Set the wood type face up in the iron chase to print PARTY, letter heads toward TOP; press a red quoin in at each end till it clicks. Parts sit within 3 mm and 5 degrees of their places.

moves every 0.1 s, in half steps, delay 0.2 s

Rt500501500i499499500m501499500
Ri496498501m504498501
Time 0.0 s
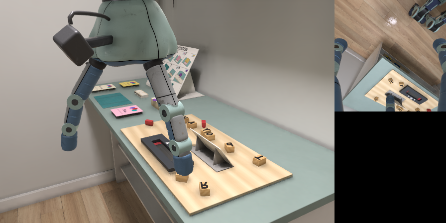C520 R492534321499600500440499580142t500418647i571541647m429541647e410447337

Rt500519506i484491505m516491505
Rt500523507i484491505m516491505
Rt500523506i484491504m516491504
Rt500527502i485491502m515491502
Rt500530498i488493501m512493501
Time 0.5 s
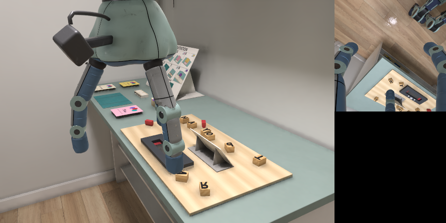C520 R492534321499600500440499580104t500443654i553531652m447531652e410447337

Rt500530496i490494500m510494500
Rt500529492i493496499m507496499
Rt500528489i494497499m506497499
Rt500526487i495497499m505497499
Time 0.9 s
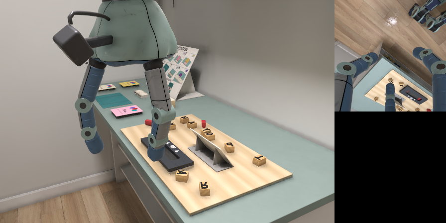C520 R492534321499600500440499580065t500476650i542524652m458524652e410447337

Rt500524484i495497498m505497498
Rt500522481i495497498m505497498
Rt500519481i496497498m504497498
Rt500515484i496497498m504497498 B504501500
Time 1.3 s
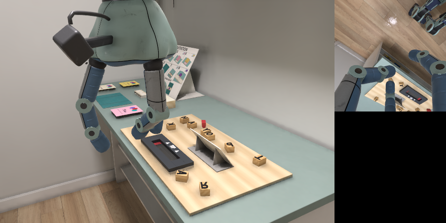C520 R492534321499600500440499580044t500508631i535520650m465520650e410447337

Rt500513481i496498497m504498497 B514502500
Rt500509489i496498498m504498498 B527505500
Rt500504493 B539507500
Rt500501496 B549509500
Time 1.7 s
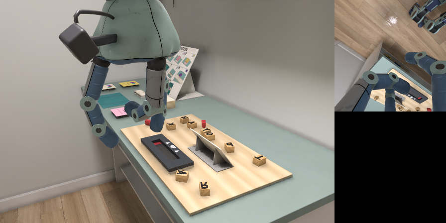C520 R495534325500600501440499580049t500526610i530517647m470517647e414447341

B556510499
Rt500500497 B559511499
Rt500500497 B559511500
Rt500500496 B556510500
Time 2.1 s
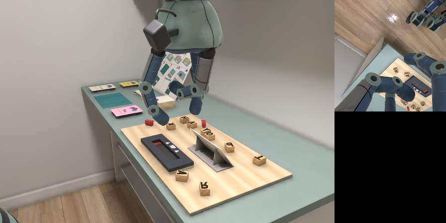C520 R512534343500600501440499580048t500527606i530517647m470517647e430447359

Rt500500496 B550508500
Rt500500497 B540507500
Rt500500498 B528505500
B516503499
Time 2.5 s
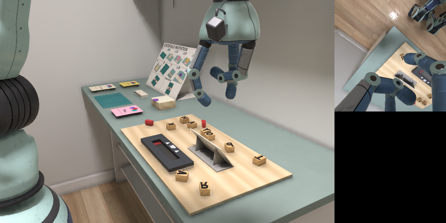C520 R529535360499600500440499580048t500528601i530517647m470517647e446447375

hold
Rt500500501
Rt500501502
hold
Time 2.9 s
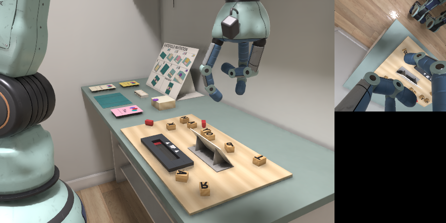C520 R531534363499600500440499580048t500528600i530517647m470517647e449447378

Rt500500502
Rt500500501
hold
hold
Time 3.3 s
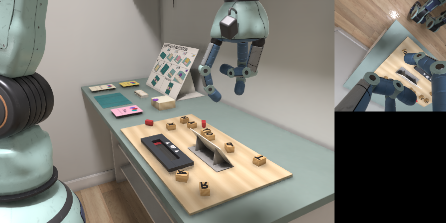C520 R530534362499600500440499580049t500528602i530517647m470517647e448447378

hold
R503510519500502500500
R506520539500508500500
R512536567500530500500
R518550591500554500500
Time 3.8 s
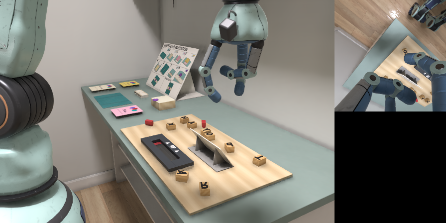C520 R531536367499600500442499582049t500528603i530517647m470517647e449448379

R519558604500572500500
R521560607501584498500
R519558606503588499500
R519560606503590499500
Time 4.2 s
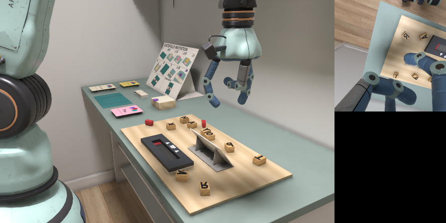C520 R535549388499600499490501600049t500528603i530517647m470517647e456450382

R519562606503590499500
R521562607503590499500
R519562604503588499500
R519564604501588498500
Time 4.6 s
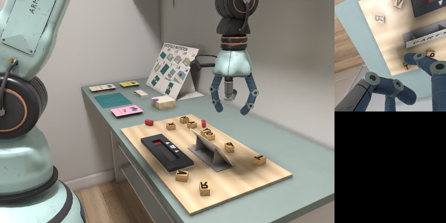C520 R539562412499600499555501583049t500528602i530517647m470517647e467456390

R520566602501588498500
R518568602503586497500
R519572595503570497500
R515574588503552499500
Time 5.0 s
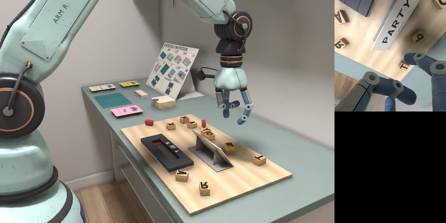C520 R543578437500600499597501525049t500528603i530517647m470517647e478467401

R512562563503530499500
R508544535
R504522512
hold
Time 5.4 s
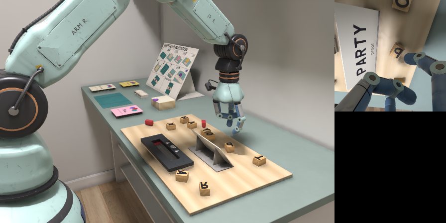C520 R545590448500600499600500507049t500528602i530517647m470517647e485477410

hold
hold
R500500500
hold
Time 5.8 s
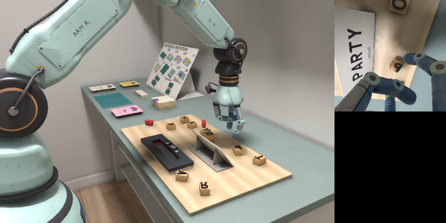C520 R546591448500600500600500507049t500528603i530517647m470517647e485478411

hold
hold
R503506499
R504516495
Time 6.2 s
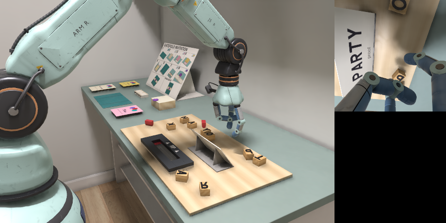C520 R546591448500600500600500507049t500528602i530517647m470517647e485478411

R507528494500498500500
R509538493
R509544493
R507544494
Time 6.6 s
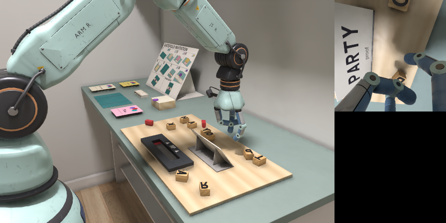C520 R547596447500600500600500508049t500528603i530517647m470517647e488481411

R503534497500498500500
R503520499
hold
R500502500
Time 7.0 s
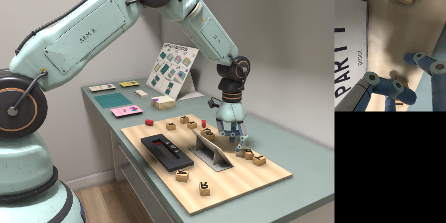C520 R548604446500600500600500509049t500528603i530517647m470517647e490485412

hold
hold
R500476500
R500454500
R498446499
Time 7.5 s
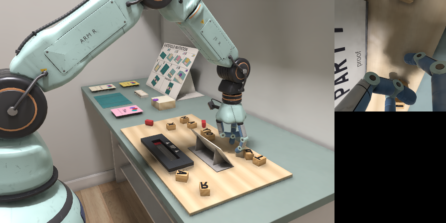C520 R548604446500600500600500509049t500528603i530517647m470517647e490484412

R500450500
R500470500
R500490500
hold
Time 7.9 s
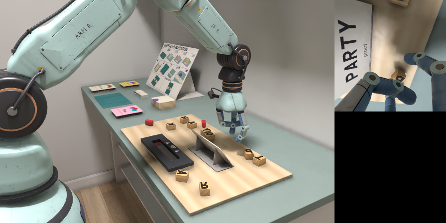C520 R548592446500600500600500509049t500528603i530517647m470517647e487479410

hold
R521506480500504500500
R539512461500508500500
R543514455500508500500
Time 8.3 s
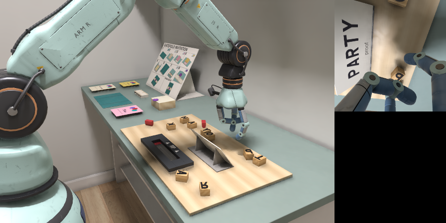C520 R550593445500600500600500508049t500528602i530517647m470517647e488480409

R541510460500508500500
R525508475
hold
hold
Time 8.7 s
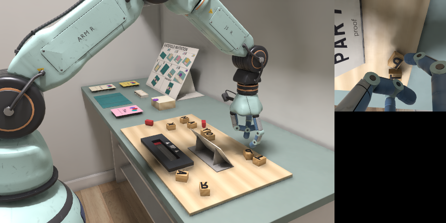C520 R558595437499600500600501502049t500528603i530517647m470517647e492483406

hold
R500508500
R500518500
R502530501
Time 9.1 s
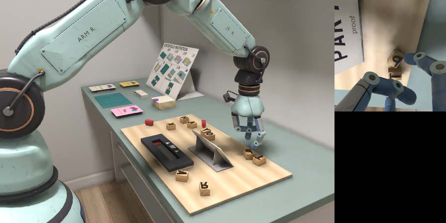C520 R558596437500600500600500502049t500528603i530517647m470517647e493484406

R502538501
R500532500501500498500
R500520500
R500510500
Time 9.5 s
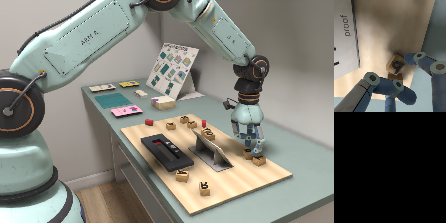C520 R558603437500600500600500502049t500528603i530517647m470517647e495487407

hold
hold
hold
Ri492495500m508495500
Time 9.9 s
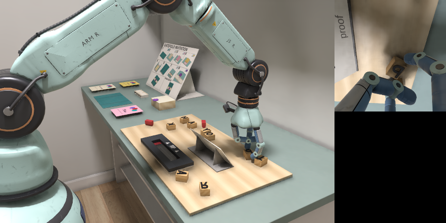C520 R558604437500600500600500502048t500528603i530517647m471517647e495488407

Ri492496501m508496501
Ri492496501m508496501
Ri491495500m509495500
Ri490494498m510494498
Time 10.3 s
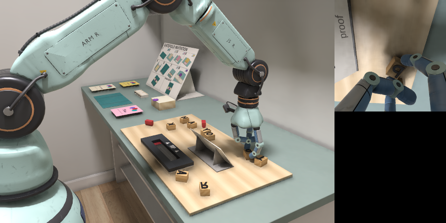C520 R558604437500600500600500502039t500528602i523513648m477513648e495488407

Ri489494497m511494497
Ri489496497m511496497
Ri489499498m511499498
hold
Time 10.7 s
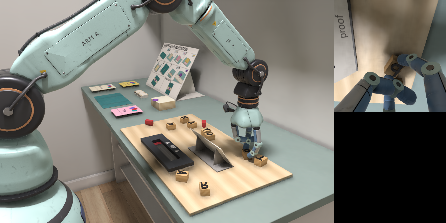C520 R558604437500600500600500502034t500528603i522509649m478509648e495488407

Rm511499497
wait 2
R497484501
R489462500499504502500
R467438498499520504500
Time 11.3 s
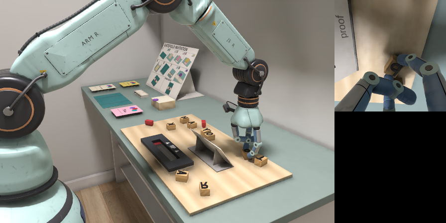C520 R558603437500600500600500502035t500528603i522510650m479509649e495487407

R442424499496536505500
R419426498495550507500
R403438496493560508500
R392456496493564508500
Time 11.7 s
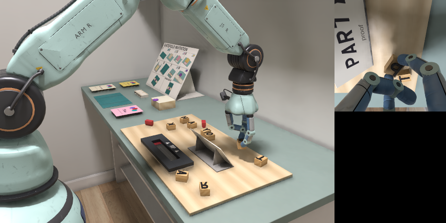C520 R549589436498600499599502483035t500528602i522510650m479509649e484474405

R387470497491566507500
R386486496490566509500
R386504496488564508500
R394532497489560506500
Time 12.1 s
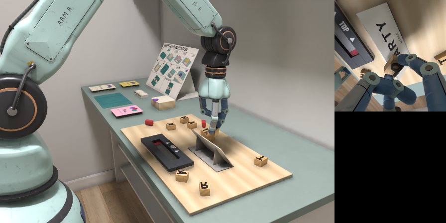C520 R525581435492600495579503439035t500528603i522510650m479509649e471462403

R413552498490552505500
R447554499492532503500
R478544500497514503500
R494524500
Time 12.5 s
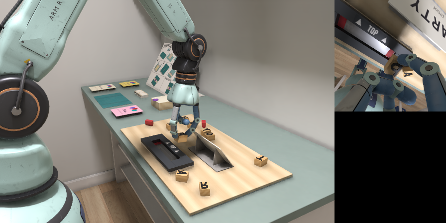C520 R504588435486599492548499412035t500528602i522510650m479509649e467461405

hold
hold
hold
R491506507500498500500
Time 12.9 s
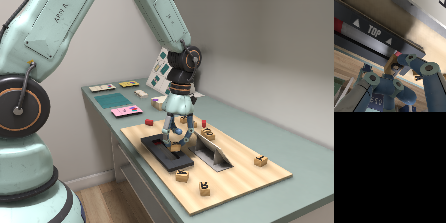C520 R502592435485598491545499411035t500528603i522510650m479509649e469463406

R484512513503496499500
R487516510
R495516502500500500500
R500516500
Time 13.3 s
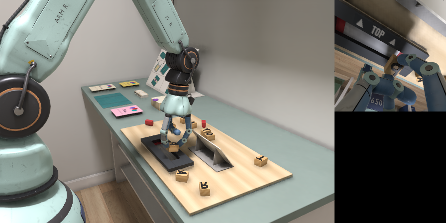C520 R500594436485599492546500411035t500528602i522510650m479509649e469463407

R502516501
R502512501
R502508501
R501504503501500496500
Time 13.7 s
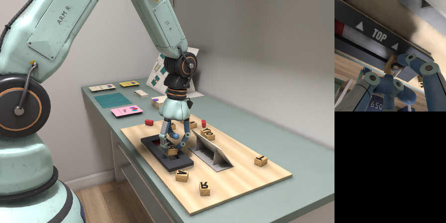C520 R500598436485599492546499411035t500528602i522510650m479509649e470465409

R501502503503500493500
R498504499507500488500
R494506498509500482500
R494508498509500482500
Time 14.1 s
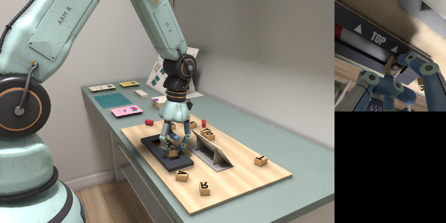C520 R500599437489599493546499411035t500528603i522510650m478509649e469464408

R496508500507500488500
R498508499503500493500
R498506499
hold
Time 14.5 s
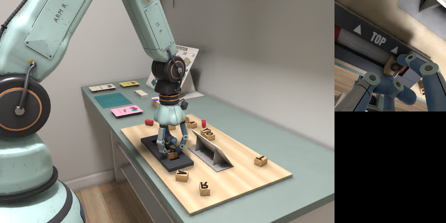C520 R499600436500600499546499411035t500528602i521510650m478509649e467462408

hold
hold
hold
Ri509505500m491505500
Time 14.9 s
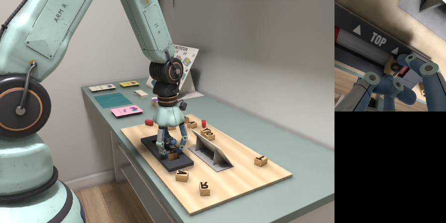C520 R499601436501600499546499411035t500528603i522510650m478509649e467462408

Ri508505500m492505500
Ri508504499m492504499
Ri506504499m494504499
Ri502503499m498503499
Ri500502499m500503499
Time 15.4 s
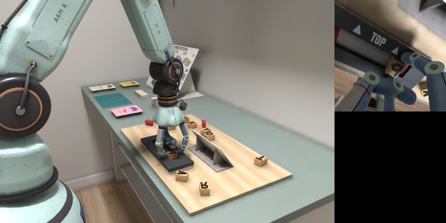C520 R499601436501600499546499411046t500528602i529514649m471514649e467462408

Ri499501499
Ri499500499m501501499
Ri500500499
hold
Ri500501499
hold
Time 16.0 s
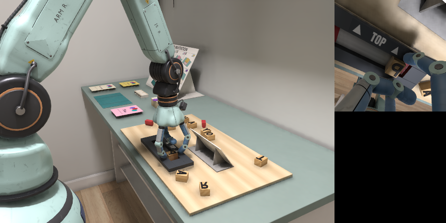C520 R499601436501600499546499411048t500528603i529516647m471517647e467462408

R501498498
R504486491
R508474480500508500500
R516472453502540501500
R527476427502572501500
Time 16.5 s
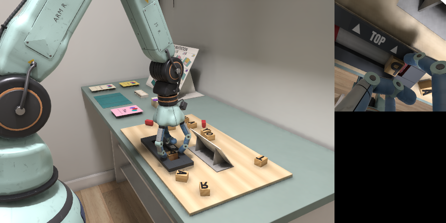C520 R500599435501600499545499411048t500528603i529517647m471517647e465460405

R532486418500586500500
R531494420500584500500
R524500434500562500500
R516502455500534500500
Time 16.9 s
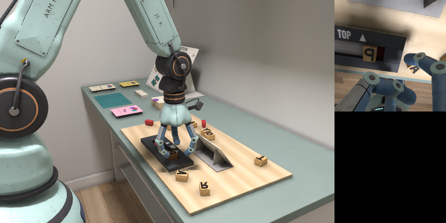C520 R505595420500600500493500400048t500528603i529517647m471517647e466457396

R509502478498514499500
R502500494498504499500
R500500500
hold
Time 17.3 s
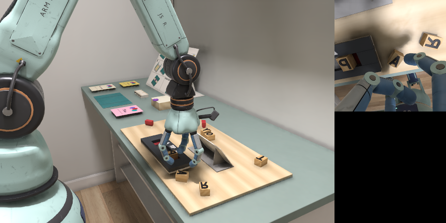C520 R509595411500600500470500405048t500528602i529517647m471517647e467457394

hold
R500508500
R500518500
R500530500500498500500
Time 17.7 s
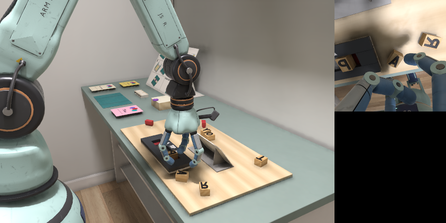C520 R508595411500600500470500405048t500528603i529517647m471517647e467457395

R500538500500496500500
R499532502
R499520502
R498510499500500500500
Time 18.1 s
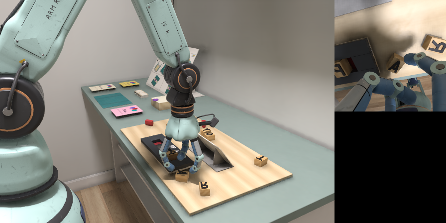C520 R508602411500600500472500404048t500528602i529517647m471517647e472461397

hold
hold
hold
Ri493496502m508496501
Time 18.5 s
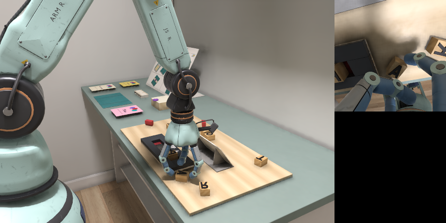C520 R508604412500600500472500404048t500528602i529517647m471517647e473462397

hold
Ri493495501m508495501
Ri490494499m510494499
Ri489494498m510494498
Ri488495497m511494497
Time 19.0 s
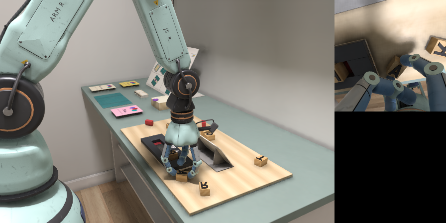C520 R508604411500600500472500404037t500528603i523512648m478512648e473462397

Rm511497497
Ri490498497m511499497
hold
hold
hold
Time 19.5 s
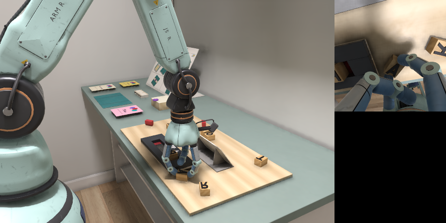C520 R508604412500600500472500404035t500528603i522510649m479509649e473462397

R499476504500498500500
R497452514499490502500
R484438547496460509500
R469440585495430517500
R462470608496416520500
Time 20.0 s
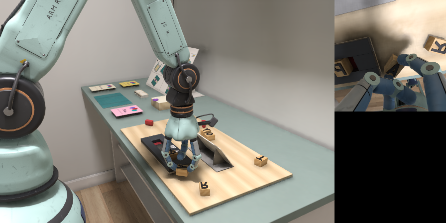C520 R507597414499600499479499402035t500528602i522510649m479509649e467458397

R459502615500416522500
R467518595502440518500
R478518562503468510500
R488512532502486505500
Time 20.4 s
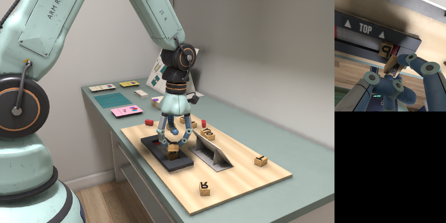C520 R499592437487599493537498407035t500528603i522510649m479509649e467462407

hold
hold
R500500500
hold
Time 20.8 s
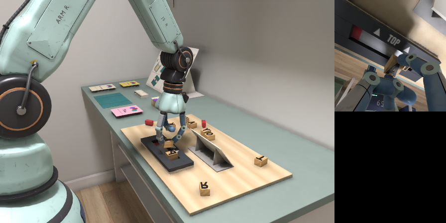C520 R497594442484598492546500411035t500528602i522510649m479509649e467463410

R500510500500502500500
R500518500
R500518500498502499500
R500516500
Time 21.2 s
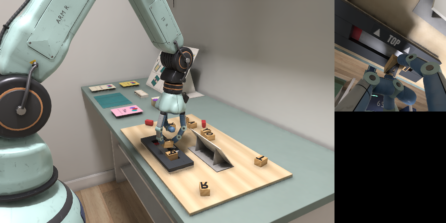C520 R497595442484598492545500411034t500528603i522510649m479509649e468464410

R500514500
R503510499501500498500
R504504500501500496500
R504502501504500495500
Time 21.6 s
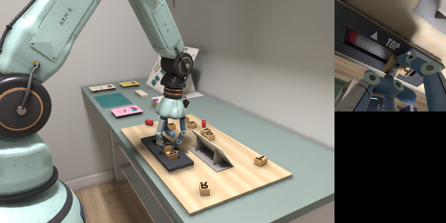C520 R497599442485599492545499411035t500528602i522510649m479509649e470466412

R498504499507500488500
R495504496510500480500
R495506496509500482500
R496508499505500487500
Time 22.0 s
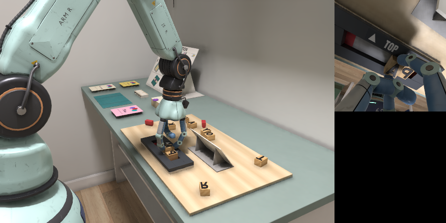C520 R497599442492600496545500411034t500528603i521509649m478509649e467464410

R498508499503500493500
R498506499
hold
hold
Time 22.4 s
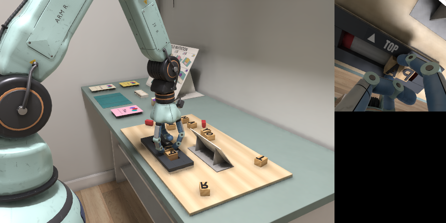C520 R496601442500600500545499411035t500528602i521509649m478509649e466463410

hold
Ri508505500m491505500
Ri507504499m492505500
Ri506504498m492504499
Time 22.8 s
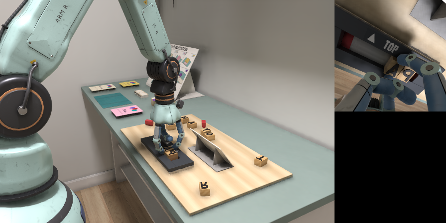C520 R496601442500600500545500411036t500528602i522510649m478510649e466463410

Ri507505499m494504499
Ri503504500m498503499
Ri501503500m500502499
Rm501501499
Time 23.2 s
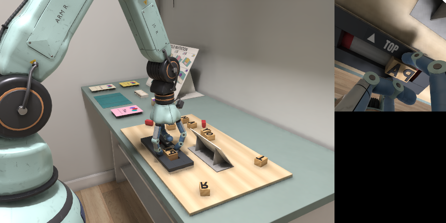C520 R496601442500600500545500411049t500528603i530516647m469515648e466463410

Ri499500499m501501499
hold
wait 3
R508486486500498500500
R516474465500492500500
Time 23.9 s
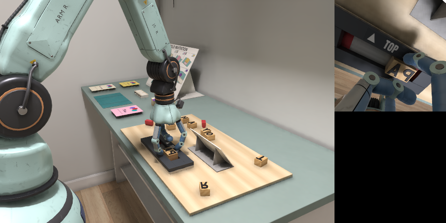C520 R496601442500600500545500411048t500528603i529516647m471517647e466463410

R530472428500462500500
R545478397500430500500
R552486383500414500500
R554492379498406499500
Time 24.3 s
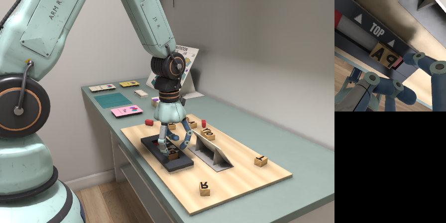C520 R503596427500600500568500427048t500528602i529516647m471517647e465458401

R554496379496404499500
R551500385498412499500
R539502410498440499500
R526502439496470499500
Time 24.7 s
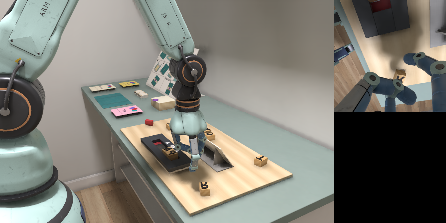C520 R514594402500600501599500487048t500528603i529516647m471517647e469458390

R514502471496488499500
hold
hold
R500500500
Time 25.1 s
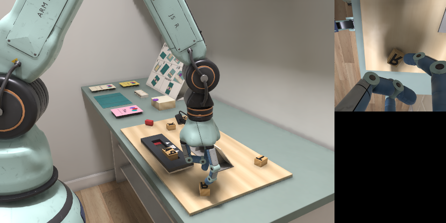C520 R518595393500600500600500501048t500528602i529516647m471517647e472458387

hold
R500508500
R499516502
R500530504
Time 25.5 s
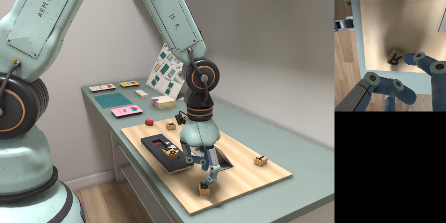C520 R518595393500600500600500501048t500528603i529516647m471517647e472459388

R500538504
R501532503
R499522502
hold
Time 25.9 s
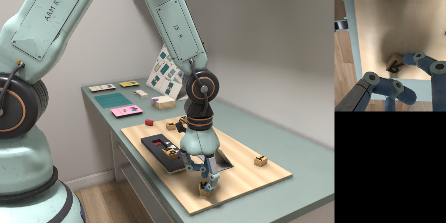C520 R518602394500600500600500501048t500528603i529516647m471517647e477462389

hold
R500500500
hold
Ri491495500m508495500
Ri493496501m507496501
Ri493496501m507496501
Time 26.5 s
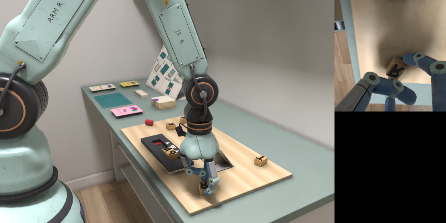C520 R518604394500600500600500500048t500528602i529516647m471517647e478463389

Ri491495500m509495500
Ri491495499m509495499
Ri490495499m510495499
Ri488496497m512496497
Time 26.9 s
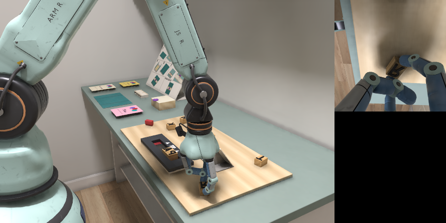C520 R518604394500600500600500501036t500528603i522511648m477512648e478463389

Ri488498497
hold
hold
R494486510
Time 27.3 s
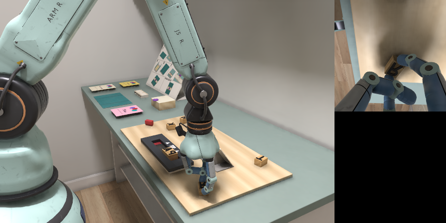C520 R518603394501600500600499501035t500528603i521509649m478510649e478463389

R488470525499492502500
R478464551500458504500
R472464571499422508500
R469472578499404508500
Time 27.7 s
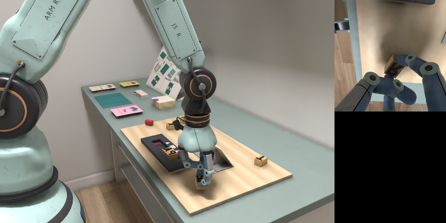C520 R515598400499600500599501514035t500528602i521509649m478510649e473460391

R468480576501400509500
R468484576504398512500
R468486576506396513500
R468490576506398513500
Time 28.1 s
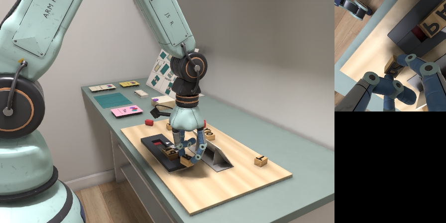C520 R508593417493600497561506579034t500528603i521509649m478510649e468459397

R468492578508398512500
R468498578510398513500
R469502574510406513500
R476510561507434509500
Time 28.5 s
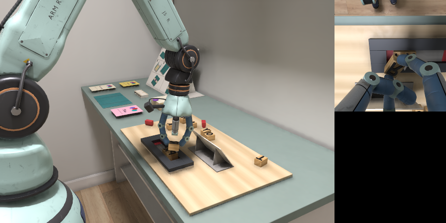C520 R501591434487599495488504599035t500528602i521509649m478510649e466460404

R483516545504466506500
R491510522503488503500
R498504506
R500500500
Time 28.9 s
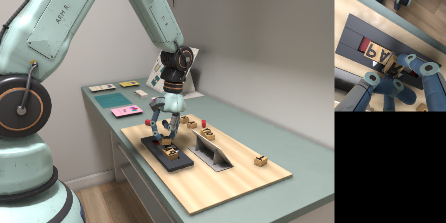C520 R496594444484598493456499590035t500528603i521509649m478510649e467464410

hold
R500502500
R498508499502498501500
R497514501
R498518499
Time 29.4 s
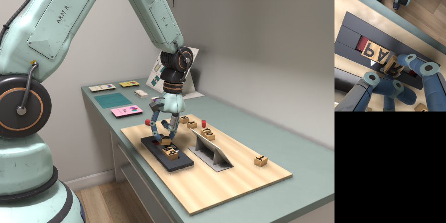C520 R496594444484599494456498590035t500528602i521509649m478510649e468464410

R500518500
R503514499
R503508499
R503504499503500499500
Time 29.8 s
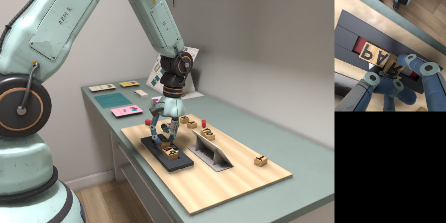C520 R496598444484598494455498589035t500528603i521509649m478510649e469466412

R503502499504500495500
R501502498507500488500
R497504497509500482500
R495508496507500481500
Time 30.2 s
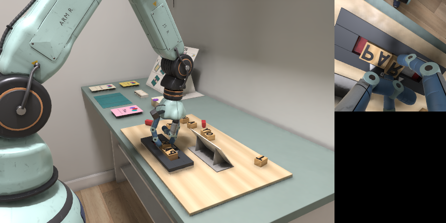C520 R497599444486599496455497589034t500528603i522509649m478510649e469465411

R497508497505500487500
R499508497503500493500
R499506497501500496500
hold
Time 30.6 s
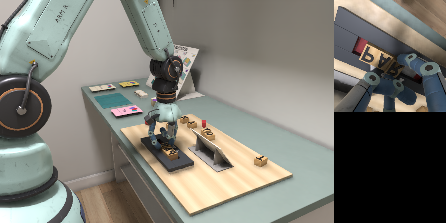C520 R496600443497600502455497589034t500528602i522509649m479510649e466463410

hold
Ri508504500m492504500
Ri509505500m491505500
hold
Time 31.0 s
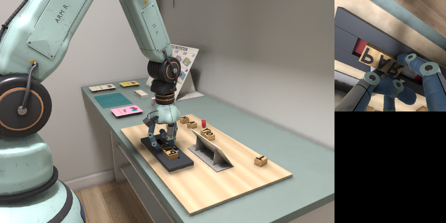C520 R496601443498600502455498589034t500528603i522509649m479509649e466463410

Ri507505499m493505499
Ri502503499m498503499
Ri499502498m500502498
hold
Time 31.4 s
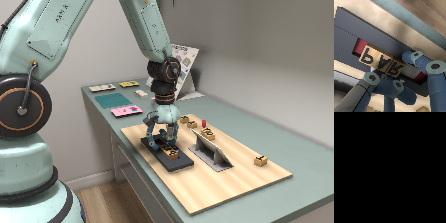C520 R496601443498600502455498589049t500528602i531515649m469516648e466463410

Ri499501499m501501499
Ri500501499
hold
hold
R504478500
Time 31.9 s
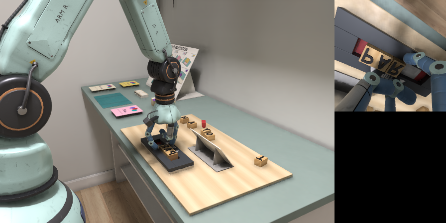C520 R496601443498600502455498589048t500528602i529517647m471517647e466463410

R514452497
R546432486
R582426478500498500500
R608446471498496499500
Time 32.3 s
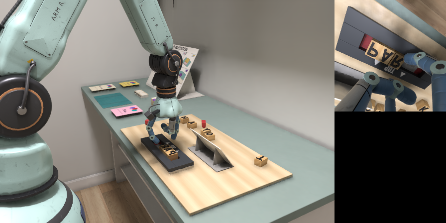C520 R503590441499600502455497589048t500528603i530517647m471517647e463459405

R622470468
R629490467498498499500
R629504467499496497500
R629514467497496497500
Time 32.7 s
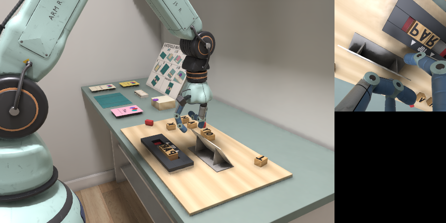C520 R527584435498600502453498588048t500528602i530517647m471517647e472462401

R629522467497496497500
R629532467
R619538469499498497500
R589540477
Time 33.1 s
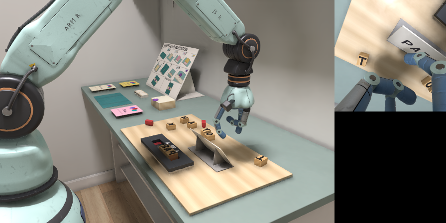C520 R555588428499600501450499587048t500528603i530517647m471517647e488476401

R554534487
R523520496
hold
R500502500
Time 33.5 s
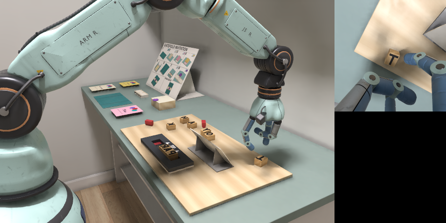C520 R568595424499600500450499586048t500528602i530517647m471517647e498487400

hold
R502502501500498500500
R502508501500494500500
R503516499500490500500
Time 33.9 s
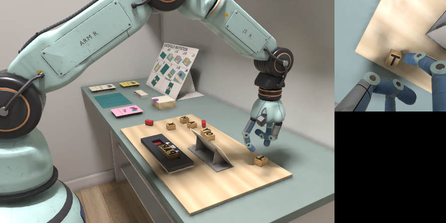C520 R568595424500600500449500586048t500528603i530517647m471517647e498487400

R504530500500484500500
R504540500501480498500
R503536499
R503522499500496500500
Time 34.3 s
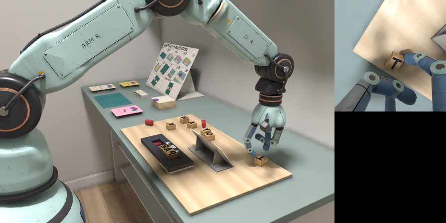C520 R569601424500600500440500580048t500528603i530517647m471517647e500490401

R500510500
hold
hold
R500500500
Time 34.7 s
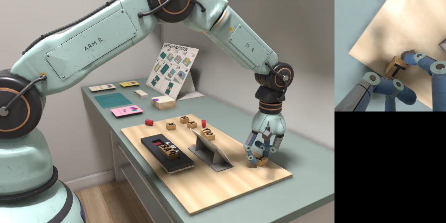C520 R569604424500600500438500579048t500528602i530517647m471517647e501492401

Ri492496500m508495500
Ri493496501m508496501
Ri493496501m508496501
Ri492495500m509495500
Ri491495499m510494498
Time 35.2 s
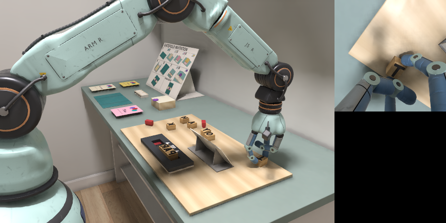C520 R569604424500600500438500579039t500528603i524513648m477513648e501492401

Ri490495499m511494497
Ri488497498m511495497
Rm510497497
Rm510499497
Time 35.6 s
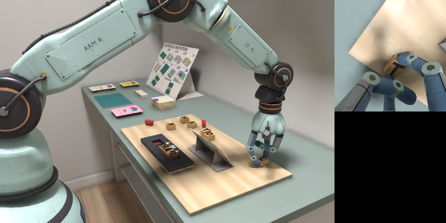C520 R569604424500600500438500579035t500528602i522510649m479509648e501492401

Rm511499497
hold
hold
R495480502500502500500
R483456506500508500500
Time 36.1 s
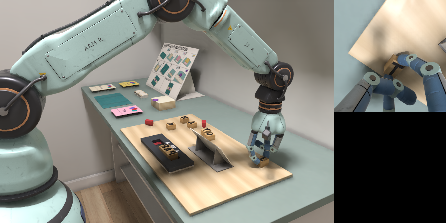C520 R569604424500600500438500579034t500528603i522510649m478508649e501492401

R457438517497538501500
R432432527497574503500
R419442531496596505500
R419458531496604505500
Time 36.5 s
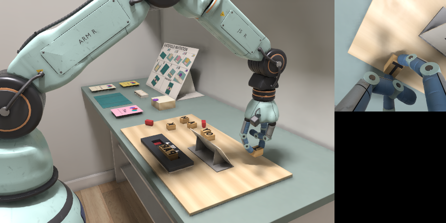C520 R560592427499600499464500593034t500528603i522510649m478508649e493481402

R419468533496610505500
R416474534493612506500
R417480532491608505500
R417484532490608505500
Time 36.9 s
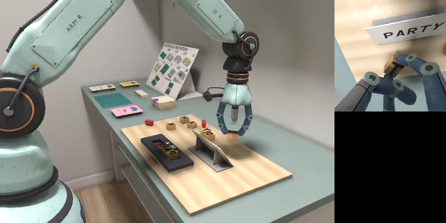C520 R542584434495600497544504590034t500528602i522510649m478508649e482471404

R414488533490608505500
R414492533489610502500
R414496533487610501500
R414500533487608501500
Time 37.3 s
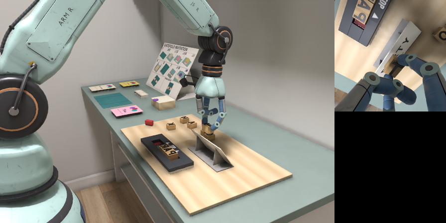C520 R523581441490599495595511528034t500528603i522510649m478508649e473465406

R416508534487608501500
R414516533485610500500
R416530534483604500500
R419544533483596500500
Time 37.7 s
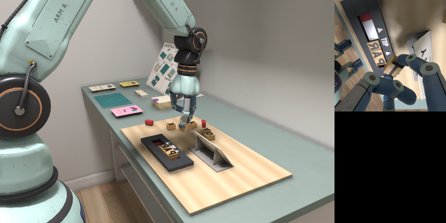C520 R504583448486599493585509448034t500528602i522510649m478508649e466462408

R444548523489562500500
R472546511496530500500
R490528503
hold
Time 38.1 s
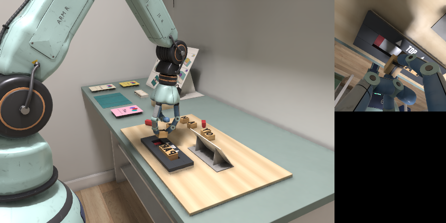C520 R491592453483598491550501413034t500528603i522510649m478508649e466465414

R500500500
hold
hold
R503508499501502498500
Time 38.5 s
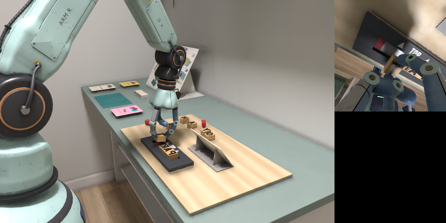C520 R491594453482598492549502413034t500528603i522510649m478508649e466466415

R503516499502502494500
R501518498
R500516500
R502514501
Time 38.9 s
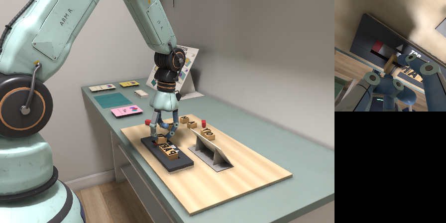C520 R491596453485599493548501412034t500528602i522510649m478508649e466466415

R502510501
R504504501501500496500
R504502501503500493500
R499502497505500487500
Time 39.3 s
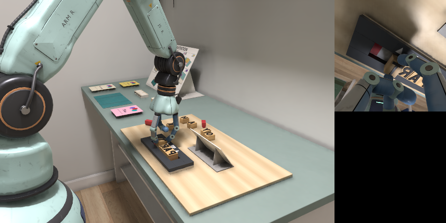C520 R492599453486599493548501412034t500528603i522510649m478508649e467467416

R495506496509500482500
R495508496509500482500
R496508499507500488500
R498508499503500493500
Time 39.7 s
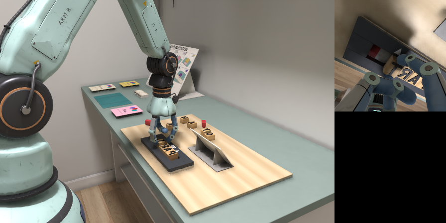C520 R491600453497600499548500412034t500528602i521510649m478508649e464464415

R498506499501500496500
hold
hold
hold
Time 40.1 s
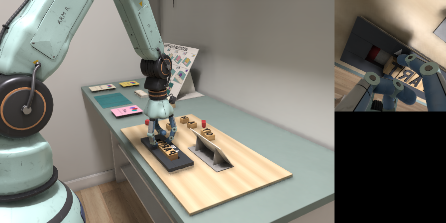C520 R491601453500600500548500412034t500528603i521510649m478508649e464464415

Ri509505500m491505500
Ri508505500m492505500
Ri508504499m492504499
Ri506504499m494504499
Ri502503499m498503499
Ri500502499m500503499
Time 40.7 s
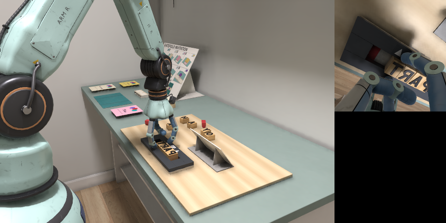C520 R491601453500600500548500412046t500528603i529514649m471513649e464464415

Ri499501499
Ri499501499m501502499
Ri500501499
hold
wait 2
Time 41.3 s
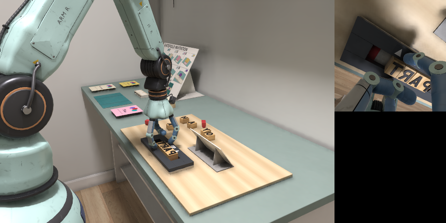C520 R491601453500600500548500412048t500528602i529517647m470517647e464464415

R509480506
R522462515
R554460538
R586468561500498500500
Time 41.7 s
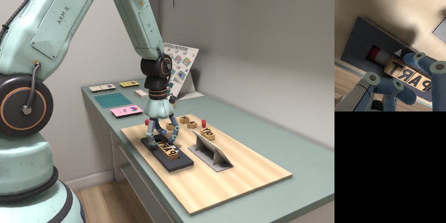C520 R492598454500600501548500412048t500528603i529517647m470517647e463463413

R600482574
R605496578500498500500
R605506578500498500500
R600510574
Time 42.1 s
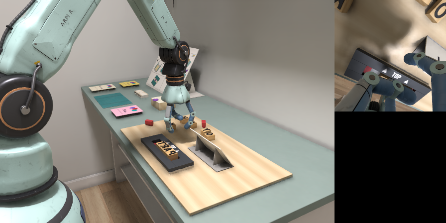C520 R511592467500600500549500413048t500528603i529517647m470517647e471472420

R577510556501498498500
R550508537
R522504520
R506502507
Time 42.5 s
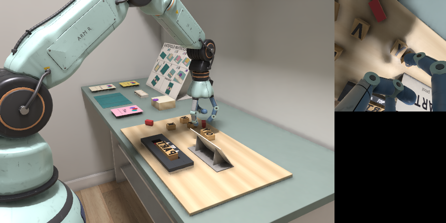C520 R530594481499600500551500414048t500528602i529517647m470517647e480487427

hold
hold
R505500498500508500500
R510500495500516500500
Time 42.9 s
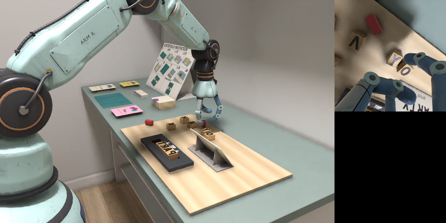C520 R532595483500600500551500414048t500528603i529517647m470517647e481488428

R511500494500518500500
R511500494500518500500
hold
hold
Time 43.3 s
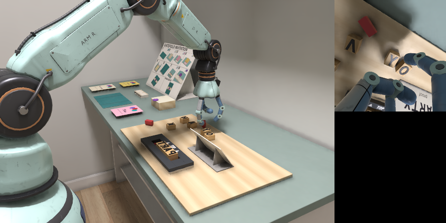C520 R534595482500600500541500409048t500528602i529517647m470517647e482488427

hold
hold
R497508503500496500500
R491518505500490500500
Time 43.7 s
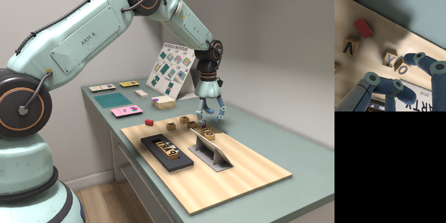C520 R534595482500600500538500408048t500528603i529517647m470517647e482488427

R487532506500484500500
R487540506500480500500
R491534505
R495524502500496500500
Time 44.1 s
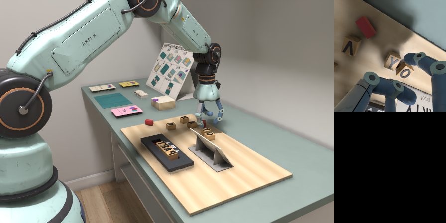C520 R532600483500600500546500411048t500528602i529517647m470517647e482491429

hold
R500504500
R500500500
hold
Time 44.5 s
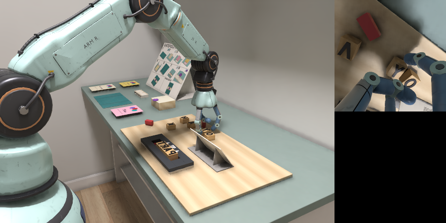C520 R531604483500600500550500413048t500528602i529517647m470517647e482492430

Ri492495500m508495500
Ri493496501m507496501
Ri492495501m508496501
Ri491495500m509495500
Ri490494499m510495499
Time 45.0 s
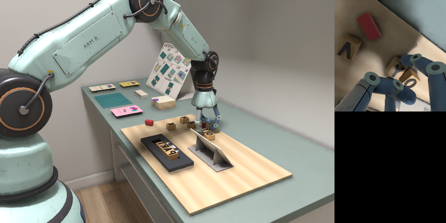C520 R531604483500600500550500413039t500528603i523513648m476513648e482492430

Ri489494498m511494498
Ri488496497m512496497
hold
Ri489499497
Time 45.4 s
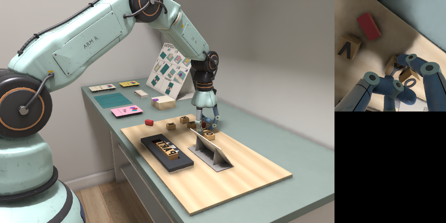C520 R531604483500600500550500413035t500528602i522509649m478509649e482492430

hold
hold
R490486494
R474470485
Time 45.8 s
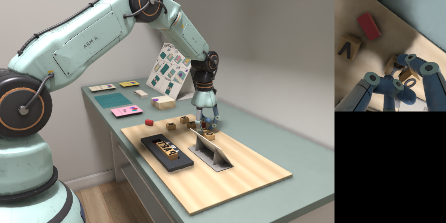C520 R531604483500600500550500413034t500528603i522509649m478510649e482492430

R441464469499502504500
R412468451496504509500
R398474443493506512500
R392482441492506514500
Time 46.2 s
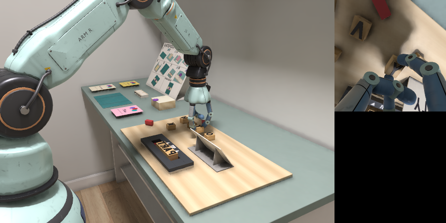C520 R519597476497600499548501413034t500528603i522509649m478509649e476480425

R392488441492506514500
R398492443492506514500
R419496455494504510500
R449498471
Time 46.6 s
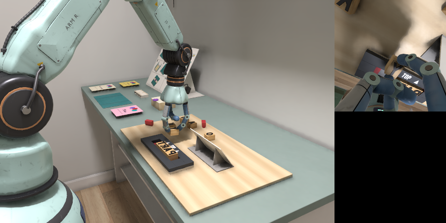C520 R496594463488599494544500410034t500528602i522509649m479509649e467468419

R475500486499500504500
hold
hold
hold
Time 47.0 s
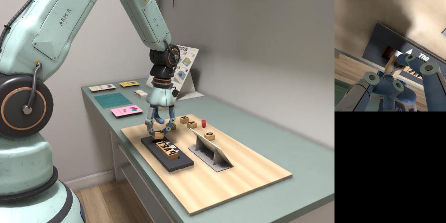C520 R489594459485599493544500410034t500528603i522509649m479509649e464466417

R500508500499500502500
R500518500
R500520500497500501500
R500516500
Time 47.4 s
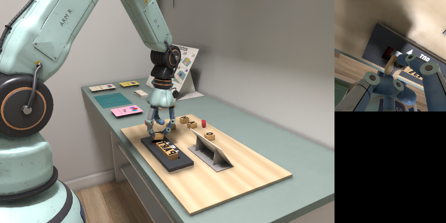C520 R489596459484599493544500410034t500528602i522509649m479509649e465467418

R502512501
R503510499
R503506499503500497500
R502502501505500493500
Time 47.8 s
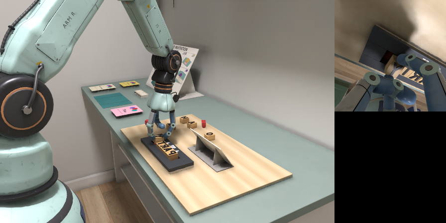C520 R489599459484598492544500410034t500528603i522509649m479509649e467469420

R498502499506500485500
R497506497508500480500
R497506497508500484500
R496508499506500490500
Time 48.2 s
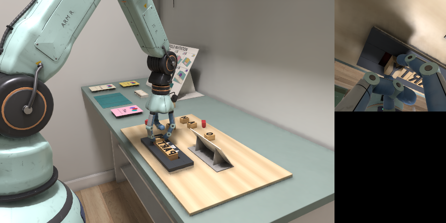C520 R489600459494600497544499410034t500528602i521509649m478509649e464466418

R498508499503500493500
R498504499501500496500
hold
hold
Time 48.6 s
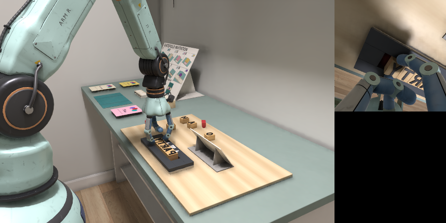C520 R488601458500600500544500410034t500528603i521509649m478509649e463465418

Ri509505500m492504500
Ri508504500m491505500
Ri507504499
Ri507505499m494505499
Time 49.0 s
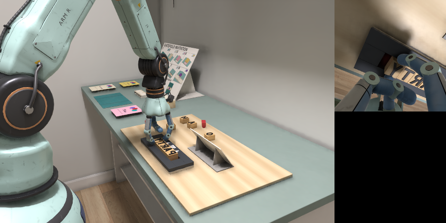C520 R488601458500600500544500410041t500528603i526512649m474511649e463465418

Ri503504499m499503499
Ri501503499m501502498
hold
Ri499501499m501501499
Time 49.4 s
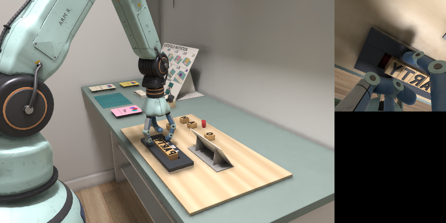C520 R488601458500600500544500410048t500528602i530516648m470516647e463465418

hold
hold
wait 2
R497486514500496500500
R492474531500488500500
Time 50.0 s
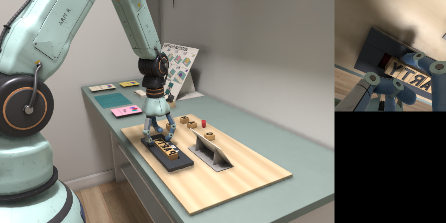C520 R488601458500600500544500410048t500528603i529517647m471517647e463465418

R487474551500454500500
R483482566500416500500
R483488571500398500500
R484492569500394500500
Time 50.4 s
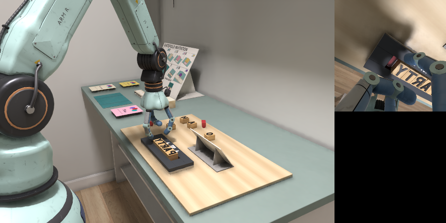C520 R486596467500600500565500424048t500528602i529517647m471517647e460466420

R483494566500392500500
R483496566500392500500
R483498566500394500500
R485500567500394500500
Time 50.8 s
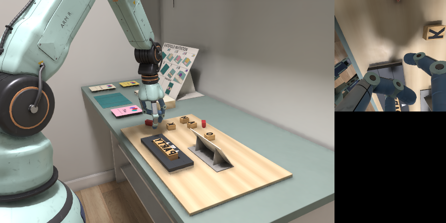C520 R482595482500600499600500495048t500528603i529517647m471517647e458470427

R485500567500394500500
R483500566500400500500
R486500557502428501500
R488502547502458501500
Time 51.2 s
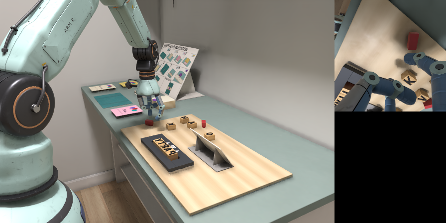C520 R479594497500600499573500568048t500528603i529517647m471517647e456476435

R494502526500482500500
hold
hold
hold
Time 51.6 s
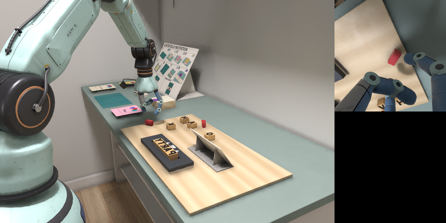C520 R477595505500600499550501586048t500528602i529517647m471517647e456480438

R498508499
R496516499
R496530499500498500500
R497538497502496501500
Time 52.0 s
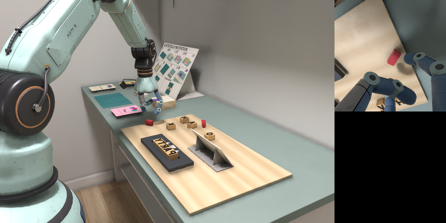C520 R476596505500600500551500586048t500528603i529517647m471517647e456480439

R498534499
R498522499
R498512499
hold
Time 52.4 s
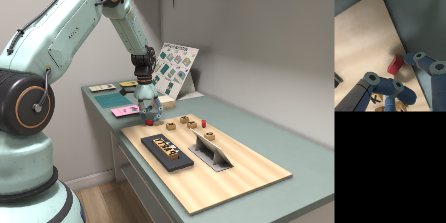C520 R476603504500600500549500587048t500528602i529517647m471517647e457483441

hold
hold
Ri492496501m508496501
hold
Ri492495500m509495500
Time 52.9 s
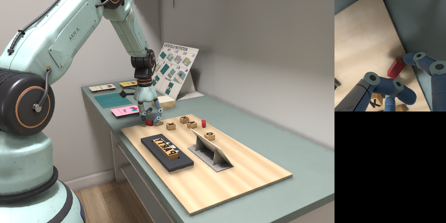C520 R476604504500600500549500587048t500528603i529517647m471517647e457483441

Ri490494499m510494499
Ri490494498m511494498
Ri489495498m511495497
hold
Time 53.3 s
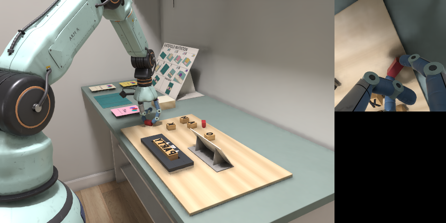C520 R476604504500600501549500587036t500528603i522512648m478511649e457483441

Ri490498497m510498497
hold
hold
R504486489
R509470471498494499500
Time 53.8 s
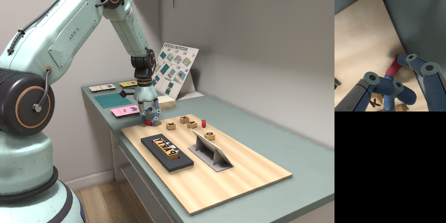C520 R476604504500600501549500587035t500528602i522510649m478509649e457483441

R518464438494468504500
R528466408490438509500
R533474393490422513500
R535482389490416515500
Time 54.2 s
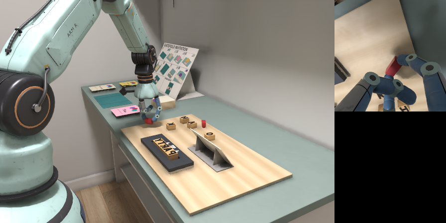C520 R478598494498600498533503594035t500528603i522510649m478509649e458475433

R534488386491414518500
R531492394493422519500
R526496416495446513500
R517498446496474505500
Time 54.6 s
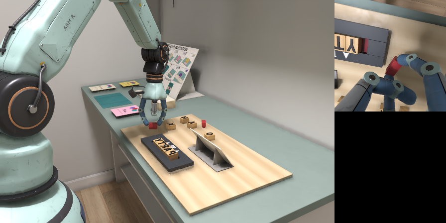C520 R486594470490599489471508595035t500528602i522510649m478509649e463469423

R508500473
hold
hold
hold
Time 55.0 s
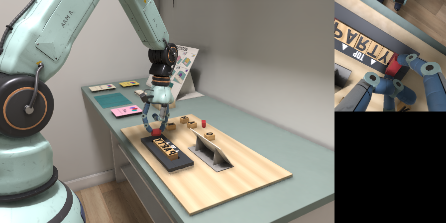C520 R489593460488598485454508588035t500528603i522510649m478509649e464467420

R497510501499500502500
R497518501
R499520502499500502500
R500518500
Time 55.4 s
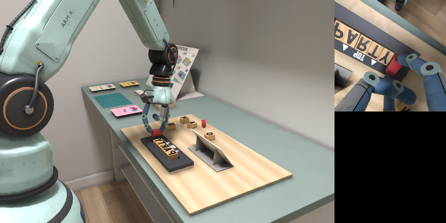C520 R488595460488598485454508588035t500528603i522510649m478509649e464469421

R500512500
R501508498
R503504499503500497500
R504502501505500493500
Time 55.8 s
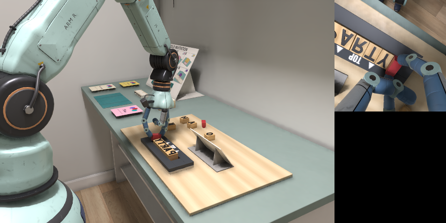C520 R488598460487598484454508588035t500528602i522510649m478509649e466470422

R500504500505500487500
R495506496509500482500
R495506496509500482500
R494508498505500487500
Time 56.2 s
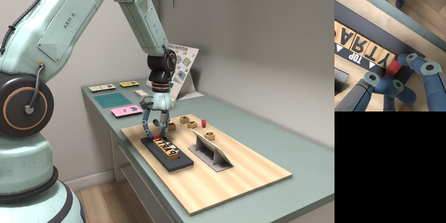C520 R489599460494599488454508589034t500528603i523509649m479509649e463468421

R496508499503500493500
R498506499
hold
hold
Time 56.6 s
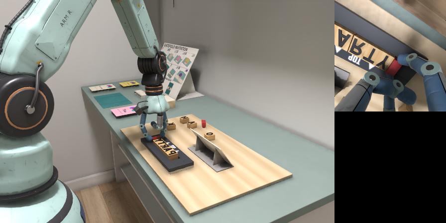C520 R488601459502600492455508589035t500528602i523509649m479509649e462467421

hold
hold
Ri509505500m492505500
Ri508505500m493504499
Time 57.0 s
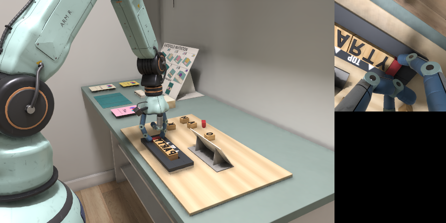C520 R488601459502600492455508589035t500528603i523509649m479509649e462467421

Ri508504499
Ri506504499m493505499
Ri501503499m496504499
Rm498503499
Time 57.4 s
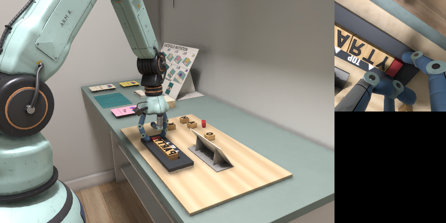C520 R488601459502600492455508589046t500528603i531514648m472513648e462467421

Ri498501499
hold
Ri499501499
Rm500501500
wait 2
R512488509
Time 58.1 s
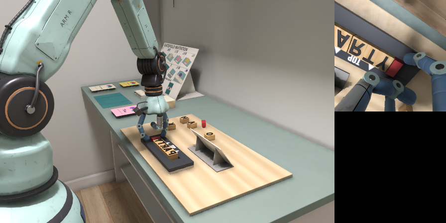C520 R488601459502600492455508589048t500528603i529517647m470517647e462467421

R528476522502496501500
R555472545502480501500
R580478565501460503500
R594484578502448505500
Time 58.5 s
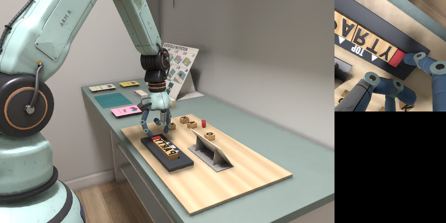C520 R494597464502600493449507586048t500528602i529517647m470517647e463468421

R597490581505442504500
R595494580506440502500
R596498578506440502500
R594500578506444502500
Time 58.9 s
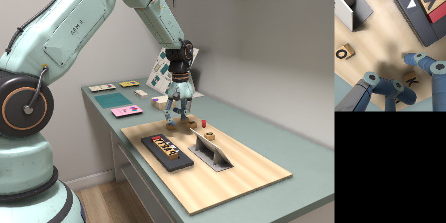C520 R515594482501600496418503557048t500528603i529517647m470517647e473480428

R591502574506448500500
R572502558504466500500
R545502539503484499500
R522502520
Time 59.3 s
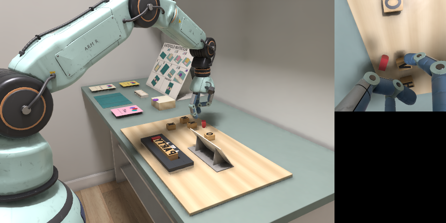C520 R534594498499600499403499524048t500528602i529517647m470517647e482500436

hold
hold
hold
R497508501501494498500
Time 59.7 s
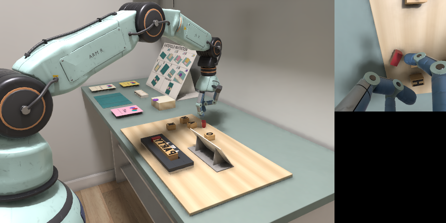C520 R537594500500600500402500522048t500528603i529517647m470517647e483505437

R497518501501486498500
R497530501500480500500
R498540499500478500500
R498534499500484500500
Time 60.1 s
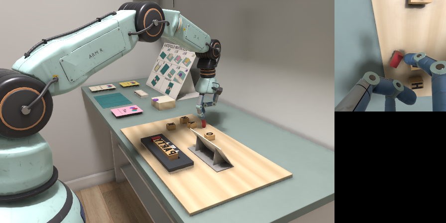C520 R536598500500600500401500513048t500528602i529517647m470517647e483506437

R498524499
R500512500
hold
hold
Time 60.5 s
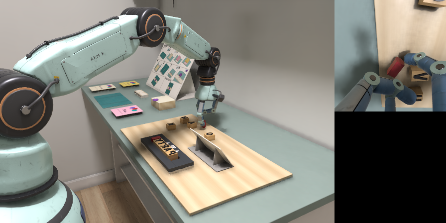C520 R536604500500600500400500506048t500528603i529517647m470517647e484509438

hold
Ri493496501m507496501
hold
Ri493495501m508496501
Ri491495499m509495499
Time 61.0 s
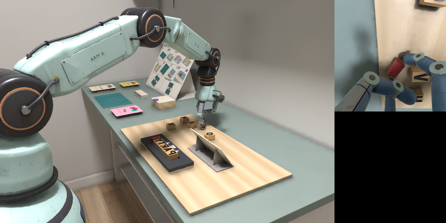C520 R536604500500600500400500506042t500528603i525515648m474515648e484509438

Ri492495499m510495499
Ri489495498m511494498
Ri488496497m511495497
Rm511497497
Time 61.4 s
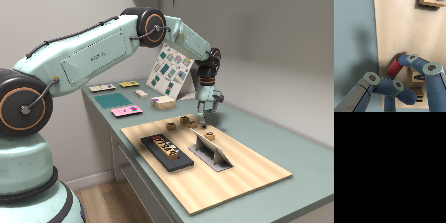C520 R536604500500600500400500506035t500528602i522510648m478510649e484508438

hold
Ri489498497
hold
hold
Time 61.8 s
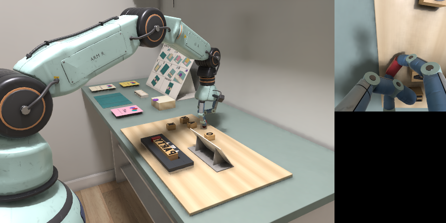C520 R536604500500600500400500506035t500528603i521510649m478509649e484508438

R498482495
R492460486500502500500
R481438460497514501500
R469426430495526502500
R458432409492538503500
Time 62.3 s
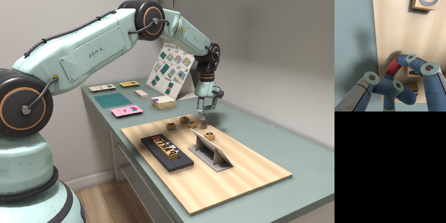C520 R534596496500600500401500510035t500528603i521510649m478509649e482499435

R453446396490546505500
R450460390490548505500
R450470386490550505500
R449480383488550504500
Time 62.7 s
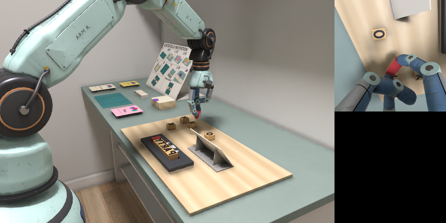C520 R524584474497600495409500541035t500528602i521510649m478509649e475477422

R448490385486548503500
R450502386486548503500
R449512388486548503500
R453532394487544501500
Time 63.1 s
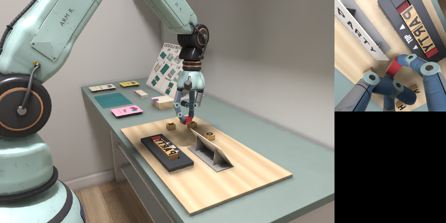C520 R513581449493599488430503571035t500528603i521510649m478509649e468464410

R459550407487538499500
R473552438491524501500
R488544471496510500500
R497526492
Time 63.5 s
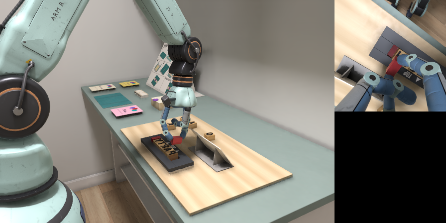C520 R504590429489598484452509587035t500528602i521509649m478509649e468461405

hold
hold
hold
R498510499501500498500
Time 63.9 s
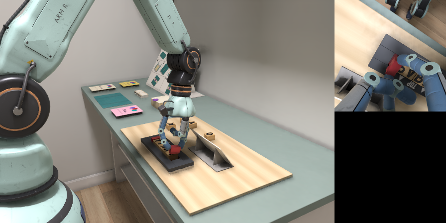C520 R504593428489598483453510588035t500528603i521509649m478509649e469463406

R497518501501500496500
R497518501
R500516500
R502512501
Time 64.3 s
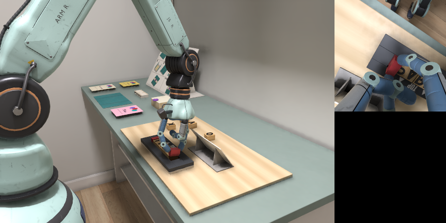C520 R503596428490598483453510588035t500528602i521509649m478509649e470464407

R501508503
R501504503503500497500
R502502501505500493500
R498504499505500487500
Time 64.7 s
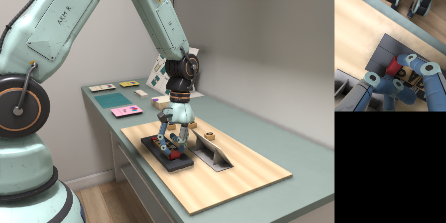C520 R504598428491598484453510588035t500528603i521509649m478509649e471464408

R494506498509500482500
R494506500509500482500
R494508500507500488500
R496508500503500493500
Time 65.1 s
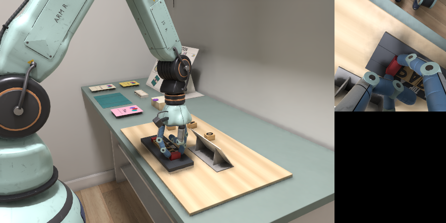C520 R503599428502599490454510588034t500528603i522509649m478509649e468462406

R498506499501500496500
hold
hold
hold
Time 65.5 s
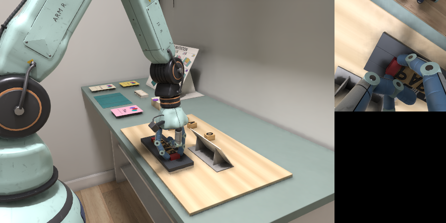C520 R503601428506599492455510589034t500528602i522509649m478509649e467462406

hold
Ri508504500m492504500
Ri509505500m491505500
hold
Ri507505500m493505500
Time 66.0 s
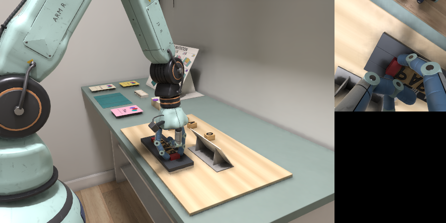C520 R503601428506599492455510589041t500528603i526512649m474511649e467462406

Ri502503499m499503499
Ri501504498m501501499
Ri499502498
Ri499501499m501500499
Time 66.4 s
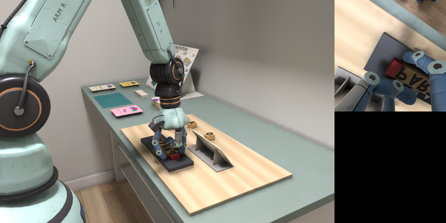C520 R503601428506599492455510589049t500528602i530516648m470516648e467462406

Rm501501499
hold
hold
R500490500
R497480497
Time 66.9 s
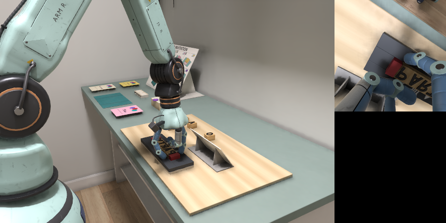C520 R503601428506599492455510589048t500528602i530517647m471516647e467462406

R483482483
R471490469
R474500473
R484508485
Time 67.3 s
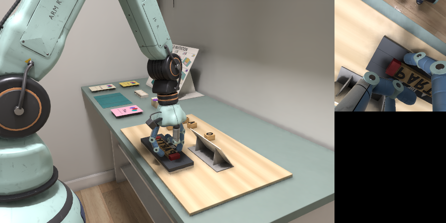C520 R499597425506599492455510589048t500528603i530517647m471516647e464458403

R492512493
R499512497
R500508500m498501500
R498508499m498502500
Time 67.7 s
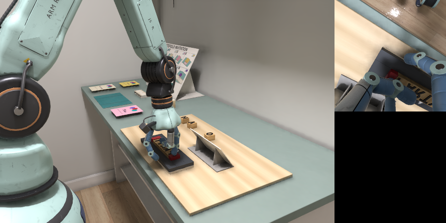C520 R498599423506599492455510589048t500528602i530517647m472516646e464458403

Rm497503500
Rm496505501
Rm496506503
Rm498505503
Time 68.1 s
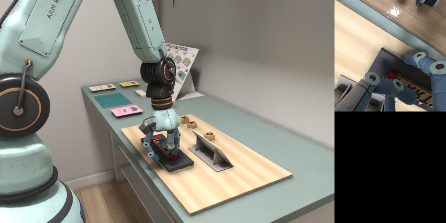C520 R497599423506600492455510589048t500528603i530517647m470516645e464459403

Rm501505503
R496496509
R489488522m501505503
R478482545
R467484567m500498499
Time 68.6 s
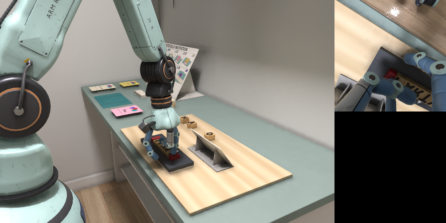C520 R496598425506599492455510589049t500528603i530517647m471521648e462458403

R461490577m499496498
R460498581
R460506579
R463510573
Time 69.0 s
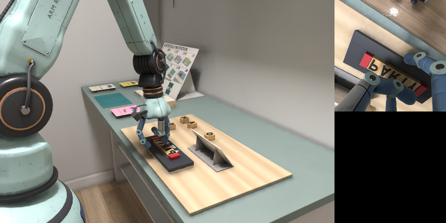C520 R488596441506599491455511589048t500528602i529517647m471518647e458459409

R472512556
R482514534
R492514514
R499510504
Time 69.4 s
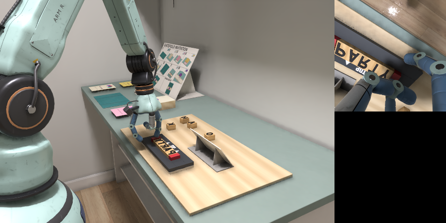C520 R482598453506599491455511589049t500528603i529517647m471517647e457462417

R500508500
R500508500
Rm498502502
R499506497m497504503
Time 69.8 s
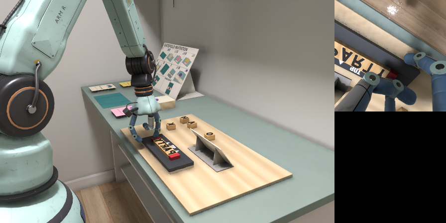C520 R482599454506599492455510589047t500528602i529517647m471515645e458463417

Rm498505503
Rm498506503
R501506498m497508503
R499492497m497509503
R495474496m495510502
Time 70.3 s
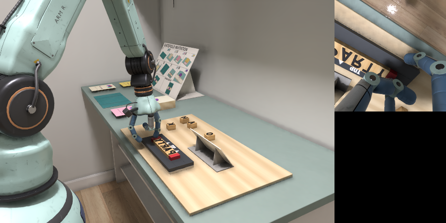C520 R482599454506599492455510589047t500528603i529517647m471516647e457463417

R490442494m498503500
R480414490m501496498
R474406485m502493498
R470410484m502494498
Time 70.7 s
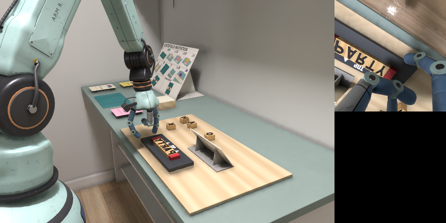C520 R480590453506599492455510589052t500528602i529517647m468524649e452456409

R475434486
R484458492
R493480497
hold
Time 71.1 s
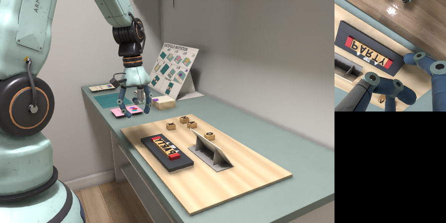C520 R475573450506599492455510589049t500528603i529517647m470517647e444450397

hold
hold
R500486500t500489517i495497499m506497500
R500470500t500456539i505503500m495503500
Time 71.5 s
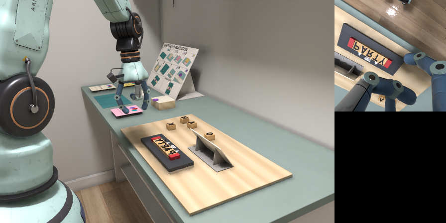C520 R474571450506599491455510589049t500528603i529517647m470517646e444449397

R501460498t500427540i516509500m484509500
R499458497t500429527i527516500m473516500
R500466500t500441510i533519500m468519500
R499476502t500458501i526515500m474515500
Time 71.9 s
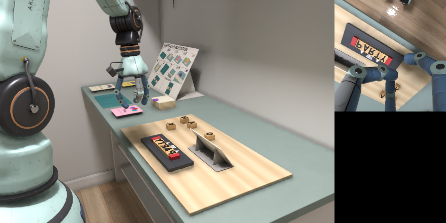C520 R474565449506599492455510589057t500476644i537521647m463521647e441448392

R500488500t500474499i519511499m481511499
hold
Rt500494499
R500500500t500495499
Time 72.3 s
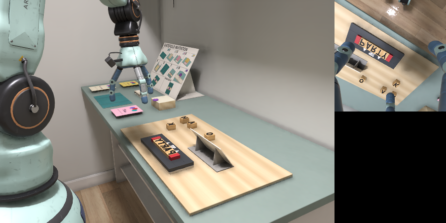C520 R474560450506599491455510589141t500424648i569540647m431540647e441447390

hold
hold
hold
hold
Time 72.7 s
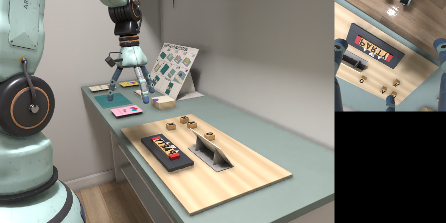C520 R474560450506599491455510589142t500418647i571541647m429541647e441447390

hold
hold
hold
hold
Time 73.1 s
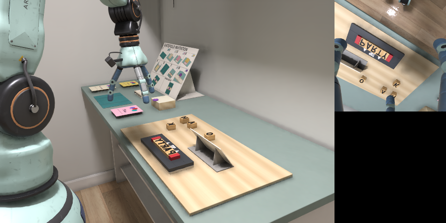C520 R474560450506599491455510589142t500418647i571541647m429541647e441447390

hold
hold
hold
hold
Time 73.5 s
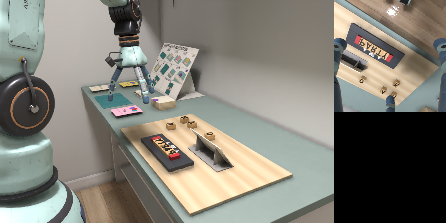C520 R474560450506599491455510589142t500418647i571541647m429541647e441447390

done
